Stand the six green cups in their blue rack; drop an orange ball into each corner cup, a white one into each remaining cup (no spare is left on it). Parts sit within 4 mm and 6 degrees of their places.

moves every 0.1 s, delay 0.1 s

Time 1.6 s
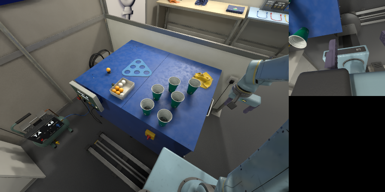C553 R599615326500600501584500446072e563520268 E532553

hold
B500502500
B500507500
B500515500
B500522500
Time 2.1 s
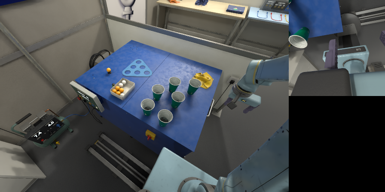C553 R599615326500600501584500446072e563520268 E532553

B501529500
B501536500
B500543499
B500548499
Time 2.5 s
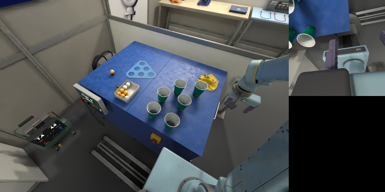C553 R599615326500600501584500447072e564520267 E532553

B501552500
B501557500
B501561500
B501565500
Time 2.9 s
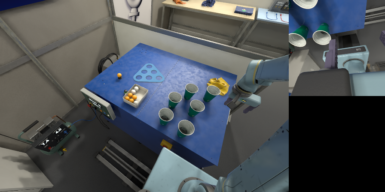C553 R599615326500600501584500446072e565520266 E532553

B500567499
B501568499
B501569500
B500569500
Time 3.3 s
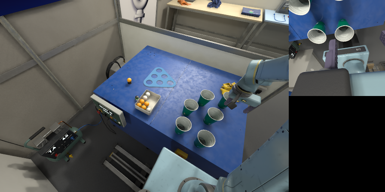C553 R599615326500600501584500446072e566520266 E532553

B501568499
B501568499
B500565500
B501562500
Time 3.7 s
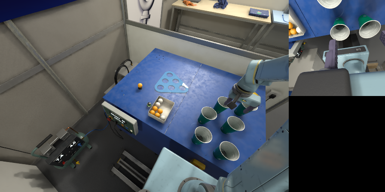C553 R599615326500600501584500446072e566520266 E532553

B501558500
B500554500
B500549500
B500544499
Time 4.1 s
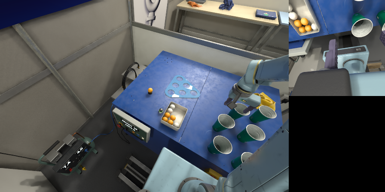C553 R599615326500600501584500446072e565520267 E532553

B501537499
B501531500
B500524500
B500517500
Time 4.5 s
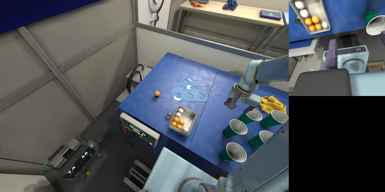C553 R599615326500600501584500446072e564520267 E532553

B500510500
hold
hold
hold
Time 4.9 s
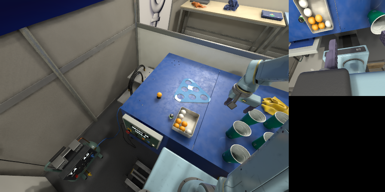C553 R599615326500600501584500446072e563520268 E532553

hold
hold
E495500
E476499
E446498
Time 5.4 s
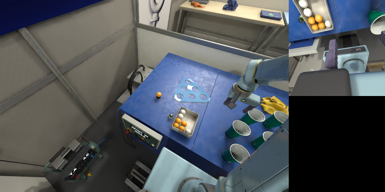C553 R598615327500600501585500447072e562520269 E531553

E413496
E385495
E367494
E362494
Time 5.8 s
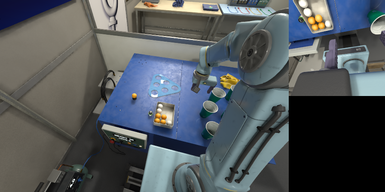C552 R556616357500600501598500483072e545520290 E510552

E372494
E394495
E428496
hold
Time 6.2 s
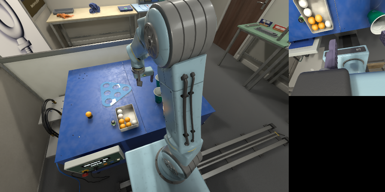C550 R485616369500600501594500535072e509521305 E479551

hold
hold
hold
hold
hold
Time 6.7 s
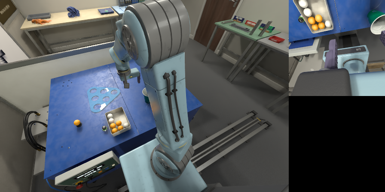C550 R473616367500600501590500543072e503521306 E474550

hold
R506506504498503501496
R513512509495506501488
R521520514492509502500
R525524517490510503491
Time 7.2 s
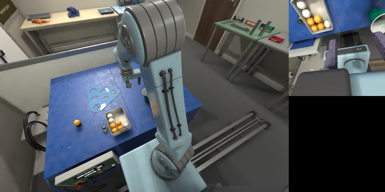C550 R476620370498600496593503538060e502522309 E474550

R528526519489512503500
R529527520489512503492
R529528520490511503500
R530528521491510503492
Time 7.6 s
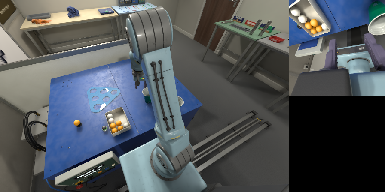C550 R489632378492598480597512520046e501529324 E474550

R531529521491511503500
R531530521490511503491
R529528521490511503500
R527526520490512503494
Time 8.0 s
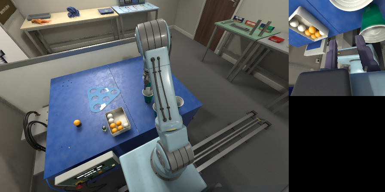C550 R502644387483593468598519502030e505539342 E474550

R524523517489512503500
R520520514489512503500
R514514510492510502500
R509509506494507501500
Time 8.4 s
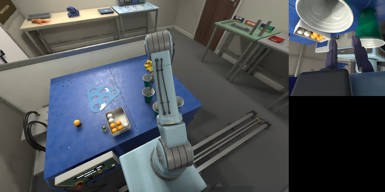C550 R512654394472586458596522481026e512553357 E474550

R504504503497504501500
hold
hold
R500500500
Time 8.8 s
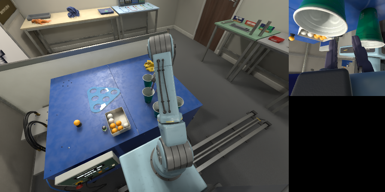C550 R514655396469584456594522475026e515556361 E474550

R500502500
R500507500
R500512500
R500517500
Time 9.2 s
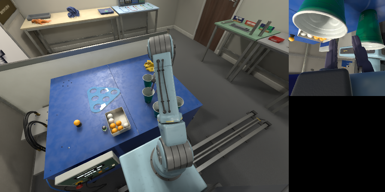C550 R514657396469584456594522476026e515557362 E474550

R501520499
R501518499
R501516499500499499474
R503511499
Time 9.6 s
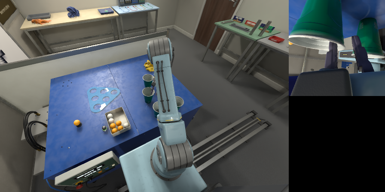C550 R514665395469584456595522476026e515562365 E474550

R505508499500500500500e499506504
R505504499
hold
hold
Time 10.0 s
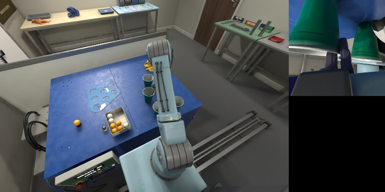C550 R515668395469584456595522476006e514564366 E474550

R495491501
R489480502
R478470504
R469466505500501500500
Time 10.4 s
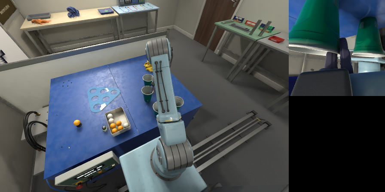C550 R512662395470584456595521476005e513562364 E474550

R460469506500508500500
R454476507500514501500
R450484508500516501500
R448490508500516500500
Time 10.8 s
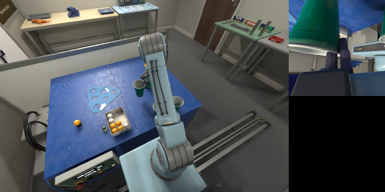C550 R494650398464584460590522463005e506555358 E474550

R447495508500515500500
R447498508500515501500
R448500508500515501500
R448500508500515500500e470506490
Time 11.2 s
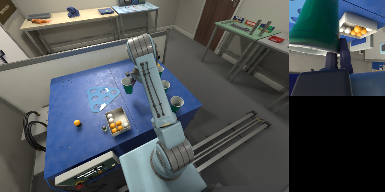C550 R471648402455584470579522443005e496555354 E474550

R448500508500515500500
R447500508500516500500
R448500508501516500500
R448501508501516500500
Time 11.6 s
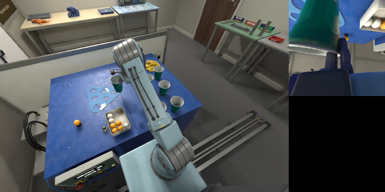C550 R448648405450584480564521426005e483558350 E474550

R447501508500516500500
R448500508500515500500
R448500508501515500500
R448501508501515500500
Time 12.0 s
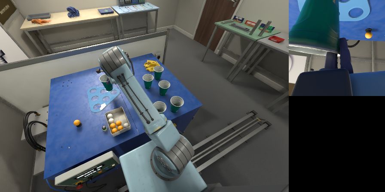C550 R425648409447584492545521413005e470563345 E474550

R449502508501514501500
R449505509501514501500
R450509509501514500500
R452513509501515500500
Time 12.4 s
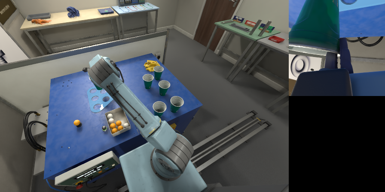C550 R402649412446584504526521406005e458572341 E474550

R457518508501513500500
R463523507501509500500
R473524506
R483521505
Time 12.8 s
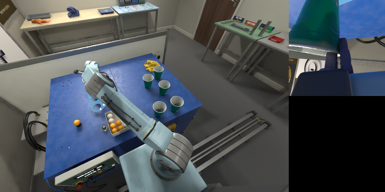C550 R384658415448584513510521403005e449589340 E474550

R493513503
hold
hold
R501500501500500500500
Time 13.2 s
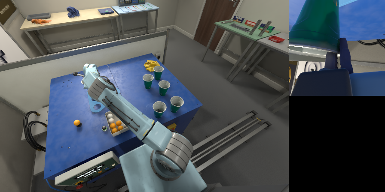C550 R381662416448584514510522403005e448597342 E474550

R500501502
R499505504501500499500
R499509506
R499512504501500499500
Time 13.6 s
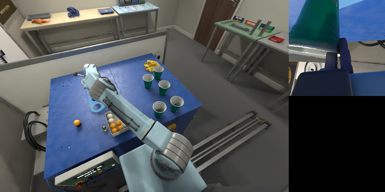C550 R380664417448585514510522403005e449599343 E474550

R500512502
R500507500
hold
hold
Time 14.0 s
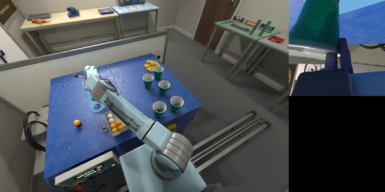C550 R380667418449585515510523403005e449603344 E474550

R500501500500500500516
hold
hold
hold
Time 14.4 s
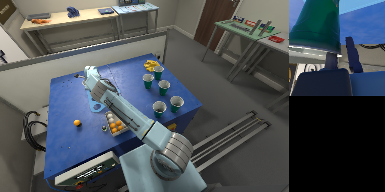C550 R380667418448584515510523403021e449603344 E474550

R500498500
R500489502
R502478503
R513470504500500499500e501478496
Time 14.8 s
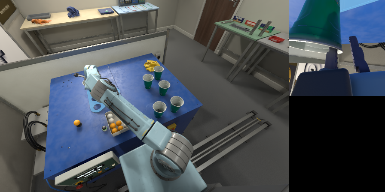C550 R380664418449584515510523403022e449602344 E474550

R526469504
R539478504500501499500
R548490505500501498500
R551497505500500497500
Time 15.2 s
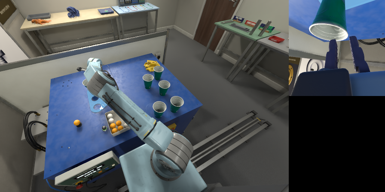C550 R394654420450585515510523403022e451588342 E474550

R554499506500500497500
R553500506500501497500
R553500506500501497500
R553500506499501497500e517483506
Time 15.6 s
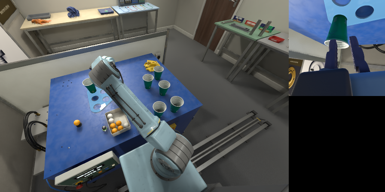C550 R417653423453587516510523403022e458575342 E474550

R553500506499501497503e517485507
R552500506e519486508
R553499506500500498500
R553499506500500497500
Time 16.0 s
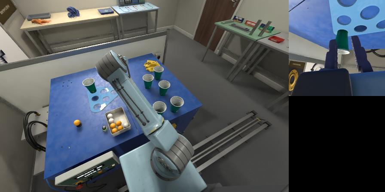C550 R440653425456589516510522403025e466568346 E474550

R553500506500501497500
R552500506500501497500
R552500506500501497500
R553499506500501497500
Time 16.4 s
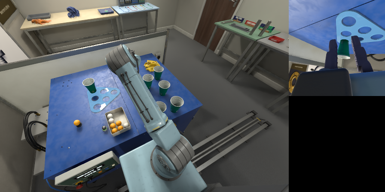C550 R463653427460590517510522403025e476563350 E474550

R553499506
R553500506500500498500
R552500506500500497500
R552501506500501497500e522501511
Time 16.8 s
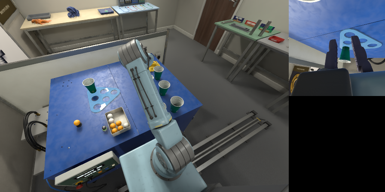C550 R486653430464592517510522403025e487561355 E474550

R550503505500501498500e521504512
R538508504500501498500
R526511503500501498500
R512508502
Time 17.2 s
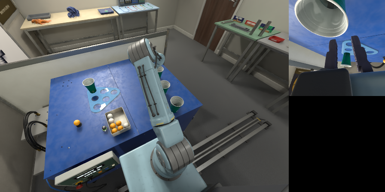C550 R505655432467593518509522403025e496562360 E474550

hold
hold
R500500500
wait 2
R500510499
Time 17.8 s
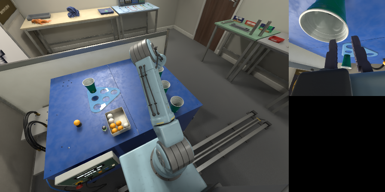C550 R507656432468593518509522403025e497563361 E474550

R500520498
R501525499500500499500
R501522498500499499475
R500516496
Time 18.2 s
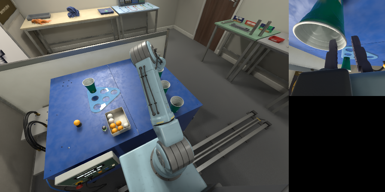C550 R507663432468593518509522403025e497566363 E474550

R501510493500500500500
hold
hold
hold
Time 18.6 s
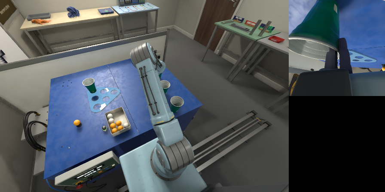C550 R508668430468593518510522403004e497568364 E474550

R494490498
R488478496
R478467493
R468465491500499500500
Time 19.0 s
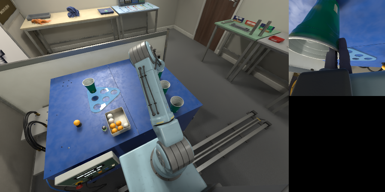C550 R505663429468593517510522403004e496565362 E474550

R458469487500498500500
R453477485500498500500
R450485485500497500500
R447491484500497500500e471495477
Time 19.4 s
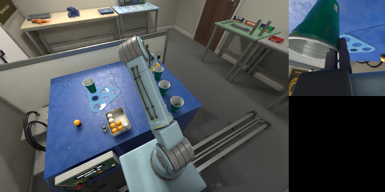C550 R488650424468593517512522403004e487556351 E474550

R447496484501497500500
R447499484
R448499484500498500500
R448499483500497500500
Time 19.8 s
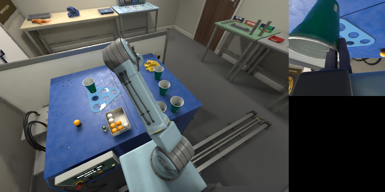C550 R465648417468593516516522404004e475555342 E474550

R448500484500497501500
R447500484500497501500
R447500484500497500500
R448500484500497500500e474512482
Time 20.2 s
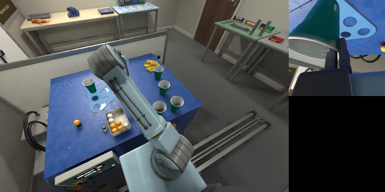C550 R442648410466593514520522404004e465557334 E474550

R448501484
R447503483501498501500
R449507484501497500500
R450512485500497500500
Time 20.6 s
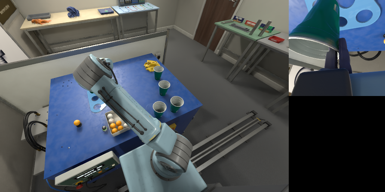C550 R419649403466593513523522405004e454562327 E474550

R453518485
R460522487500498501500
R471523491
R481522494
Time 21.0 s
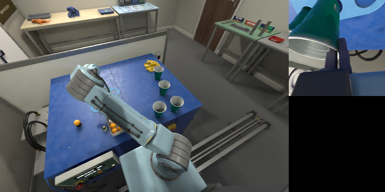C550 R399656397466593512526522406004e446573323 E474550

R491512497
hold
hold
R501500500
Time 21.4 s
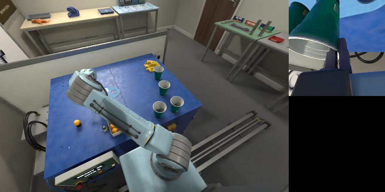C550 R393662395465593512527522406004e443578323 E474550

hold
R500500500
R499503501501500499500
R499509502
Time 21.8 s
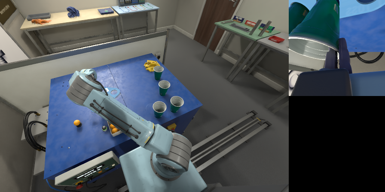C550 R394662395465593511527522406004e443578323 E474550

R499512502500500499500
R500512502500500499500
R500509501
hold
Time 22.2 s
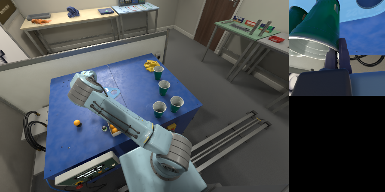C550 R393667396467594512527522406004e442582324 E474550

hold
R500500500500500500516
hold
hold
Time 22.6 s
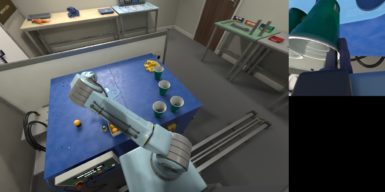C550 R393668396467593512527522406009e442582324 E474550

hold
R500498500
R499488501
R500475502
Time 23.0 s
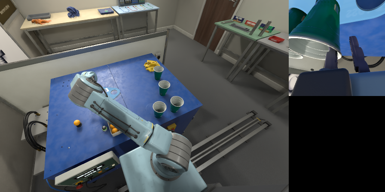C550 R393667396467593512527522406022e442582324 E474550

R506462500500499500500
R515457497500498500500e510469489
R531466492500495500500
R545482487500492500500
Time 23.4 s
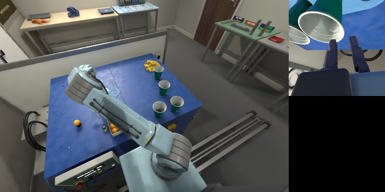C550 R396653396466593512529522407022e445573322 E474550

R553491486500492500500
R555497485499493500500
R554501484499494499500
R555502485500493499500
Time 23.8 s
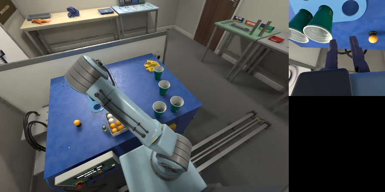C550 R417647390465593508539522410022e456556320 E474550

R555502485500492500500
R556503485499492500500
R554503485499493500500
R553502485499493499503
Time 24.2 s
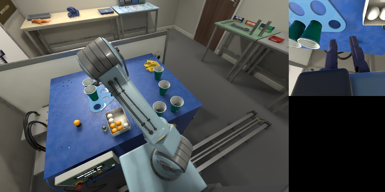C550 R441648383464593504548522415022e469544323 E474550

R554502485499492500500e527486507
R554502485500492500500
R555503485500492500500
R554502485499493500500
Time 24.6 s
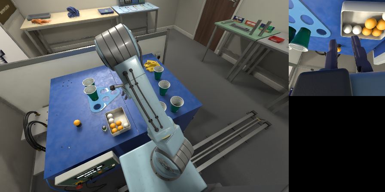C550 R465649376464593500558522421025e482537326 E474550

R554502485499493500500
R555502485499492499500
R555503485500492499500
R554503486500493500500
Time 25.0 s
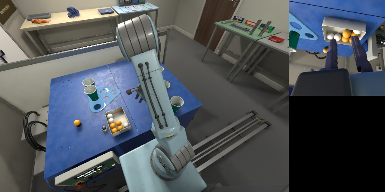C550 R489650370464593495566522428025e495534330 E474550

R554502485499494500500
R554503485499494500500
R553505486500494500500
R551507486500493500500
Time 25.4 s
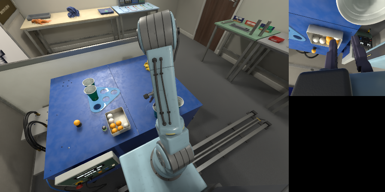C550 R512651363465593492573522435025e509532334 E474550

R539509489499493500500
R526510493499493500500
R513507497500495499500
hold
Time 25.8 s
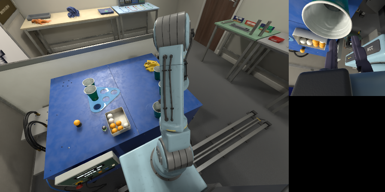C550 R530655358465593488579522443025e519535340 E474550

hold
hold
hold
hold
R500507500
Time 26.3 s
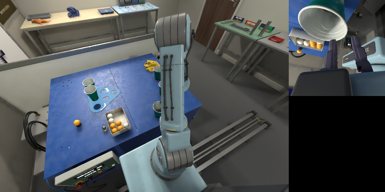C550 R531656358466593487580522445025e520535341 E474550

R500514501e499511514
R501518501e500514517
R501520500
R501519500
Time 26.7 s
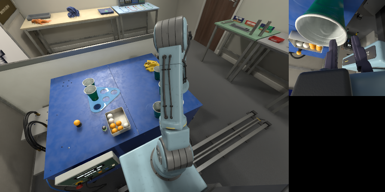C550 R531661358466593487581522445025e520539345 E474550

R501516500500500500475
R503511499
R505507497
R503503497
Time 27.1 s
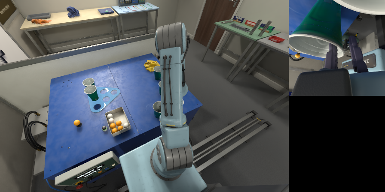C550 R532668358466593487580522445015e522544351 E474550

hold
hold
R496491502
R490480505
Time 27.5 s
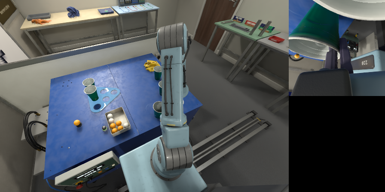C550 R532668357466593488580522445005e523545352 E474550

R480470509
R472466514
R464469518500502501500
R458477520500504501500
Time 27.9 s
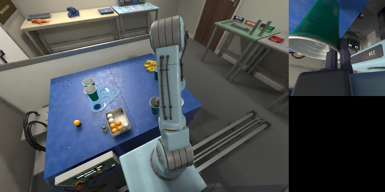C550 R525657361467593487581521445005e515537342 E474550

R455485522500505500500
R454490522500505500500
R454495523501504501500
R452498523501504501500
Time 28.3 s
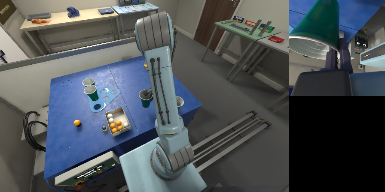C550 R506649371466593489576521439005e504534335 E474550

R452499523500504500500e471510500
R452499523500504500500e470512500
R453500522500504501500
R453500522500505501500
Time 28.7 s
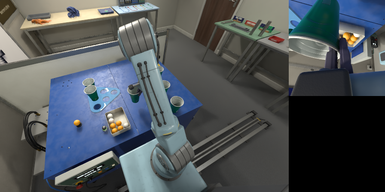C550 R485648381465593491573521435005e492538334 E474550

R454500523500505500500
R453500523501504500500
R453500523501504501500
R453500523500504501500
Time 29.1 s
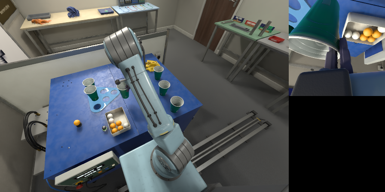C550 R464648391464593494568521430005e481544335 E474550

R453500523500504500500
R453500523501504500500
R453502523501504501500
R454505523500504501500
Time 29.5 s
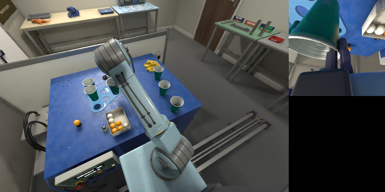C550 R443648400464593496564521426005e471553337 E474550

R455508523500504500500
R455512522501504500500e477539509
R460518520501504501500
R465523518
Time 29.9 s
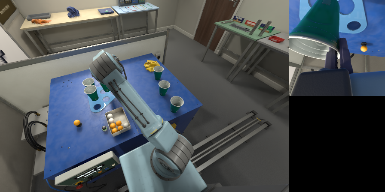C550 R423651410464593498559521422005e461568341 E474550

R475523514
R485521509500501500500
R494512505
hold
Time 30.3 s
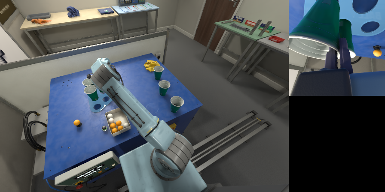C550 R411661416463593499557521421005e456583345 E474550

hold
hold
hold
hold
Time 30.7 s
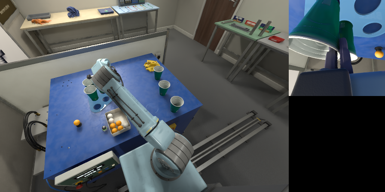C550 R410662416463593499557521421005e456584346 E474550

R501500501
hold
hold
hold
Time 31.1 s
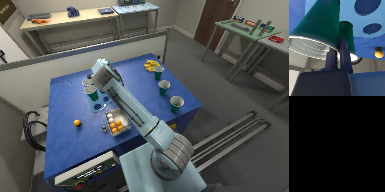C550 R411662417463593499557521421005e456585346 E474550

R499505501502500500500
R498511501503500500500
R498513500
R499511500
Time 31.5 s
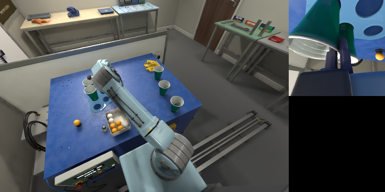C550 R410664417463593501557523421005e456585346 E474550

R500506501
hold
hold
hold
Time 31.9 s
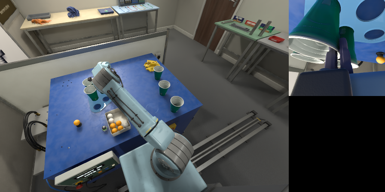C550 R410667417463593501557523421005e456587346 E474550

R500500500500500500516
hold
hold
hold
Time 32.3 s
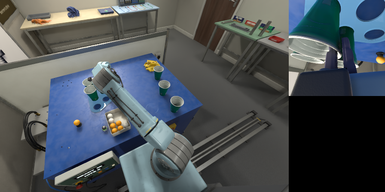C550 R410667417463593501557523421014e456587347 E474550

hold
hold
R500494500
R499482501
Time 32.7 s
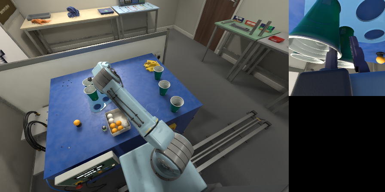C550 R410667417463593501557523421022e455587347 E474550

R507472501
R522469500
R538475500
R548486499
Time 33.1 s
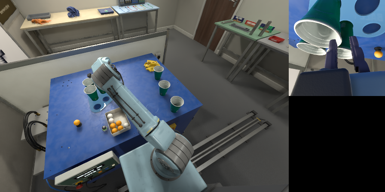C550 R414657417463593501557524421022e458579345 E474550

R553495498e519473500
R555498498e520477503
R556499498e523479505
R555500498e524481507
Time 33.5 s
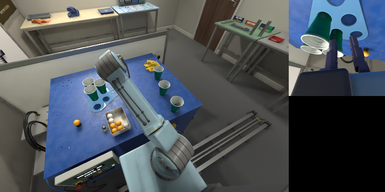C550 R437653416463593501557524421022e467566345 E474550

R555500498499500500503e525484508
R555499498499500500503
R555499498
R556499498
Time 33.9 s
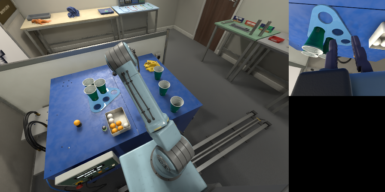C550 R461653415463593501557523421025e478559348 E474550

R556499499
R555500499
R556499498
R555499498
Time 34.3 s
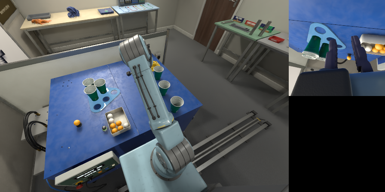C550 R485653415463593501557523421025e491555352 E474550

R554500498e527499509
R556500498
R555499498
R554499499499500500500
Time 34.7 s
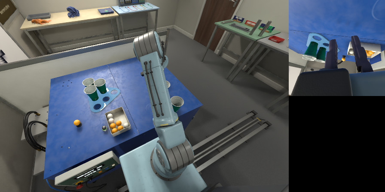C550 R510653414463593501557523421025e504553356 E474550

R554500499
R555502498
R548505498
R534510499
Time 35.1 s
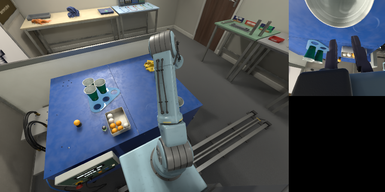C550 R534653413463593500557522421025e518554360 E474550

R519510500
hold
R501501500
hold
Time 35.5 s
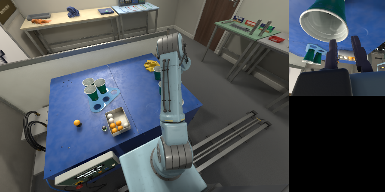C550 R544656413463593500557522421025e525557362 E474550

R500500500
R500505499
R500516499
R500524499e499515510
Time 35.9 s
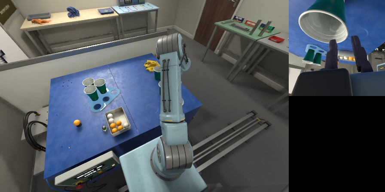C550 R544658412463593500557522421025e525557362 E474550

R500525499499500500500
R501519497499500500475
R504513495500500500500
R503506496
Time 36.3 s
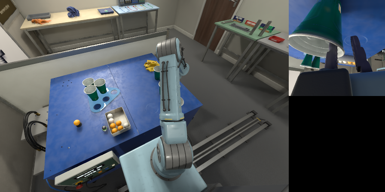C550 R544667411463593499557521421020e525563366 E474550

R501502498
hold
hold
R496489499
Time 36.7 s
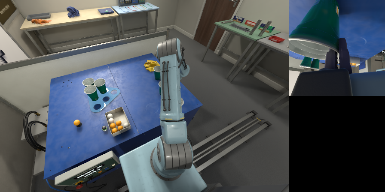C550 R545668411463593500557522421004e526563367 E474550

R489478497
R477468494
R467465491
R458469489
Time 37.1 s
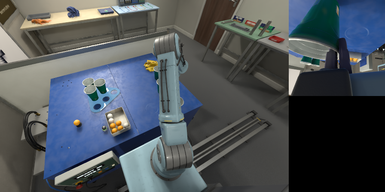C550 R538658409464593499557522421004e522557362 E474550

R453477488
R450485487
R448490486
R447495486e469490482
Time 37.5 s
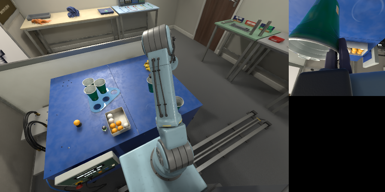C550 R517649403463593499557522421004e510546352 E474550

R448498487e470494484
R447500486e472495483
R447500485e473496482
R447499486
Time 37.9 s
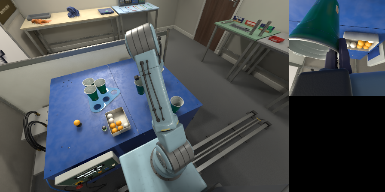C550 R494648397463593499557522421004e497543344 E474550

R448499486
R447500485
R447500486
R448499486
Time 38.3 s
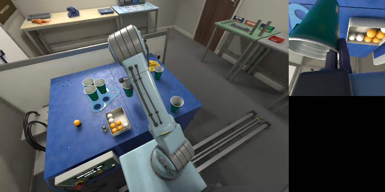C550 R470648391463593499557522421004e486542336 E474550

R448499486
R447500486
R446500486
R447501486e472509482
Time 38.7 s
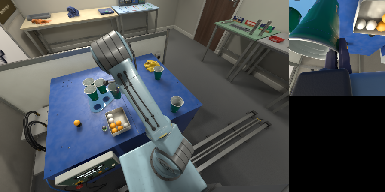C550 R447648385463593499557522421004e475543328 E474550

R448503486
R447507486
R450511486
R454517487
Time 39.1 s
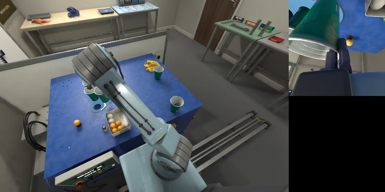C550 R424650379463593499557522421004e463549321 E474550

R460522489
R471523493
R481521495
R492512498
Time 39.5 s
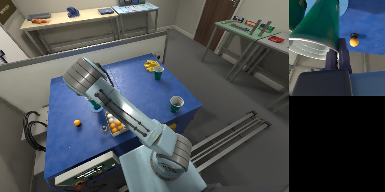C550 R409660375463593499557522421004e453558319 E474550

R498504499
hold
hold
R499506502
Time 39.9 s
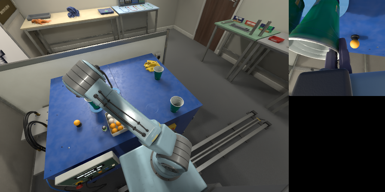C550 R407662374463593499557522421004e451560319 E474550

R498512503
R498514503
R500512501501500500500
R501507500
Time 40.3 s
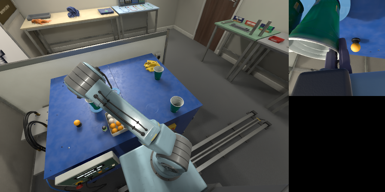C550 R406667375463593499557522421004e450563321 E474550

R501502500
hold
hold
R500500500500500500516
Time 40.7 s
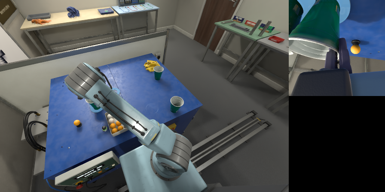C550 R407668375463593500557522421004e450564322 E474550

hold
hold
hold
R500498500
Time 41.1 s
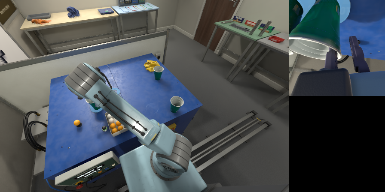C550 R407668375463593500557522421022e450564322 E474550

R499489501
R500478503
R509470510500502500500
R521469517500504500500e513482498
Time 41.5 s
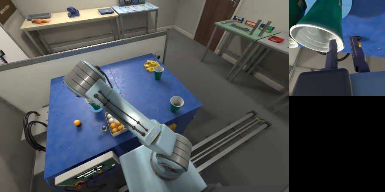C550 R407661376463593500557523421022e451562320 E474550

R533479524500505500500
R540490528500506500500
R544497531500506500500
R544499531500506500500
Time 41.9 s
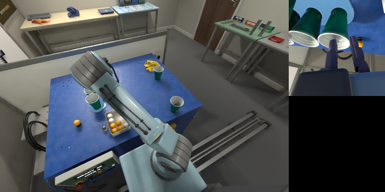C550 R422654387463593503550523416022e458556323 E474550

R543499531500507500500
R544500532500507500500
R543499531500507500500
R543500531500507499500e515504520
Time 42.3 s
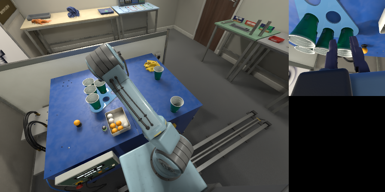C550 R441653401463593507541523412022e466554333 E474550

R544500531500507499500e515506520
R543499530500507500503e518506521
R544498531500507500500e520506522
R544499531500507500500e520508523
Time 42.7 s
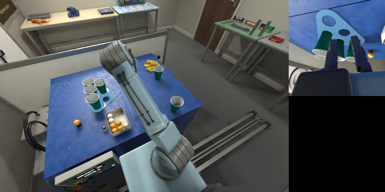C550 R460653414465593510532522408025e474556342 E474550

R544500532500507500500e520509523
R544500531500507500500e521511523
R544499531500507500500e522512522
R543499531500507500500e522513522
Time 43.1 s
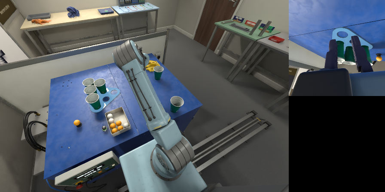C550 R480653427466593514522522405025e482560352 E474550

R544499532500507500500e524514522
R543500531500507500500e525516521
R544500530500507500500e526518521
R544499531501507500500e527519521
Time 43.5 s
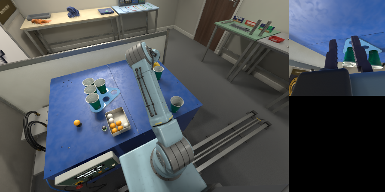C550 R499652441468593517512522403025e493566362 E474550

R545499532501507500500e529521521
R543500531500506500500
R543501531500506500500
R542504529500506500500
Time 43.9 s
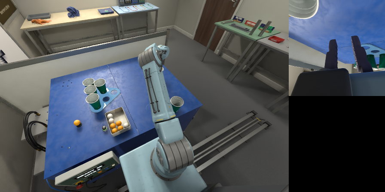C550 R518652455470593520502521402025e506576371 E474550

R533507523501506500500
R521510515501506500500
R509507507
hold
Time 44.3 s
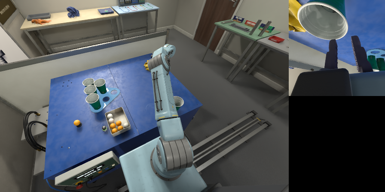C550 R530655463472593523494522403025e518587377 E474550

R500500500500501500500
hold
hold
R501507500
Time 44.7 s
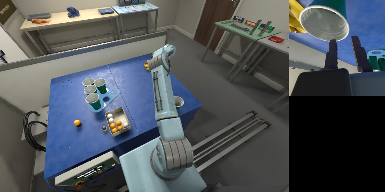C550 R531655463472593523493522403025e518588377 E474550

R501513499
R501519499500500501500
R500520499
R501519499
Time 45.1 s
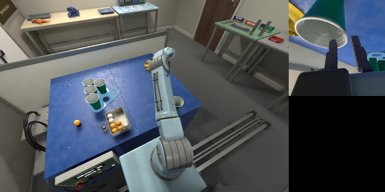C550 R531662463471593523493522403025e519590378 E474550

R500515498500500500475
R500510495
R499507494
R499503496
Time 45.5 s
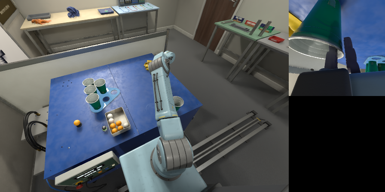C550 R531668462471593523493522403007e518593378 E474550

R500502498
R500501499500500500500
hold
hold
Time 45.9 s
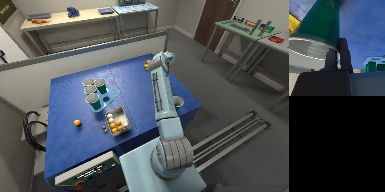C550 R531668461471593524493523403005e518592378 E474550

R496491498
R491479494
R481467489e479471488
R472463484501499500500e472465483
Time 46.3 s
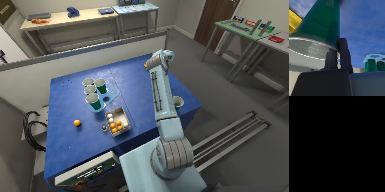C550 R528662459471593523493522403005e516588377 E474550

R464467480501497500500
R461473476500496500500
R457480474500495500500
R455486473500495500500
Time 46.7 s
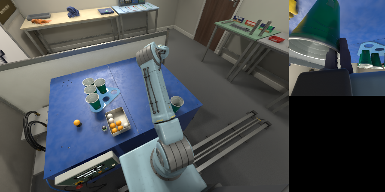C550 R513649450470593523497523403005e503572368 E474550

R454491472500495500500
R454494472499496500500
R454495472499496500500
R455495473500495500500e472486476
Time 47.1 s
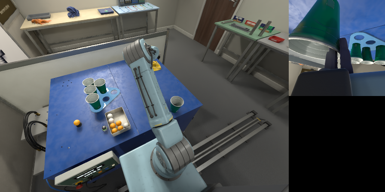C550 R492645438468593520503522403005e491562358 E474550

R454495473500495500500
R453495472500495500500
R454496472500495500500
R455495472500496500500
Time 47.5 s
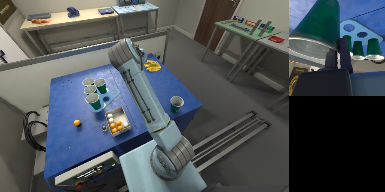C550 R472643426467593518511523403005e480557348 E474550

R454496472500496500500
R454495473500495500500
R455497473500495500500
R455498472500495500500
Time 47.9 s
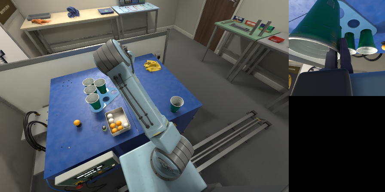C550 R452642414466593516517522404005e471553337 E474550

R454502472500495500500e478502477
R455508473500495500500
R459516476500496500500
R464522478500497500500
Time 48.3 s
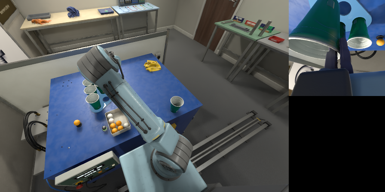C550 R432644402465593513524522406005e462553327 E474550

R470528482
R476531486
R483530490
R489525493
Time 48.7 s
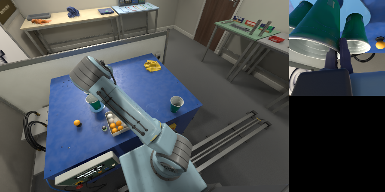C550 R420657394465593512526522406005e454560324 E474550

R496515497
hold
hold
hold
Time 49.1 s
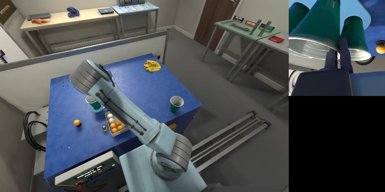C550 R418662393465593512526522406005e452564325 E474550

R498506501
R497512501501500500500
R498515501
R500512501
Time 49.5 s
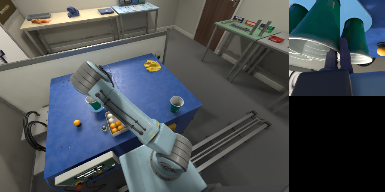C550 R417665394465593513526523406005e451566326 E474550

R500507500
hold
hold
R500500500
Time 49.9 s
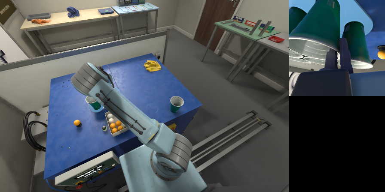C550 R417668394465593513526523406005e451568327 E474550

R500500500500499499516
hold
R500500500500500500500
hold
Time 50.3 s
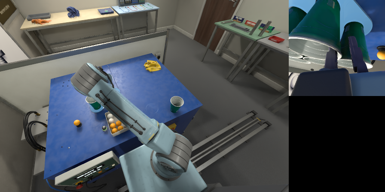C550 R417668394466593513527523406022e450568327 E474550

R500498500
R500488501
R502477502
R514470499
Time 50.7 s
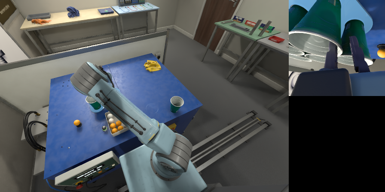C550 R417664394465593513527523406022e451567326 E474550

R528470496500500501500e517471492
R541479493
R550491491
R554498491
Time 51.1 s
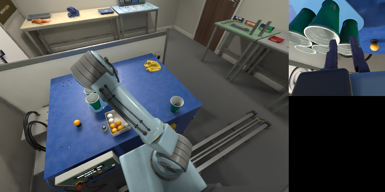C550 R431654392464592513526523406022e458555324 E474550

R554499491
R554499490
R553499490
R554500490
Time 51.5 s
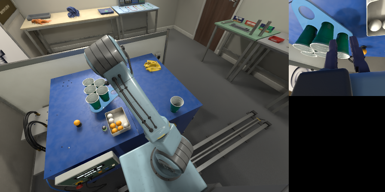C550 R455653388464592513526524406022e471546327 E474550

R554500490499500499500
R555500490
R554499491499500500503e526492509
R554499491
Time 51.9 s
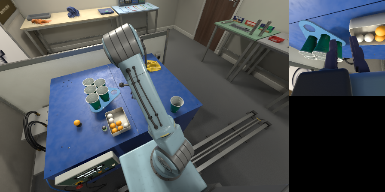C550 R479653383465593513527523406022e484540331 E474550

R554499490
R554500490
R553500491
R554499491
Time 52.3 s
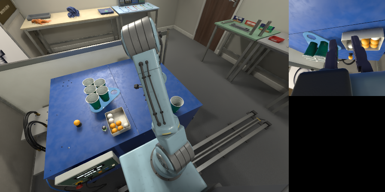C550 R502653379465593512527523406025e496537335 E474550

R553499490
R554500490
R554500490
R554500490
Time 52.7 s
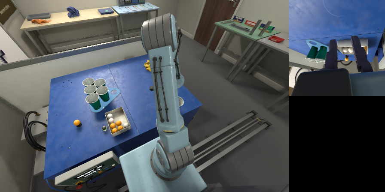C550 R526653375465593512527523406025e510536339 E474550

R554500490
R554501491
R552503491e530509512
R540507493
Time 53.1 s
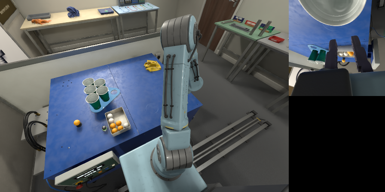C550 R550653370465593512527523406025e525537344 E474550

R526511495
R513508498
hold
hold
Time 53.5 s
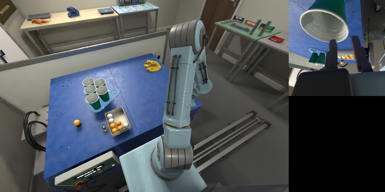C550 R560656368465593512527522406025e533542348 E474550

hold
hold
R500510499
R500520498499500500500
R500525498
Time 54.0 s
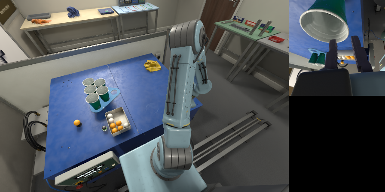C550 R560658368465593512527522406025e534543349 E474550

R500523498500500500475
R501516496
R502509494
hold
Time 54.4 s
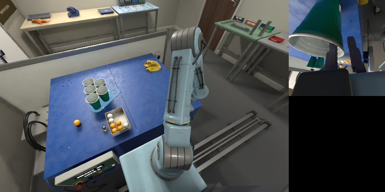C550 R560667367465593511527522406013e537549355 E474550

hold
R500501500
hold
hold
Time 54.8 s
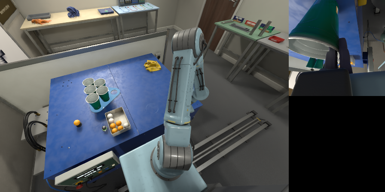C550 R560668366465593512527522406004e538549355 E474550

R496491502
R489479504
R479469508
R470466511
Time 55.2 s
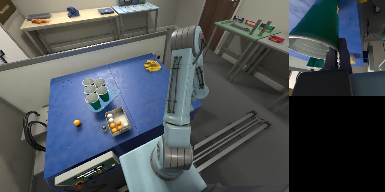C550 R558664367465593511527521406004e535546352 E474550

R461470514
R456476516
R454485517
R452490518
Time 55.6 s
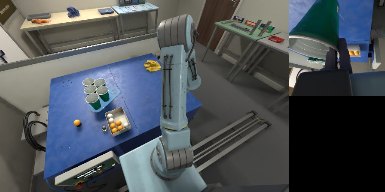C550 R542651373465593511527521406004e521536342 E474550

R450495518
R450498518
R450499519e468505496
R450500519
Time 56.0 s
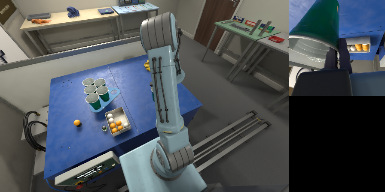C550 R521648380465593511527521406004e508535338 E474550

R451500518
R452500518
R451500518
R450500518
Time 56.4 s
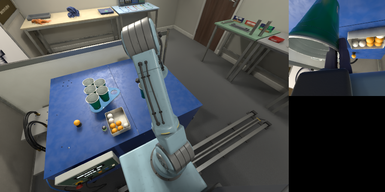C550 R499648389465593511527521406004e495538336 E474550

R450499518
R450500518
R450500518
R451500518
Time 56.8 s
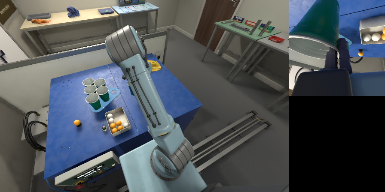C550 R477648397465593511527521406004e483543335 E474550

R452501518
R450504518500500500500e471523500
R451508518
R453512517
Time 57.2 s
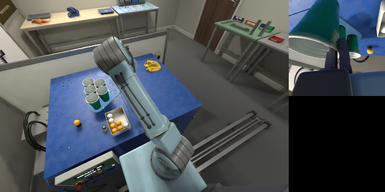C550 R455649404465593511527521406004e471552335 E474550

R458517516
R463522513
R474523510
R483521507
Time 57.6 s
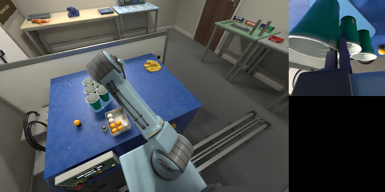C550 R436656411465593511527521406004e461564338 E474550

R493512504
R499504501
hold
hold
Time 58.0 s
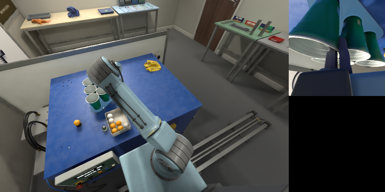C550 R431662413465593511527521406004e459570340 E474550

R499505502502500499500
R499510503
R499512502
R500511500501500500500
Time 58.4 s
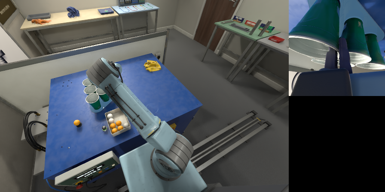C550 R431665414466593512527522406004e458572340 E474550

R500507500
hold
hold
hold
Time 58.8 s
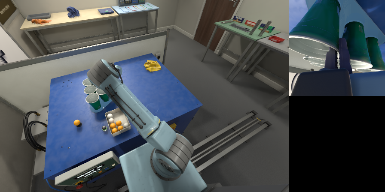C550 R431667414466593513527523407004e457574341 E474550

hold
hold
R500501499
hold
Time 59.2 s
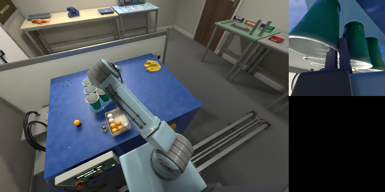C550 R431667414466593513527523407004e457574341 E474550

hold
hold
R499501500500500500516
hold
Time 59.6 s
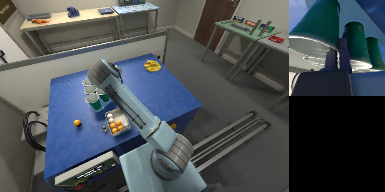C550 R431668414466593514527524407004e457573341 E474550

hold
hold
hold
hold
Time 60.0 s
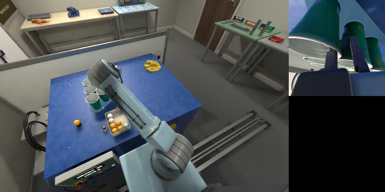C550 R431668414466593514527524407022e457573341 E474550

R500494501
R500484502
R500471500
R501460495500499500500
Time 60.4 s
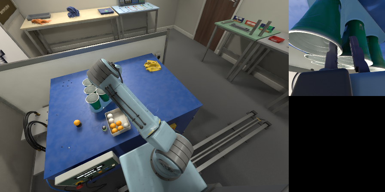C550 R431665414466593513527523407022e458572340 E474550

R503462485500495499505e504473481
R507476472499489497500
R510489460498485496508
R512496452498485496500
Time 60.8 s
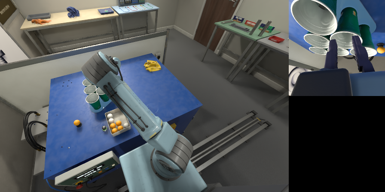C550 R432650407466594510535523409027e460561333 E474550

R512501449498486496503
R512505448498487496500
R513507448498487496504
R513507448498486496500
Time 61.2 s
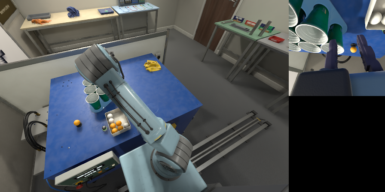C550 R438650386470596501554518418034e463550323 E474550

R513511448497485495505
R513515449497484495500e500492484
R512521454497483495504
R511525461498483495500
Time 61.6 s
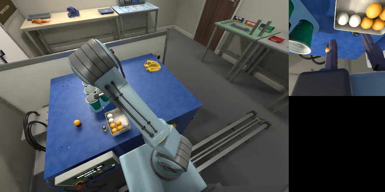C550 R443655364477597493572512432043e465543315 E474550

R509531470498483495500
R506536477497483496500
R504535485497485496500
R503530493498488497500
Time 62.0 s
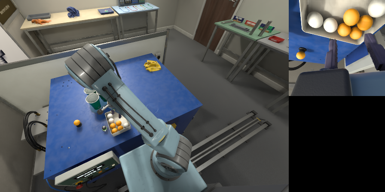C550 R447668350487598485588504452047e461548317 E474550

R501520497499492498500
R501509500
hold
hold
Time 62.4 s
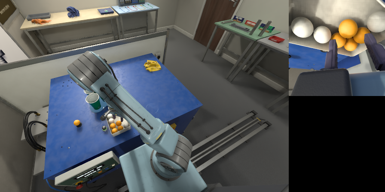C550 R447677348492598481593501464047e457554321 E474550

hold
R500507498
R499514497
R499519496
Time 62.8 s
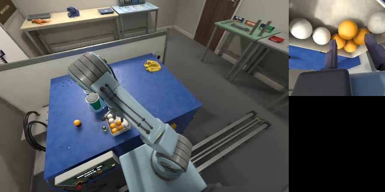C550 R447679347492598481593501463047e457555322 E474550

R499520496
R499519496
R499516497500500500489e492513503
R501509498e494508501
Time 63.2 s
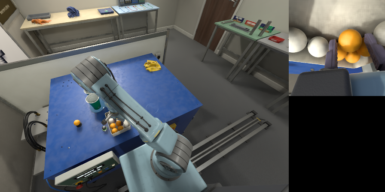C550 R447687346492598481593501463046e455561325 E474550

R501503499e499502501
Re501500501
hold
R500500500500500500496
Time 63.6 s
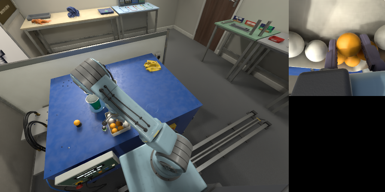C550 R447689345492598481593501463039e453563326 E474550

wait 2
R501489502
R502476504
R503462505
R502452506
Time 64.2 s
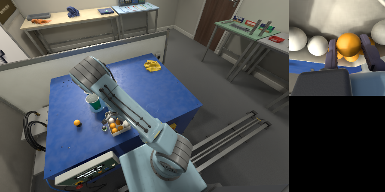C550 R448684346492598482593501463039e455559323 E474550

R500447505
R495448506501500500500
R485458516505498502500
R474468527509497504500
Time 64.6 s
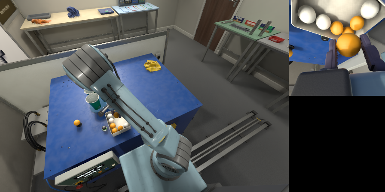C550 R447662349492598482593501463039e463545313 E474550

R467480536510496505500
R464489540511496505500
R463495542511496505500
R462497541510497505500e483519509
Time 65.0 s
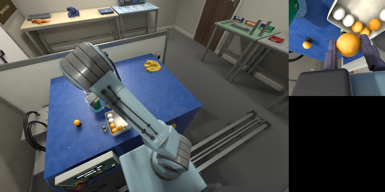C550 R435652363486599496594512469039e463544311 E474550

R462499541510497505500e483522510
R461501541511496505500
R462500542512496505500
R462500542512496505500
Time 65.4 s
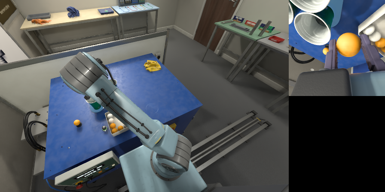C550 R418651381480597510595522477039e456553316 E474550

R463500541511496506500
R461500542511496506500
R462500541511496505500
R462501540510496505500
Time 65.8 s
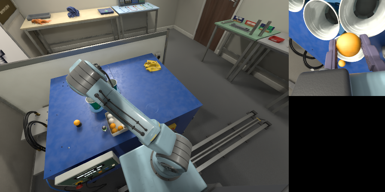C550 R402650399472593524594532488039e451565323 E474550

R463502540510497505500
R464504540509497505500
R467507536510496505500
R470511534511496506500
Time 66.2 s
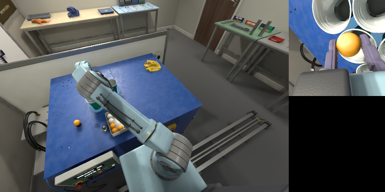C550 R386651416465587535592539498039e447583333 E474550

R475515527510497505500
R484520518506498503500
R492517509503499502500
hold
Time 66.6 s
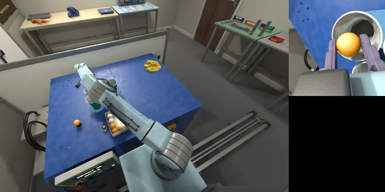C550 R376657427458579544590543507039e448603342 E474550

hold
hold
R500501500
R500501500500500500514
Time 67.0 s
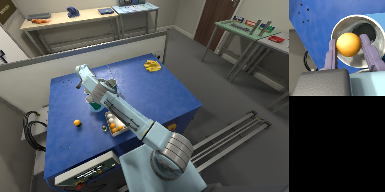C550 R375659428457578545589544508039e448606343 E474550

R500500500500500500505
R500500500
hold
R503496497
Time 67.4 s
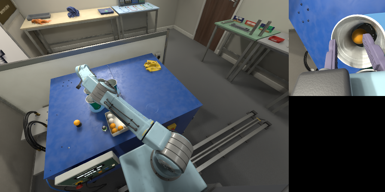C550 R375659428457578545589544508044e448606343 E474550

R508488490
R515484481499499499500
R522487472498497495500
R526491467497495493500e501451475
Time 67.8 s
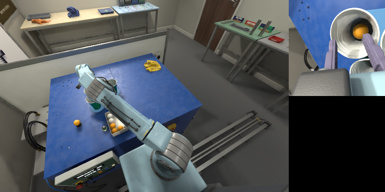C550 R378655424457579544589544508044e447593338 E474550

R529492462496495492500
R533494459496495491500
R536495456495494490500
R536496455494493490500
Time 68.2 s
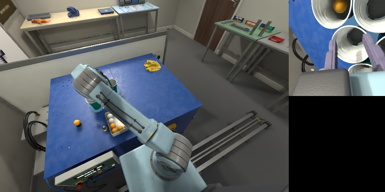C550 R391651408463585537593534513044e449572328 E474550

R535496457495492490500
R536495456495492489500
R535495457495493489500
R535497457494493489503
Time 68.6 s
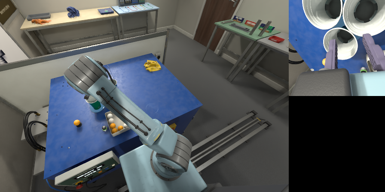C550 R406649389473592527595522522044e455555318 E474550

R536501457494493488503
R535508459494492488500
R531521462494492487500
R526534469494492486500e486511493
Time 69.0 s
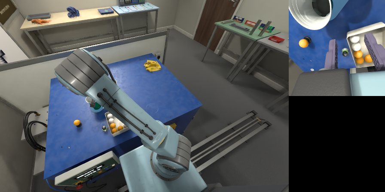C550 R421650370486597517595508531047e459546309 E474550

R519545478494492487500e478523501
R515549484494492489500e476530508
R510541490496494492500e480528509
R506531493497496494500
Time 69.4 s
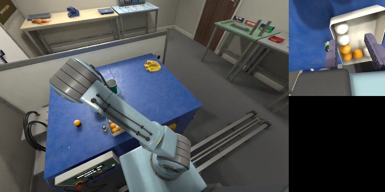C550 R430668359502600508590495543047e452554309 E474550

R503516497498498496500
R501505500
hold
R500500500
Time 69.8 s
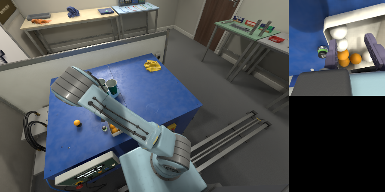C550 R432676357508600505588490546047e448560311 E474550

R500501500
R501506500
R501511501501500500500
R501512501
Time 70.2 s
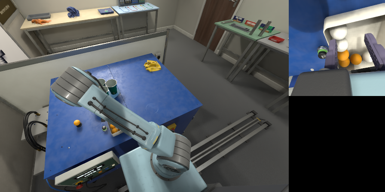C550 R432678357508600505588490546047e447561311 E474550

R502509500
R506505503
R511502506
R514502508
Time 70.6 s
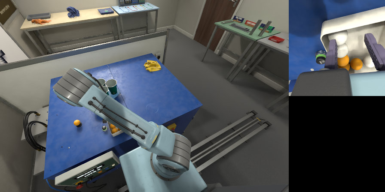C550 R433681358508599506588490546047e447563313 E474550

R515501507
R510498505
R504495502
R495495497
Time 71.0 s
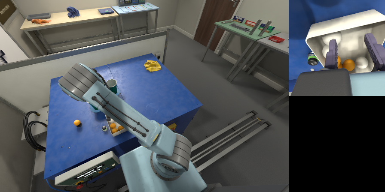C550 R439681361508600506588490546047e449561316 E474550

R488498494
R485500492
R486500493
R491500495
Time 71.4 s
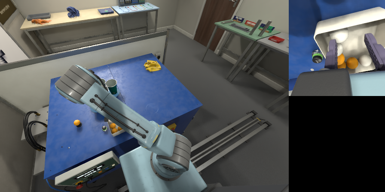C550 R435680358508599506588490546047e448561313 E474550

hold
R500500500
hold
R500500500499500501500
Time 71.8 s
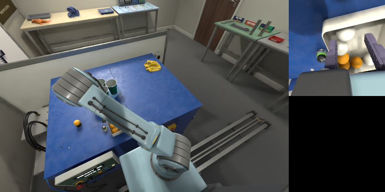C550 R432680357508599506588490546047e447562312 E474550

R499500500498500504500
R499501500497500506500
R500508500497500506500
R500515500497500504500
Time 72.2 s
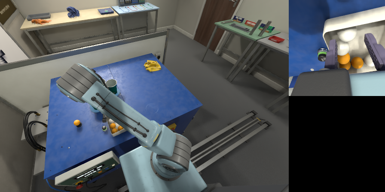C550 R432680357503600503588496546047e450560316 E474550

R500520500498500502500
R499521500500500501489
R501514500
R502504501
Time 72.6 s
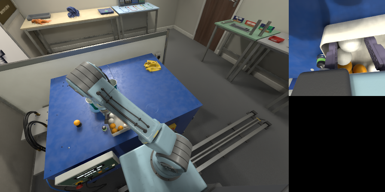C550 R432688357499600501589500546045e450565323 E474550

hold
hold
R500500500500500500496
hold
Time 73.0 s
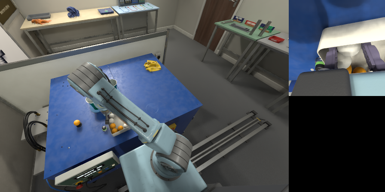C550 R433689358499600501589500546039e450565324 E474550

hold
R500488500
R500475500
R500461500
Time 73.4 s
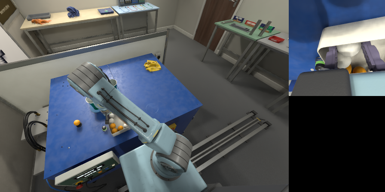C550 R433687357499600501589500546039e451564323 E474550

R500451500
R500447500
R499448502
R493454513501499501500e513480486
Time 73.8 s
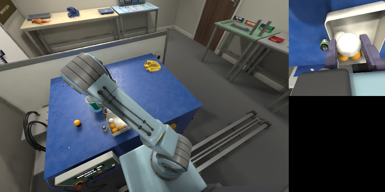C550 R433667358499600501589500546039e457551315 E474550

R487465527502498502500e507493497
R480480540504497503500
R477493547505496503500
R475500549505496504500
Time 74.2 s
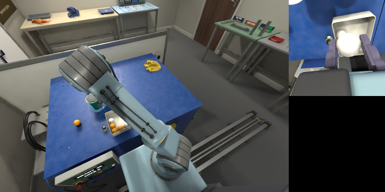C550 R428651368496600504587501549039e460547313 E474550

R475501550505496504500
R475501551505496504500
R474501551505496504500
R475501550506497504500
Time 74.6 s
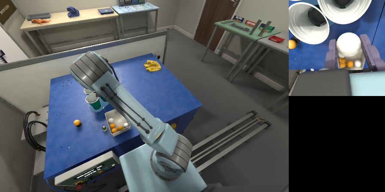C550 R417651389491599511584501554039e457557325 E474550

R475501550506497504500
R476503549505496504500
R477506547505496504500
R482521536504497504500
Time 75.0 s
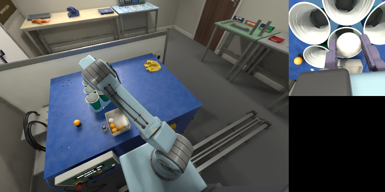C550 R407651411486597518581501559039e455573338 E474550

R488537522503498503500
R493540512
R497533504
R500519500
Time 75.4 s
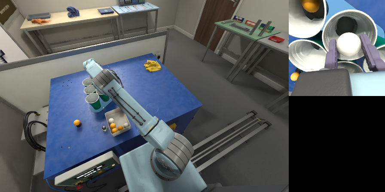C550 R401663422482596522579501562039e455590347 E474550

hold
R500501500
hold
R500501500500500500514
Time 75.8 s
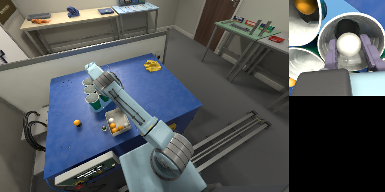C550 R401667422481596522579501561039e454593348 E474550

R500500500500500500505
hold
hold
R500499500
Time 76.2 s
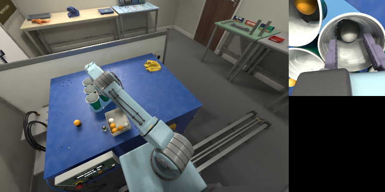C550 R401668422481596522579501561044e454593348 E474550

R500489500
R501476499
R503464494e500473489
R506458487499501499500
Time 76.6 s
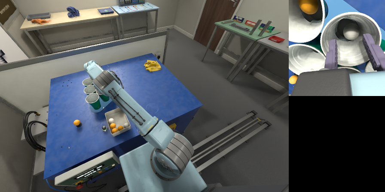C550 R401663422481596522579501561044e455590347 E474550

R512466473498502497500
R519481462498502496500
R521492455498502496500
R523498451498501497500
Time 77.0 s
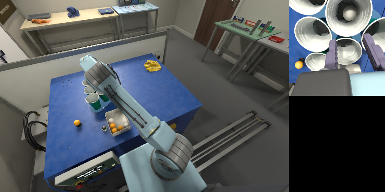C550 R406649411485597520580500560044e455572337 E474550

R524502450498501497500
R524504449497502496500
R525505448497502496500
R524506450497502496500
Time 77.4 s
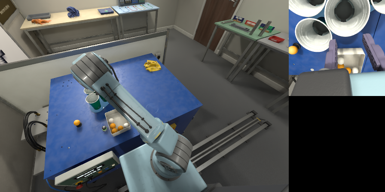C550 R416649390489598518582499558044e457555323 E474550

R524506450497502496500e503480468
R524505449498502496500e503482468
R524506449498502496500
R524509450497502496503
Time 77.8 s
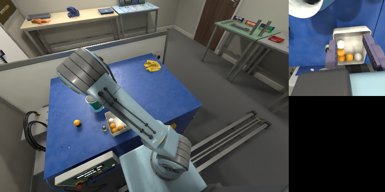C550 R426651368495599514583496555044e460546309 E474550

R523516452497502495503
R522522454497502495500
R519532460497502495500
R515540469497502495500
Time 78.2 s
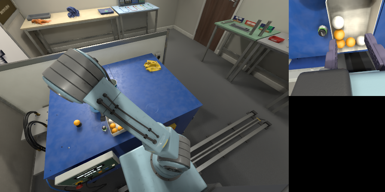C550 R436658347501599511585493553047e460542300 E474550

R509540482497502496500
R505534491497502497500
R501520497
R500508499
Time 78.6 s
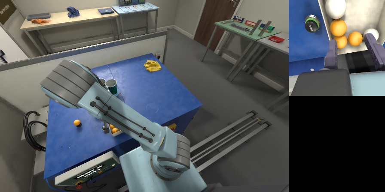C550 R441674338507600506586491550047e453550303 E474550

hold
hold
R501506501500500499500
R502512502
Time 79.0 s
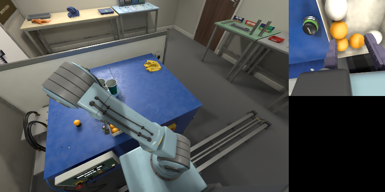C550 R441676337508600506586491550047e452552304 E474550

R501513502
R502510502
R507506503
R511502506
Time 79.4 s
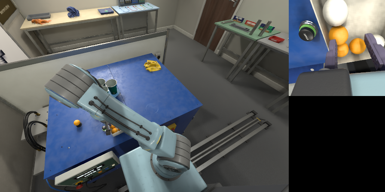C550 R441681338508599506586490550047e450555307 E474550

R514502508
R514501508
R509498505
R503495502
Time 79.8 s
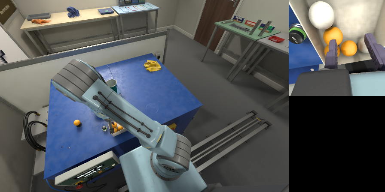C550 R447681341508599506586490550047e452554311 E474550

R495495497
R489498493
R486500492
R486501492
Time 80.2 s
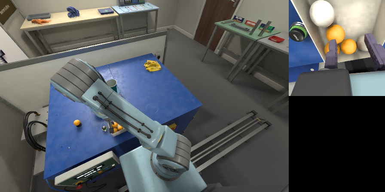C550 R445679340508599506586490550047e452553309 E474550

R491500495
hold
R500500500
hold
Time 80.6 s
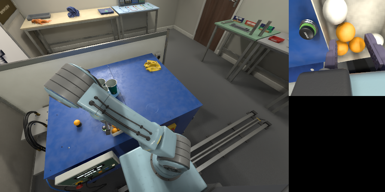C550 R441680338508599506586490550047e450554306 E474550

R500500500499501500500
R500500501497502500500
R499500502495503500497
R498500503491505500500e504503516
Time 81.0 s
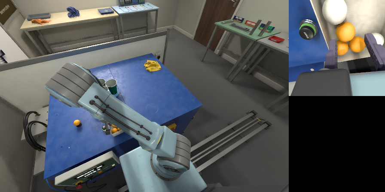C550 R441680338508600504587491549047e451554307 E474550

R498500503488507500500
R499501503488508500500
R499503502489507500500
R500510500493504500500
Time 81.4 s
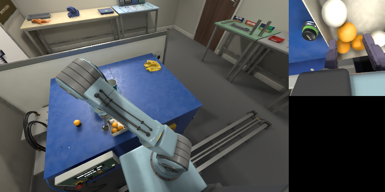C550 R441680339508599488591498542044e453556315 E474550

R501518497
R502520496
R502518496
R501511498
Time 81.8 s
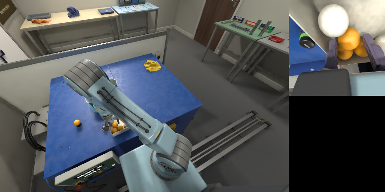C550 R441686339508598481592500539044e452561321 E474550

hold
hold
R500500500500500500492
hold
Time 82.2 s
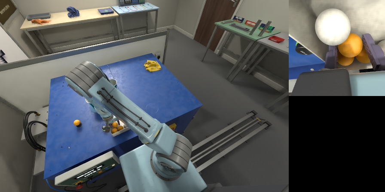C550 R441689338508598482592500539044e451563322 E474550

R501500500
hold
hold
R500500500500500500496
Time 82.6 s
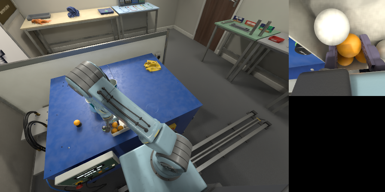C550 R441689338508598481592500539039e451563322 E474550

hold
hold
R499488503
R498475505
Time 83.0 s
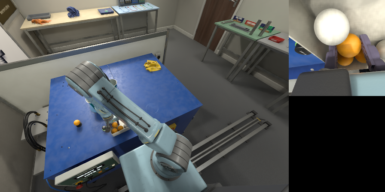C550 R441689338508598481592500539039e451563322 E474550

R498461505
R498453505
R498447503e519466476
R499447504e521468477
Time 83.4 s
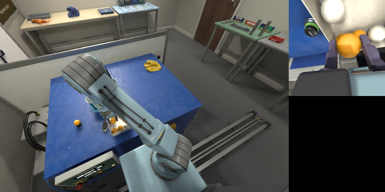C550 R441673340507598482592500539039e457552316 E474550

R497454513500499500500e519477487
R495464527501498501500e514487499
R492479542503498501500
R490493551504497502500
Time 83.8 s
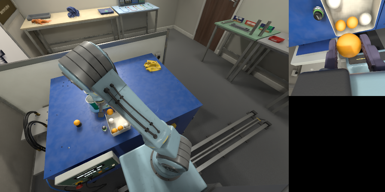C550 R439653346507598483592500540039e464542310 E474550

R489501555503497502500
R489502554503497502500
R489501555504496502500
R489501554504496503500
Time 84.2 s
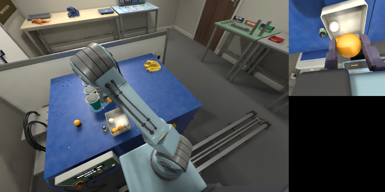C550 R435651369505599488590500544039e463549321 E474550

R489501553504497503500
R490501554504497502500
R489501553504497502500
R489501554504497503500
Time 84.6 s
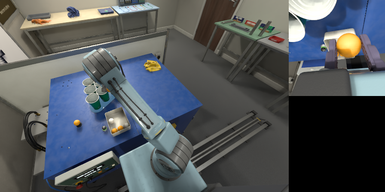C550 R431651393503600494587500549039e462559334 E474550

R489505554505496503500
R490511549504497502500
R493528534503498501500
R496543519
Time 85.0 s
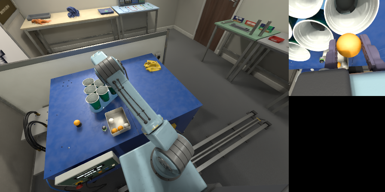C550 R426653415500600499585500553039e463576348 E474550

R498541506e494529508
R499532501
R499518499
hold
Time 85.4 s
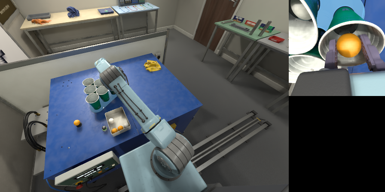C550 R425669420500600501584500554039e461589353 E474550

R500500500
hold
R500500500500500500515
R500500500500500500505
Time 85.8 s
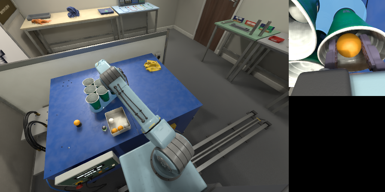C550 R425671420500600501584500554039e461590353 E474550

hold
hold
hold
hold
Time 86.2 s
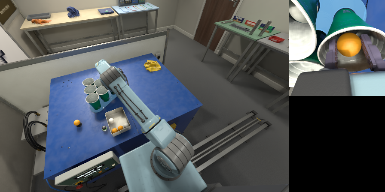C550 R425671420500600501584500554043e461590353 E474550

R500498500
R500488500
R500476499
R502465492500498501500
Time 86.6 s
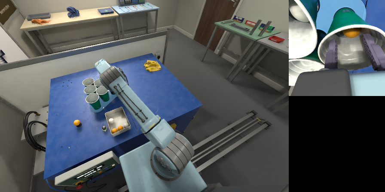C550 R425668420500600501584500554044e461589352 E474550

R503462483499495501500
R506472468498490501500
R508490456497486501500
R509498448496483501500
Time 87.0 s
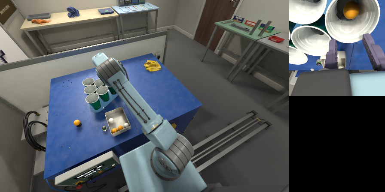C550 R427655413498600500580501560044e463573346 E474550

R510499446496482502500
R511499446497482502500
R511499446497483501503e508470476
R510500445496483501500
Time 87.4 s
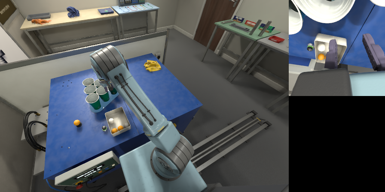C550 R431654390496600494561507579044e467556336 E474550

R510500447496483501500
R510500447497483502500
R510500446497483502500
R510504450496483501500
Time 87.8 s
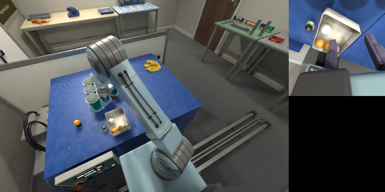C550 R435654366496599489538512592047e472545327 E474550

R509510455496482501500
R506525469496482502500
R503538484497483502500
R501539495497486501500
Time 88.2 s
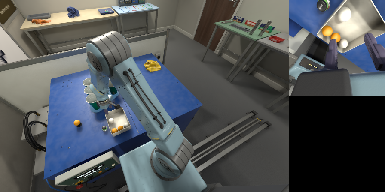C550 R439660347498599483512517598047e474542326 E474550

R501531497498489501500
R501518499499494501500
R500506501
hold
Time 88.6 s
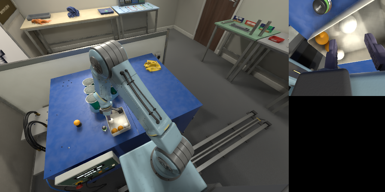C550 R439673345500598480495520598047e470551333 E474550

hold
hold
R500500500
hold
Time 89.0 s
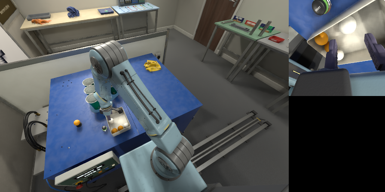C550 R439673345499598480495520598047e470551333 E474550

hold
R500500500500497500500
R499500500500494500500
R498502500500492499500
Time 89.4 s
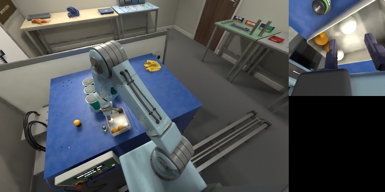C550 R439673345500598480494520598047e470551333 E474550

R499504500500491499500e493504498
R500511499500494500500e492508501
R501518496
R501522495
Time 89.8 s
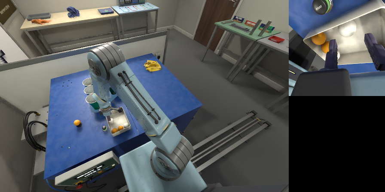C550 R439676345503598480483520596047e467554333 E474550

R501522495
R501520496
R501517497500500500489
R500510499
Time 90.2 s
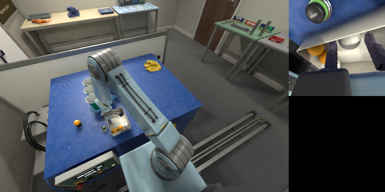C550 R439685343503598480483520596047e464560336 E474550

R499504501
hold
hold
R500500500500500500496
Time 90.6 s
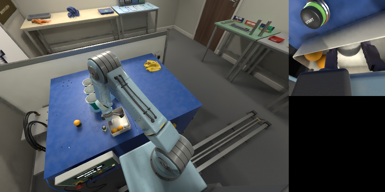C550 R439688343503598480483520596039e463562337 E474550

hold
hold
R500489503
R499476505
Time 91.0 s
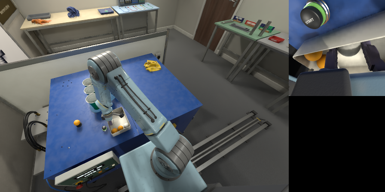C550 R439688343503598480483520596039e463562337 E474550

R499461505
R499452505
R500447503
R498448503
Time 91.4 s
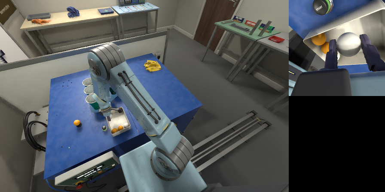C550 R438672345502598480483520596039e469551332 E474550

R490456512501500500500
R480466523503500501500
R471481534505500502500
R466495539506500503500e484515506
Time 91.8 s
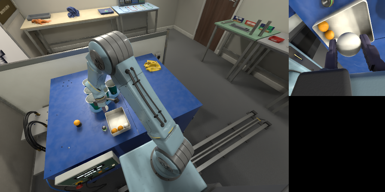C550 R434653350502598482483518597039e475542326 E474550

R464501542507500504500
R464502543507500504500
R465501542507501503500
R463501543507501503500
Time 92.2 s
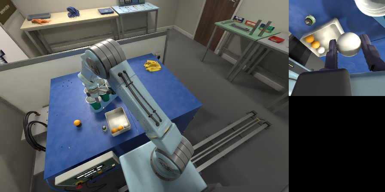C550 R419651368497600492482508598039e468550330 E474550

R463501542507500504500
R464501542508500504500
R465504542508501504500
R466508539507500504500
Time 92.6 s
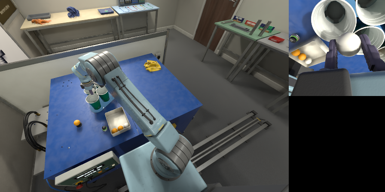C550 R404651387493600502483497598039e461563336 E474550

R475524529505500503500
R485540518
R494540508
R498532503
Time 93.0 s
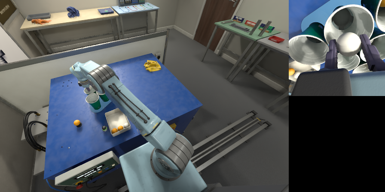C550 R393660399489599509483489598039e454582342 E474550

R500516500
hold
R500501500
hold
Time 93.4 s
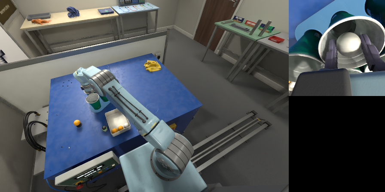C550 R392669400489599509483489598039e453587344 E474550

R500501500500500500515
R500500500500500500505
hold
R500500500
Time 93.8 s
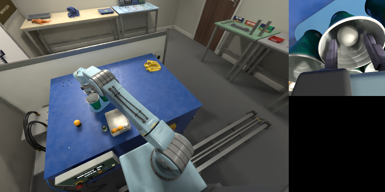C550 R392669400489599509483489598048e453587344 E474550

R500498500
R500488500
R501477499
R504464497
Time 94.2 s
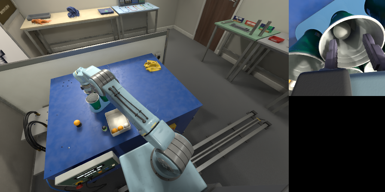C550 R392667400489599509483489598044e453586343 E474550

R508458493
R518466484501498499500
R528480476500497498500
R535490471500497499500e518455480
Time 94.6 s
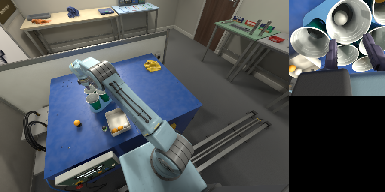C550 R397652396489599510482488598044e457571339 E474550

R539495469500497499500e520457480
R541499465500497499500
R541502466500497499500
R541504466500497498500
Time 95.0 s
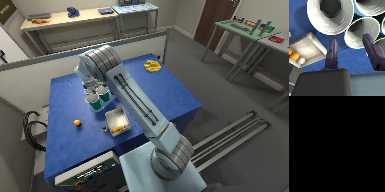C550 R413649383490599510477488597044e466553331 E474550

R540504466500497498500
R541505466500497499500
R540504467500497499500
R541505466500497498500
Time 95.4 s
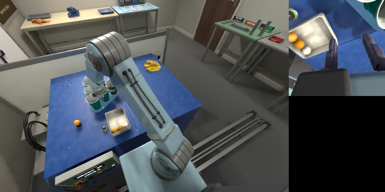C550 R430651368491599510473488595044e475541324 E474550

R539504466500497498500
R540506466499497499500
R539509467499497499503
R539516468500496498503
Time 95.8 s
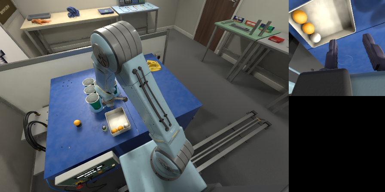C550 R448653353492599510468488594044e483533319 E474550

R537522470500496498500
R529531476500496498500
R523539482500496498500
R514538488500496499500
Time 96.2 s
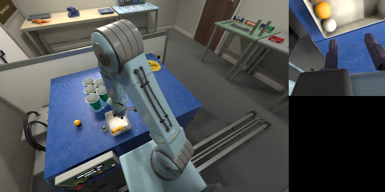C550 R463663340494599510463489592047e481534318 E474550

R507532495500497499500
R502519499
hold
R500501500
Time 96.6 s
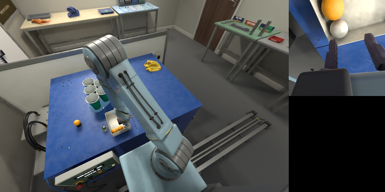C550 R467676337495599509458490590047e471545325 E474550

hold
hold
R499504501
R498510502
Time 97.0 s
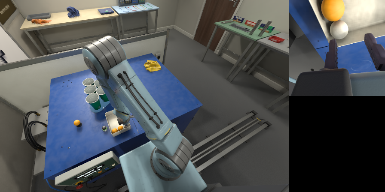C550 R467677337495599509458490590047e470545325 E474550

R498512502500500501500
R499510501
R498507505
R495503510
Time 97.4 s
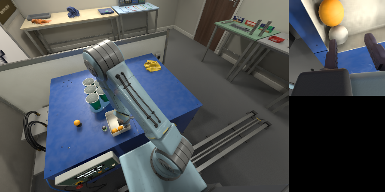C550 R466681338494599509459489590047e467549328 E474550

R494501514
R493502515
R495499511
R498495506
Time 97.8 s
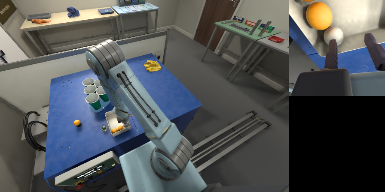C550 R464681343494599509459489590047e469550330 E474550

R501494498
R505497490
R507500485
R507501485
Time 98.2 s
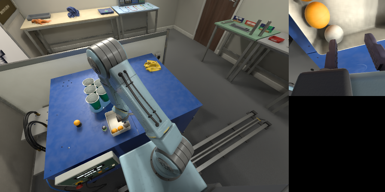C550 R464680342494599509459489590047e470548329 E474550

R505500489
hold
hold
R499501499500500495497
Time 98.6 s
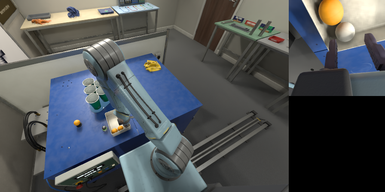C550 R467680338494599509459489590047e468548327 E474550

R498501498500500491500
R497501498500501487500
R499501499500501484500
R499508499500500488500
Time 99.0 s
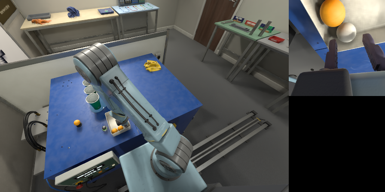C550 R466680337506599509458494591044e462549320 E474550

R501516501500500494500
R504521503
R504520502500500499492
R502512501
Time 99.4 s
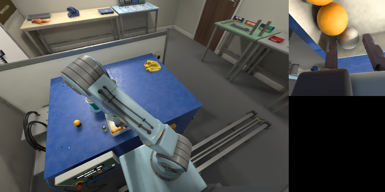C550 R466686337518598509458499591044e454556318 E474550

hold
hold
R500501500
R500501500500500500496
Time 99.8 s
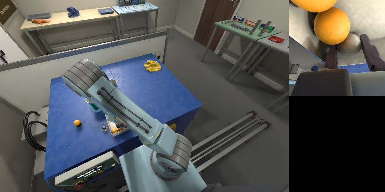C550 R467689338518598509458500591039e452559319 E474550

hold
hold
R498489499
R495475498
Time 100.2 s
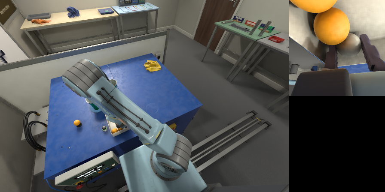C550 R467689338518598509458499591039e452559319 E474550

R494461498
R492454502e525462475
R484457516e523470482
R476467529e517484496
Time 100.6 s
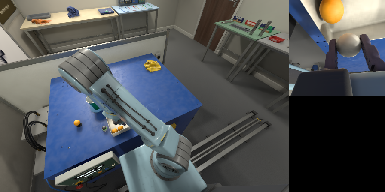C550 R464674338518598509458499591039e460546311 E474550

R472474538e511494506
R470476540
R470479539
R469480539
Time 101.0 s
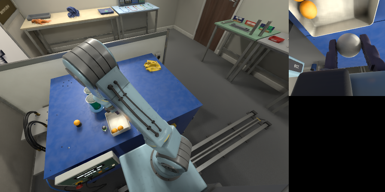C550 R453660352518598509458500591039e466541312 E474550

R469479540
R469479541
R470480540
R469481540
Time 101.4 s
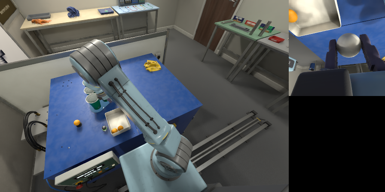C550 R440651370519598509458500591039e465545318 E474550

R469487541
R468496541e483533522
R471513539
R475529531
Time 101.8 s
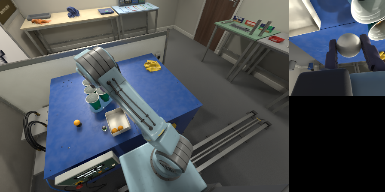C550 R426645388519598509458500591039e460556327 E474550

R484543522
R491549511
R496543504
R499533501
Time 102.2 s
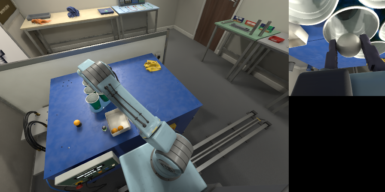C550 R418661398519598509458500591039e454574337 E474550

R500518500
hold
hold
hold
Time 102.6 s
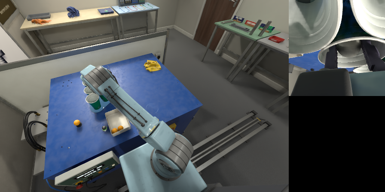C550 R418670398519598509458500591039e452579339 E474550

R500500500500500500515
R500500500500500500505
hold
hold
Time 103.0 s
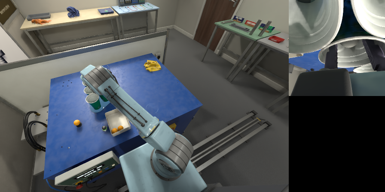C550 R418670398518598509458500591044e452579339 E474550

R500498500
R500488500
R500476500
R501462498
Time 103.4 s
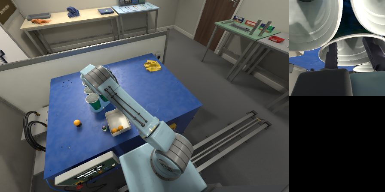C550 R418668398518598509458500591044e453578338 E474550

R504456494500501500500
R511463481501505501500
R519479467501510503500
R524493458501513504500e510461469
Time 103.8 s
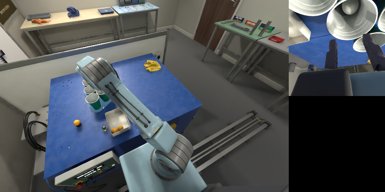C550 R420652394518598509461498592044e457565333 E474550

R526504456502513503500e508468469
R526510455502513503500e508473473
R526511456501512503500e508477476
R526511455501513503500e508480477
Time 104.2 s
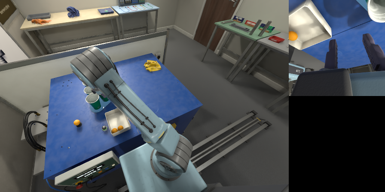C550 R431652375514599509480494598044e461550320 E474550

R526511455501513504500e507482477
R526511456501513504500e507484478
R526511456502513503500e507486480
R526513455502513503500e505489482
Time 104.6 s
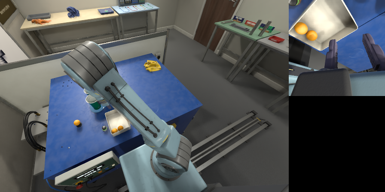C550 R442657356509599508500492600044e464542310 E474550

R524516457501512504500e502493487
R522525462501514504500
R518531470502514504500
R511531482501512503500
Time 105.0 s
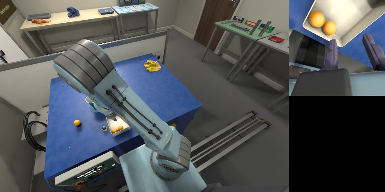C550 R453665337505599509521490597044e465540305 E474550

R505526492501509502500
R501516498500505502500
hold
R501500500500500500500
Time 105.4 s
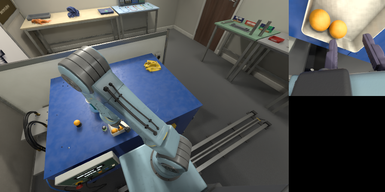C550 R456676332503599510534490593044e461546312 E474550

hold
hold
R499507501
R499513502
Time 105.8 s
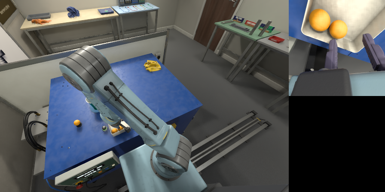C550 R456676332503599510534490593044e461546312 E474550

R499513502
R500510501
R502505506
R505502513
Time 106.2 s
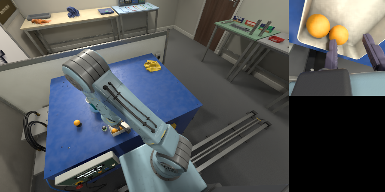C550 R456682333503599510534489593044e458550316 E474550

R506502516
R506502515
R504498510
R501495504
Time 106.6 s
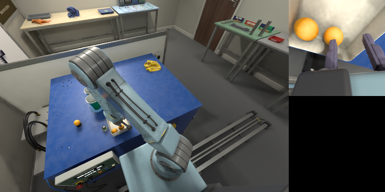C550 R458681338502599510534490593044e461550321 E474550

R498495495
R496498487
R494500484
R494501485
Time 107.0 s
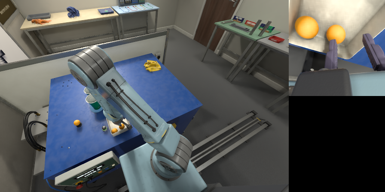C550 R458680337503599510534490593044e461549318 E474550

R496500491
R499500497
hold
hold
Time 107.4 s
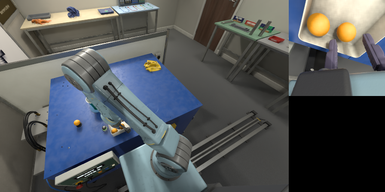C550 R456680333503599510534489593044e459549315 E474550

R499500500496500497503
R498500501493501494500
R497501501491501491500
R498502500489500490500
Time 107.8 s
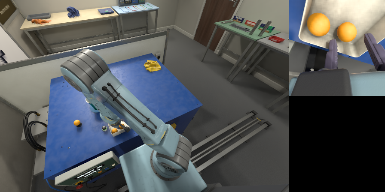C550 R455680333507600505534493594047e458550314 E474550

R500508500492500492500
R502515500496500496500
R504521499498500498500
R504520499499500499489
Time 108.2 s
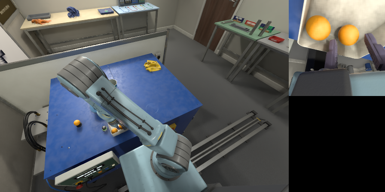C550 R455684333518598494534500594047e453555315 E474550

R503513500500500500500
R501504501
R501500502
hold
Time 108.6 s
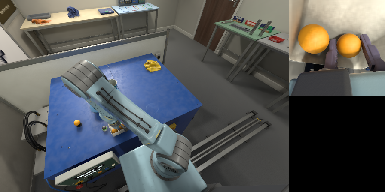C550 R457689333519598493534500594039e451560319 E474550

R500500500500500500496
hold
hold
R498488501
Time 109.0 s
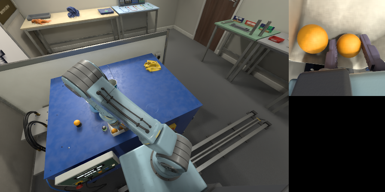C550 R457689333519598493534500594039e451560319 E474550

R495474502
R494460502
R495451502e520464472
R497446501e525463470
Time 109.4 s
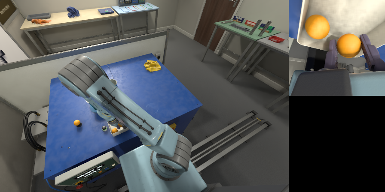C550 R455679333518598493534500594039e455552313 E474550

R497447502e528466474
R489454510e522477483
R477463519499500500500e511489493
R466480527e494506504
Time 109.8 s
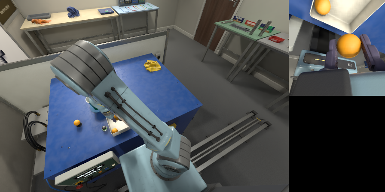C550 R452657336518598493534500594039e466538302 E474550

R460495532
R457501535
R457501535
R458501534
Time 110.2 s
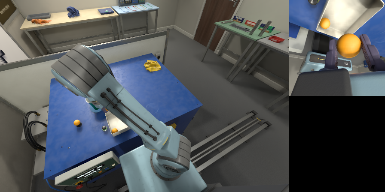C550 R436651349519598492534501594039e461543307 E474550

R458501534
R457501535
R458501535
R460504532
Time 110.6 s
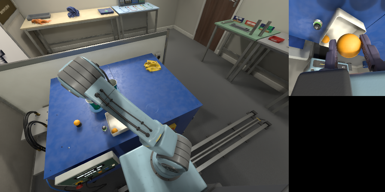C550 R418651364519598492534501594039e453557316 E474550

R464507529
R472519522
R482538514e486543513
R492545507
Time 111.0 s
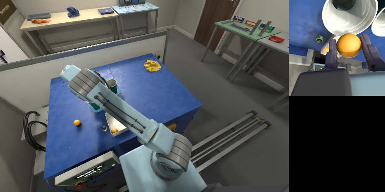C550 R402654376519598492534501594039e446575326 E474550

R497537502
R500523500
R500509500
hold
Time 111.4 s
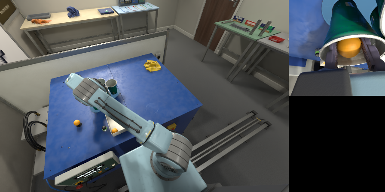C550 R400670378518598492534501594039e443586328 E474550

hold
R500500500500500500514
R500500499500500500505
hold
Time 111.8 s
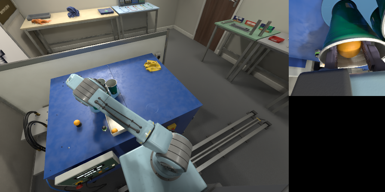C550 R400670378518598492534501594039e443586329 E474550

R500500500
hold
hold
hold
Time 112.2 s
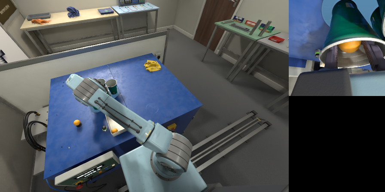C550 R400670378518598492534501594044e442586329 E474550

R500494500
R500484500
R501471500
R502461501500500500505
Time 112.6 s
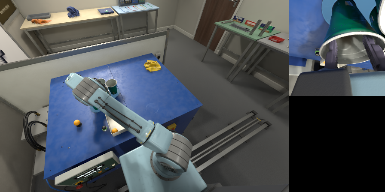C550 R400667378518598492534501594044e443584328 E474550

R505455503
R510454505500499499508
R514454507
R515455508500499499505
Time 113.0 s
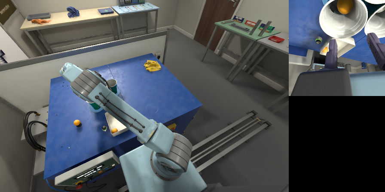C550 R403649379519598493534500594053e447574327 E474550

R515456509
R515456509499499499500
R513462507
R510471505
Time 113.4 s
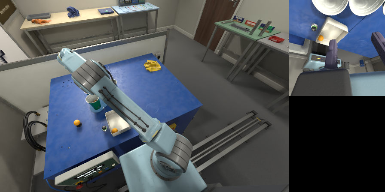C550 R409629383520598493533500595058e453564327 E474550

R506484503
R502494501500500500503
R500499500
hold
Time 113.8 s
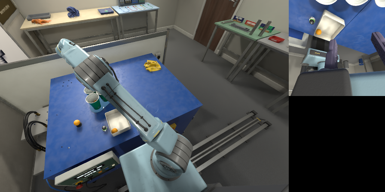C550 R412621384520598493532501595059e456561327 E474550

hold
hold
hold
hold
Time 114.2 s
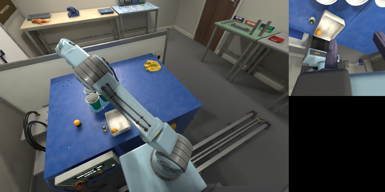C550 R412621384520598493532501595061e456561327 E474550

hold
hold
hold
hold
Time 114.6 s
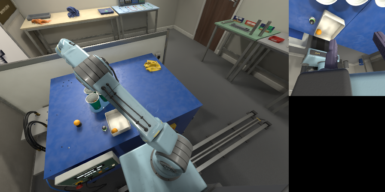C550 R412621384520598493532501595061e456561327 E474550

hold
hold
hold
hold
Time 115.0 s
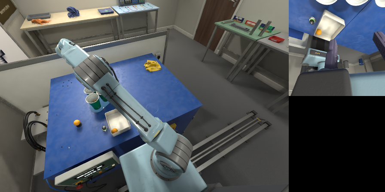C550 R412621384520598493532501595061e456561327 E474550

hold
hold
hold
hold
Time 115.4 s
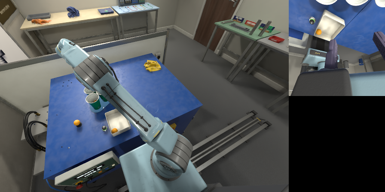C550 R412621384520598493532501595061e456561327 E474550

hold
hold
hold
hold
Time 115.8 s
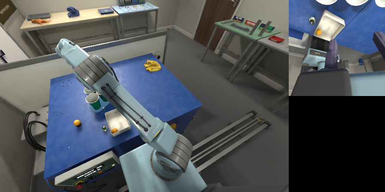C550 R412621384520598493532501595061e456561327 E474550

done
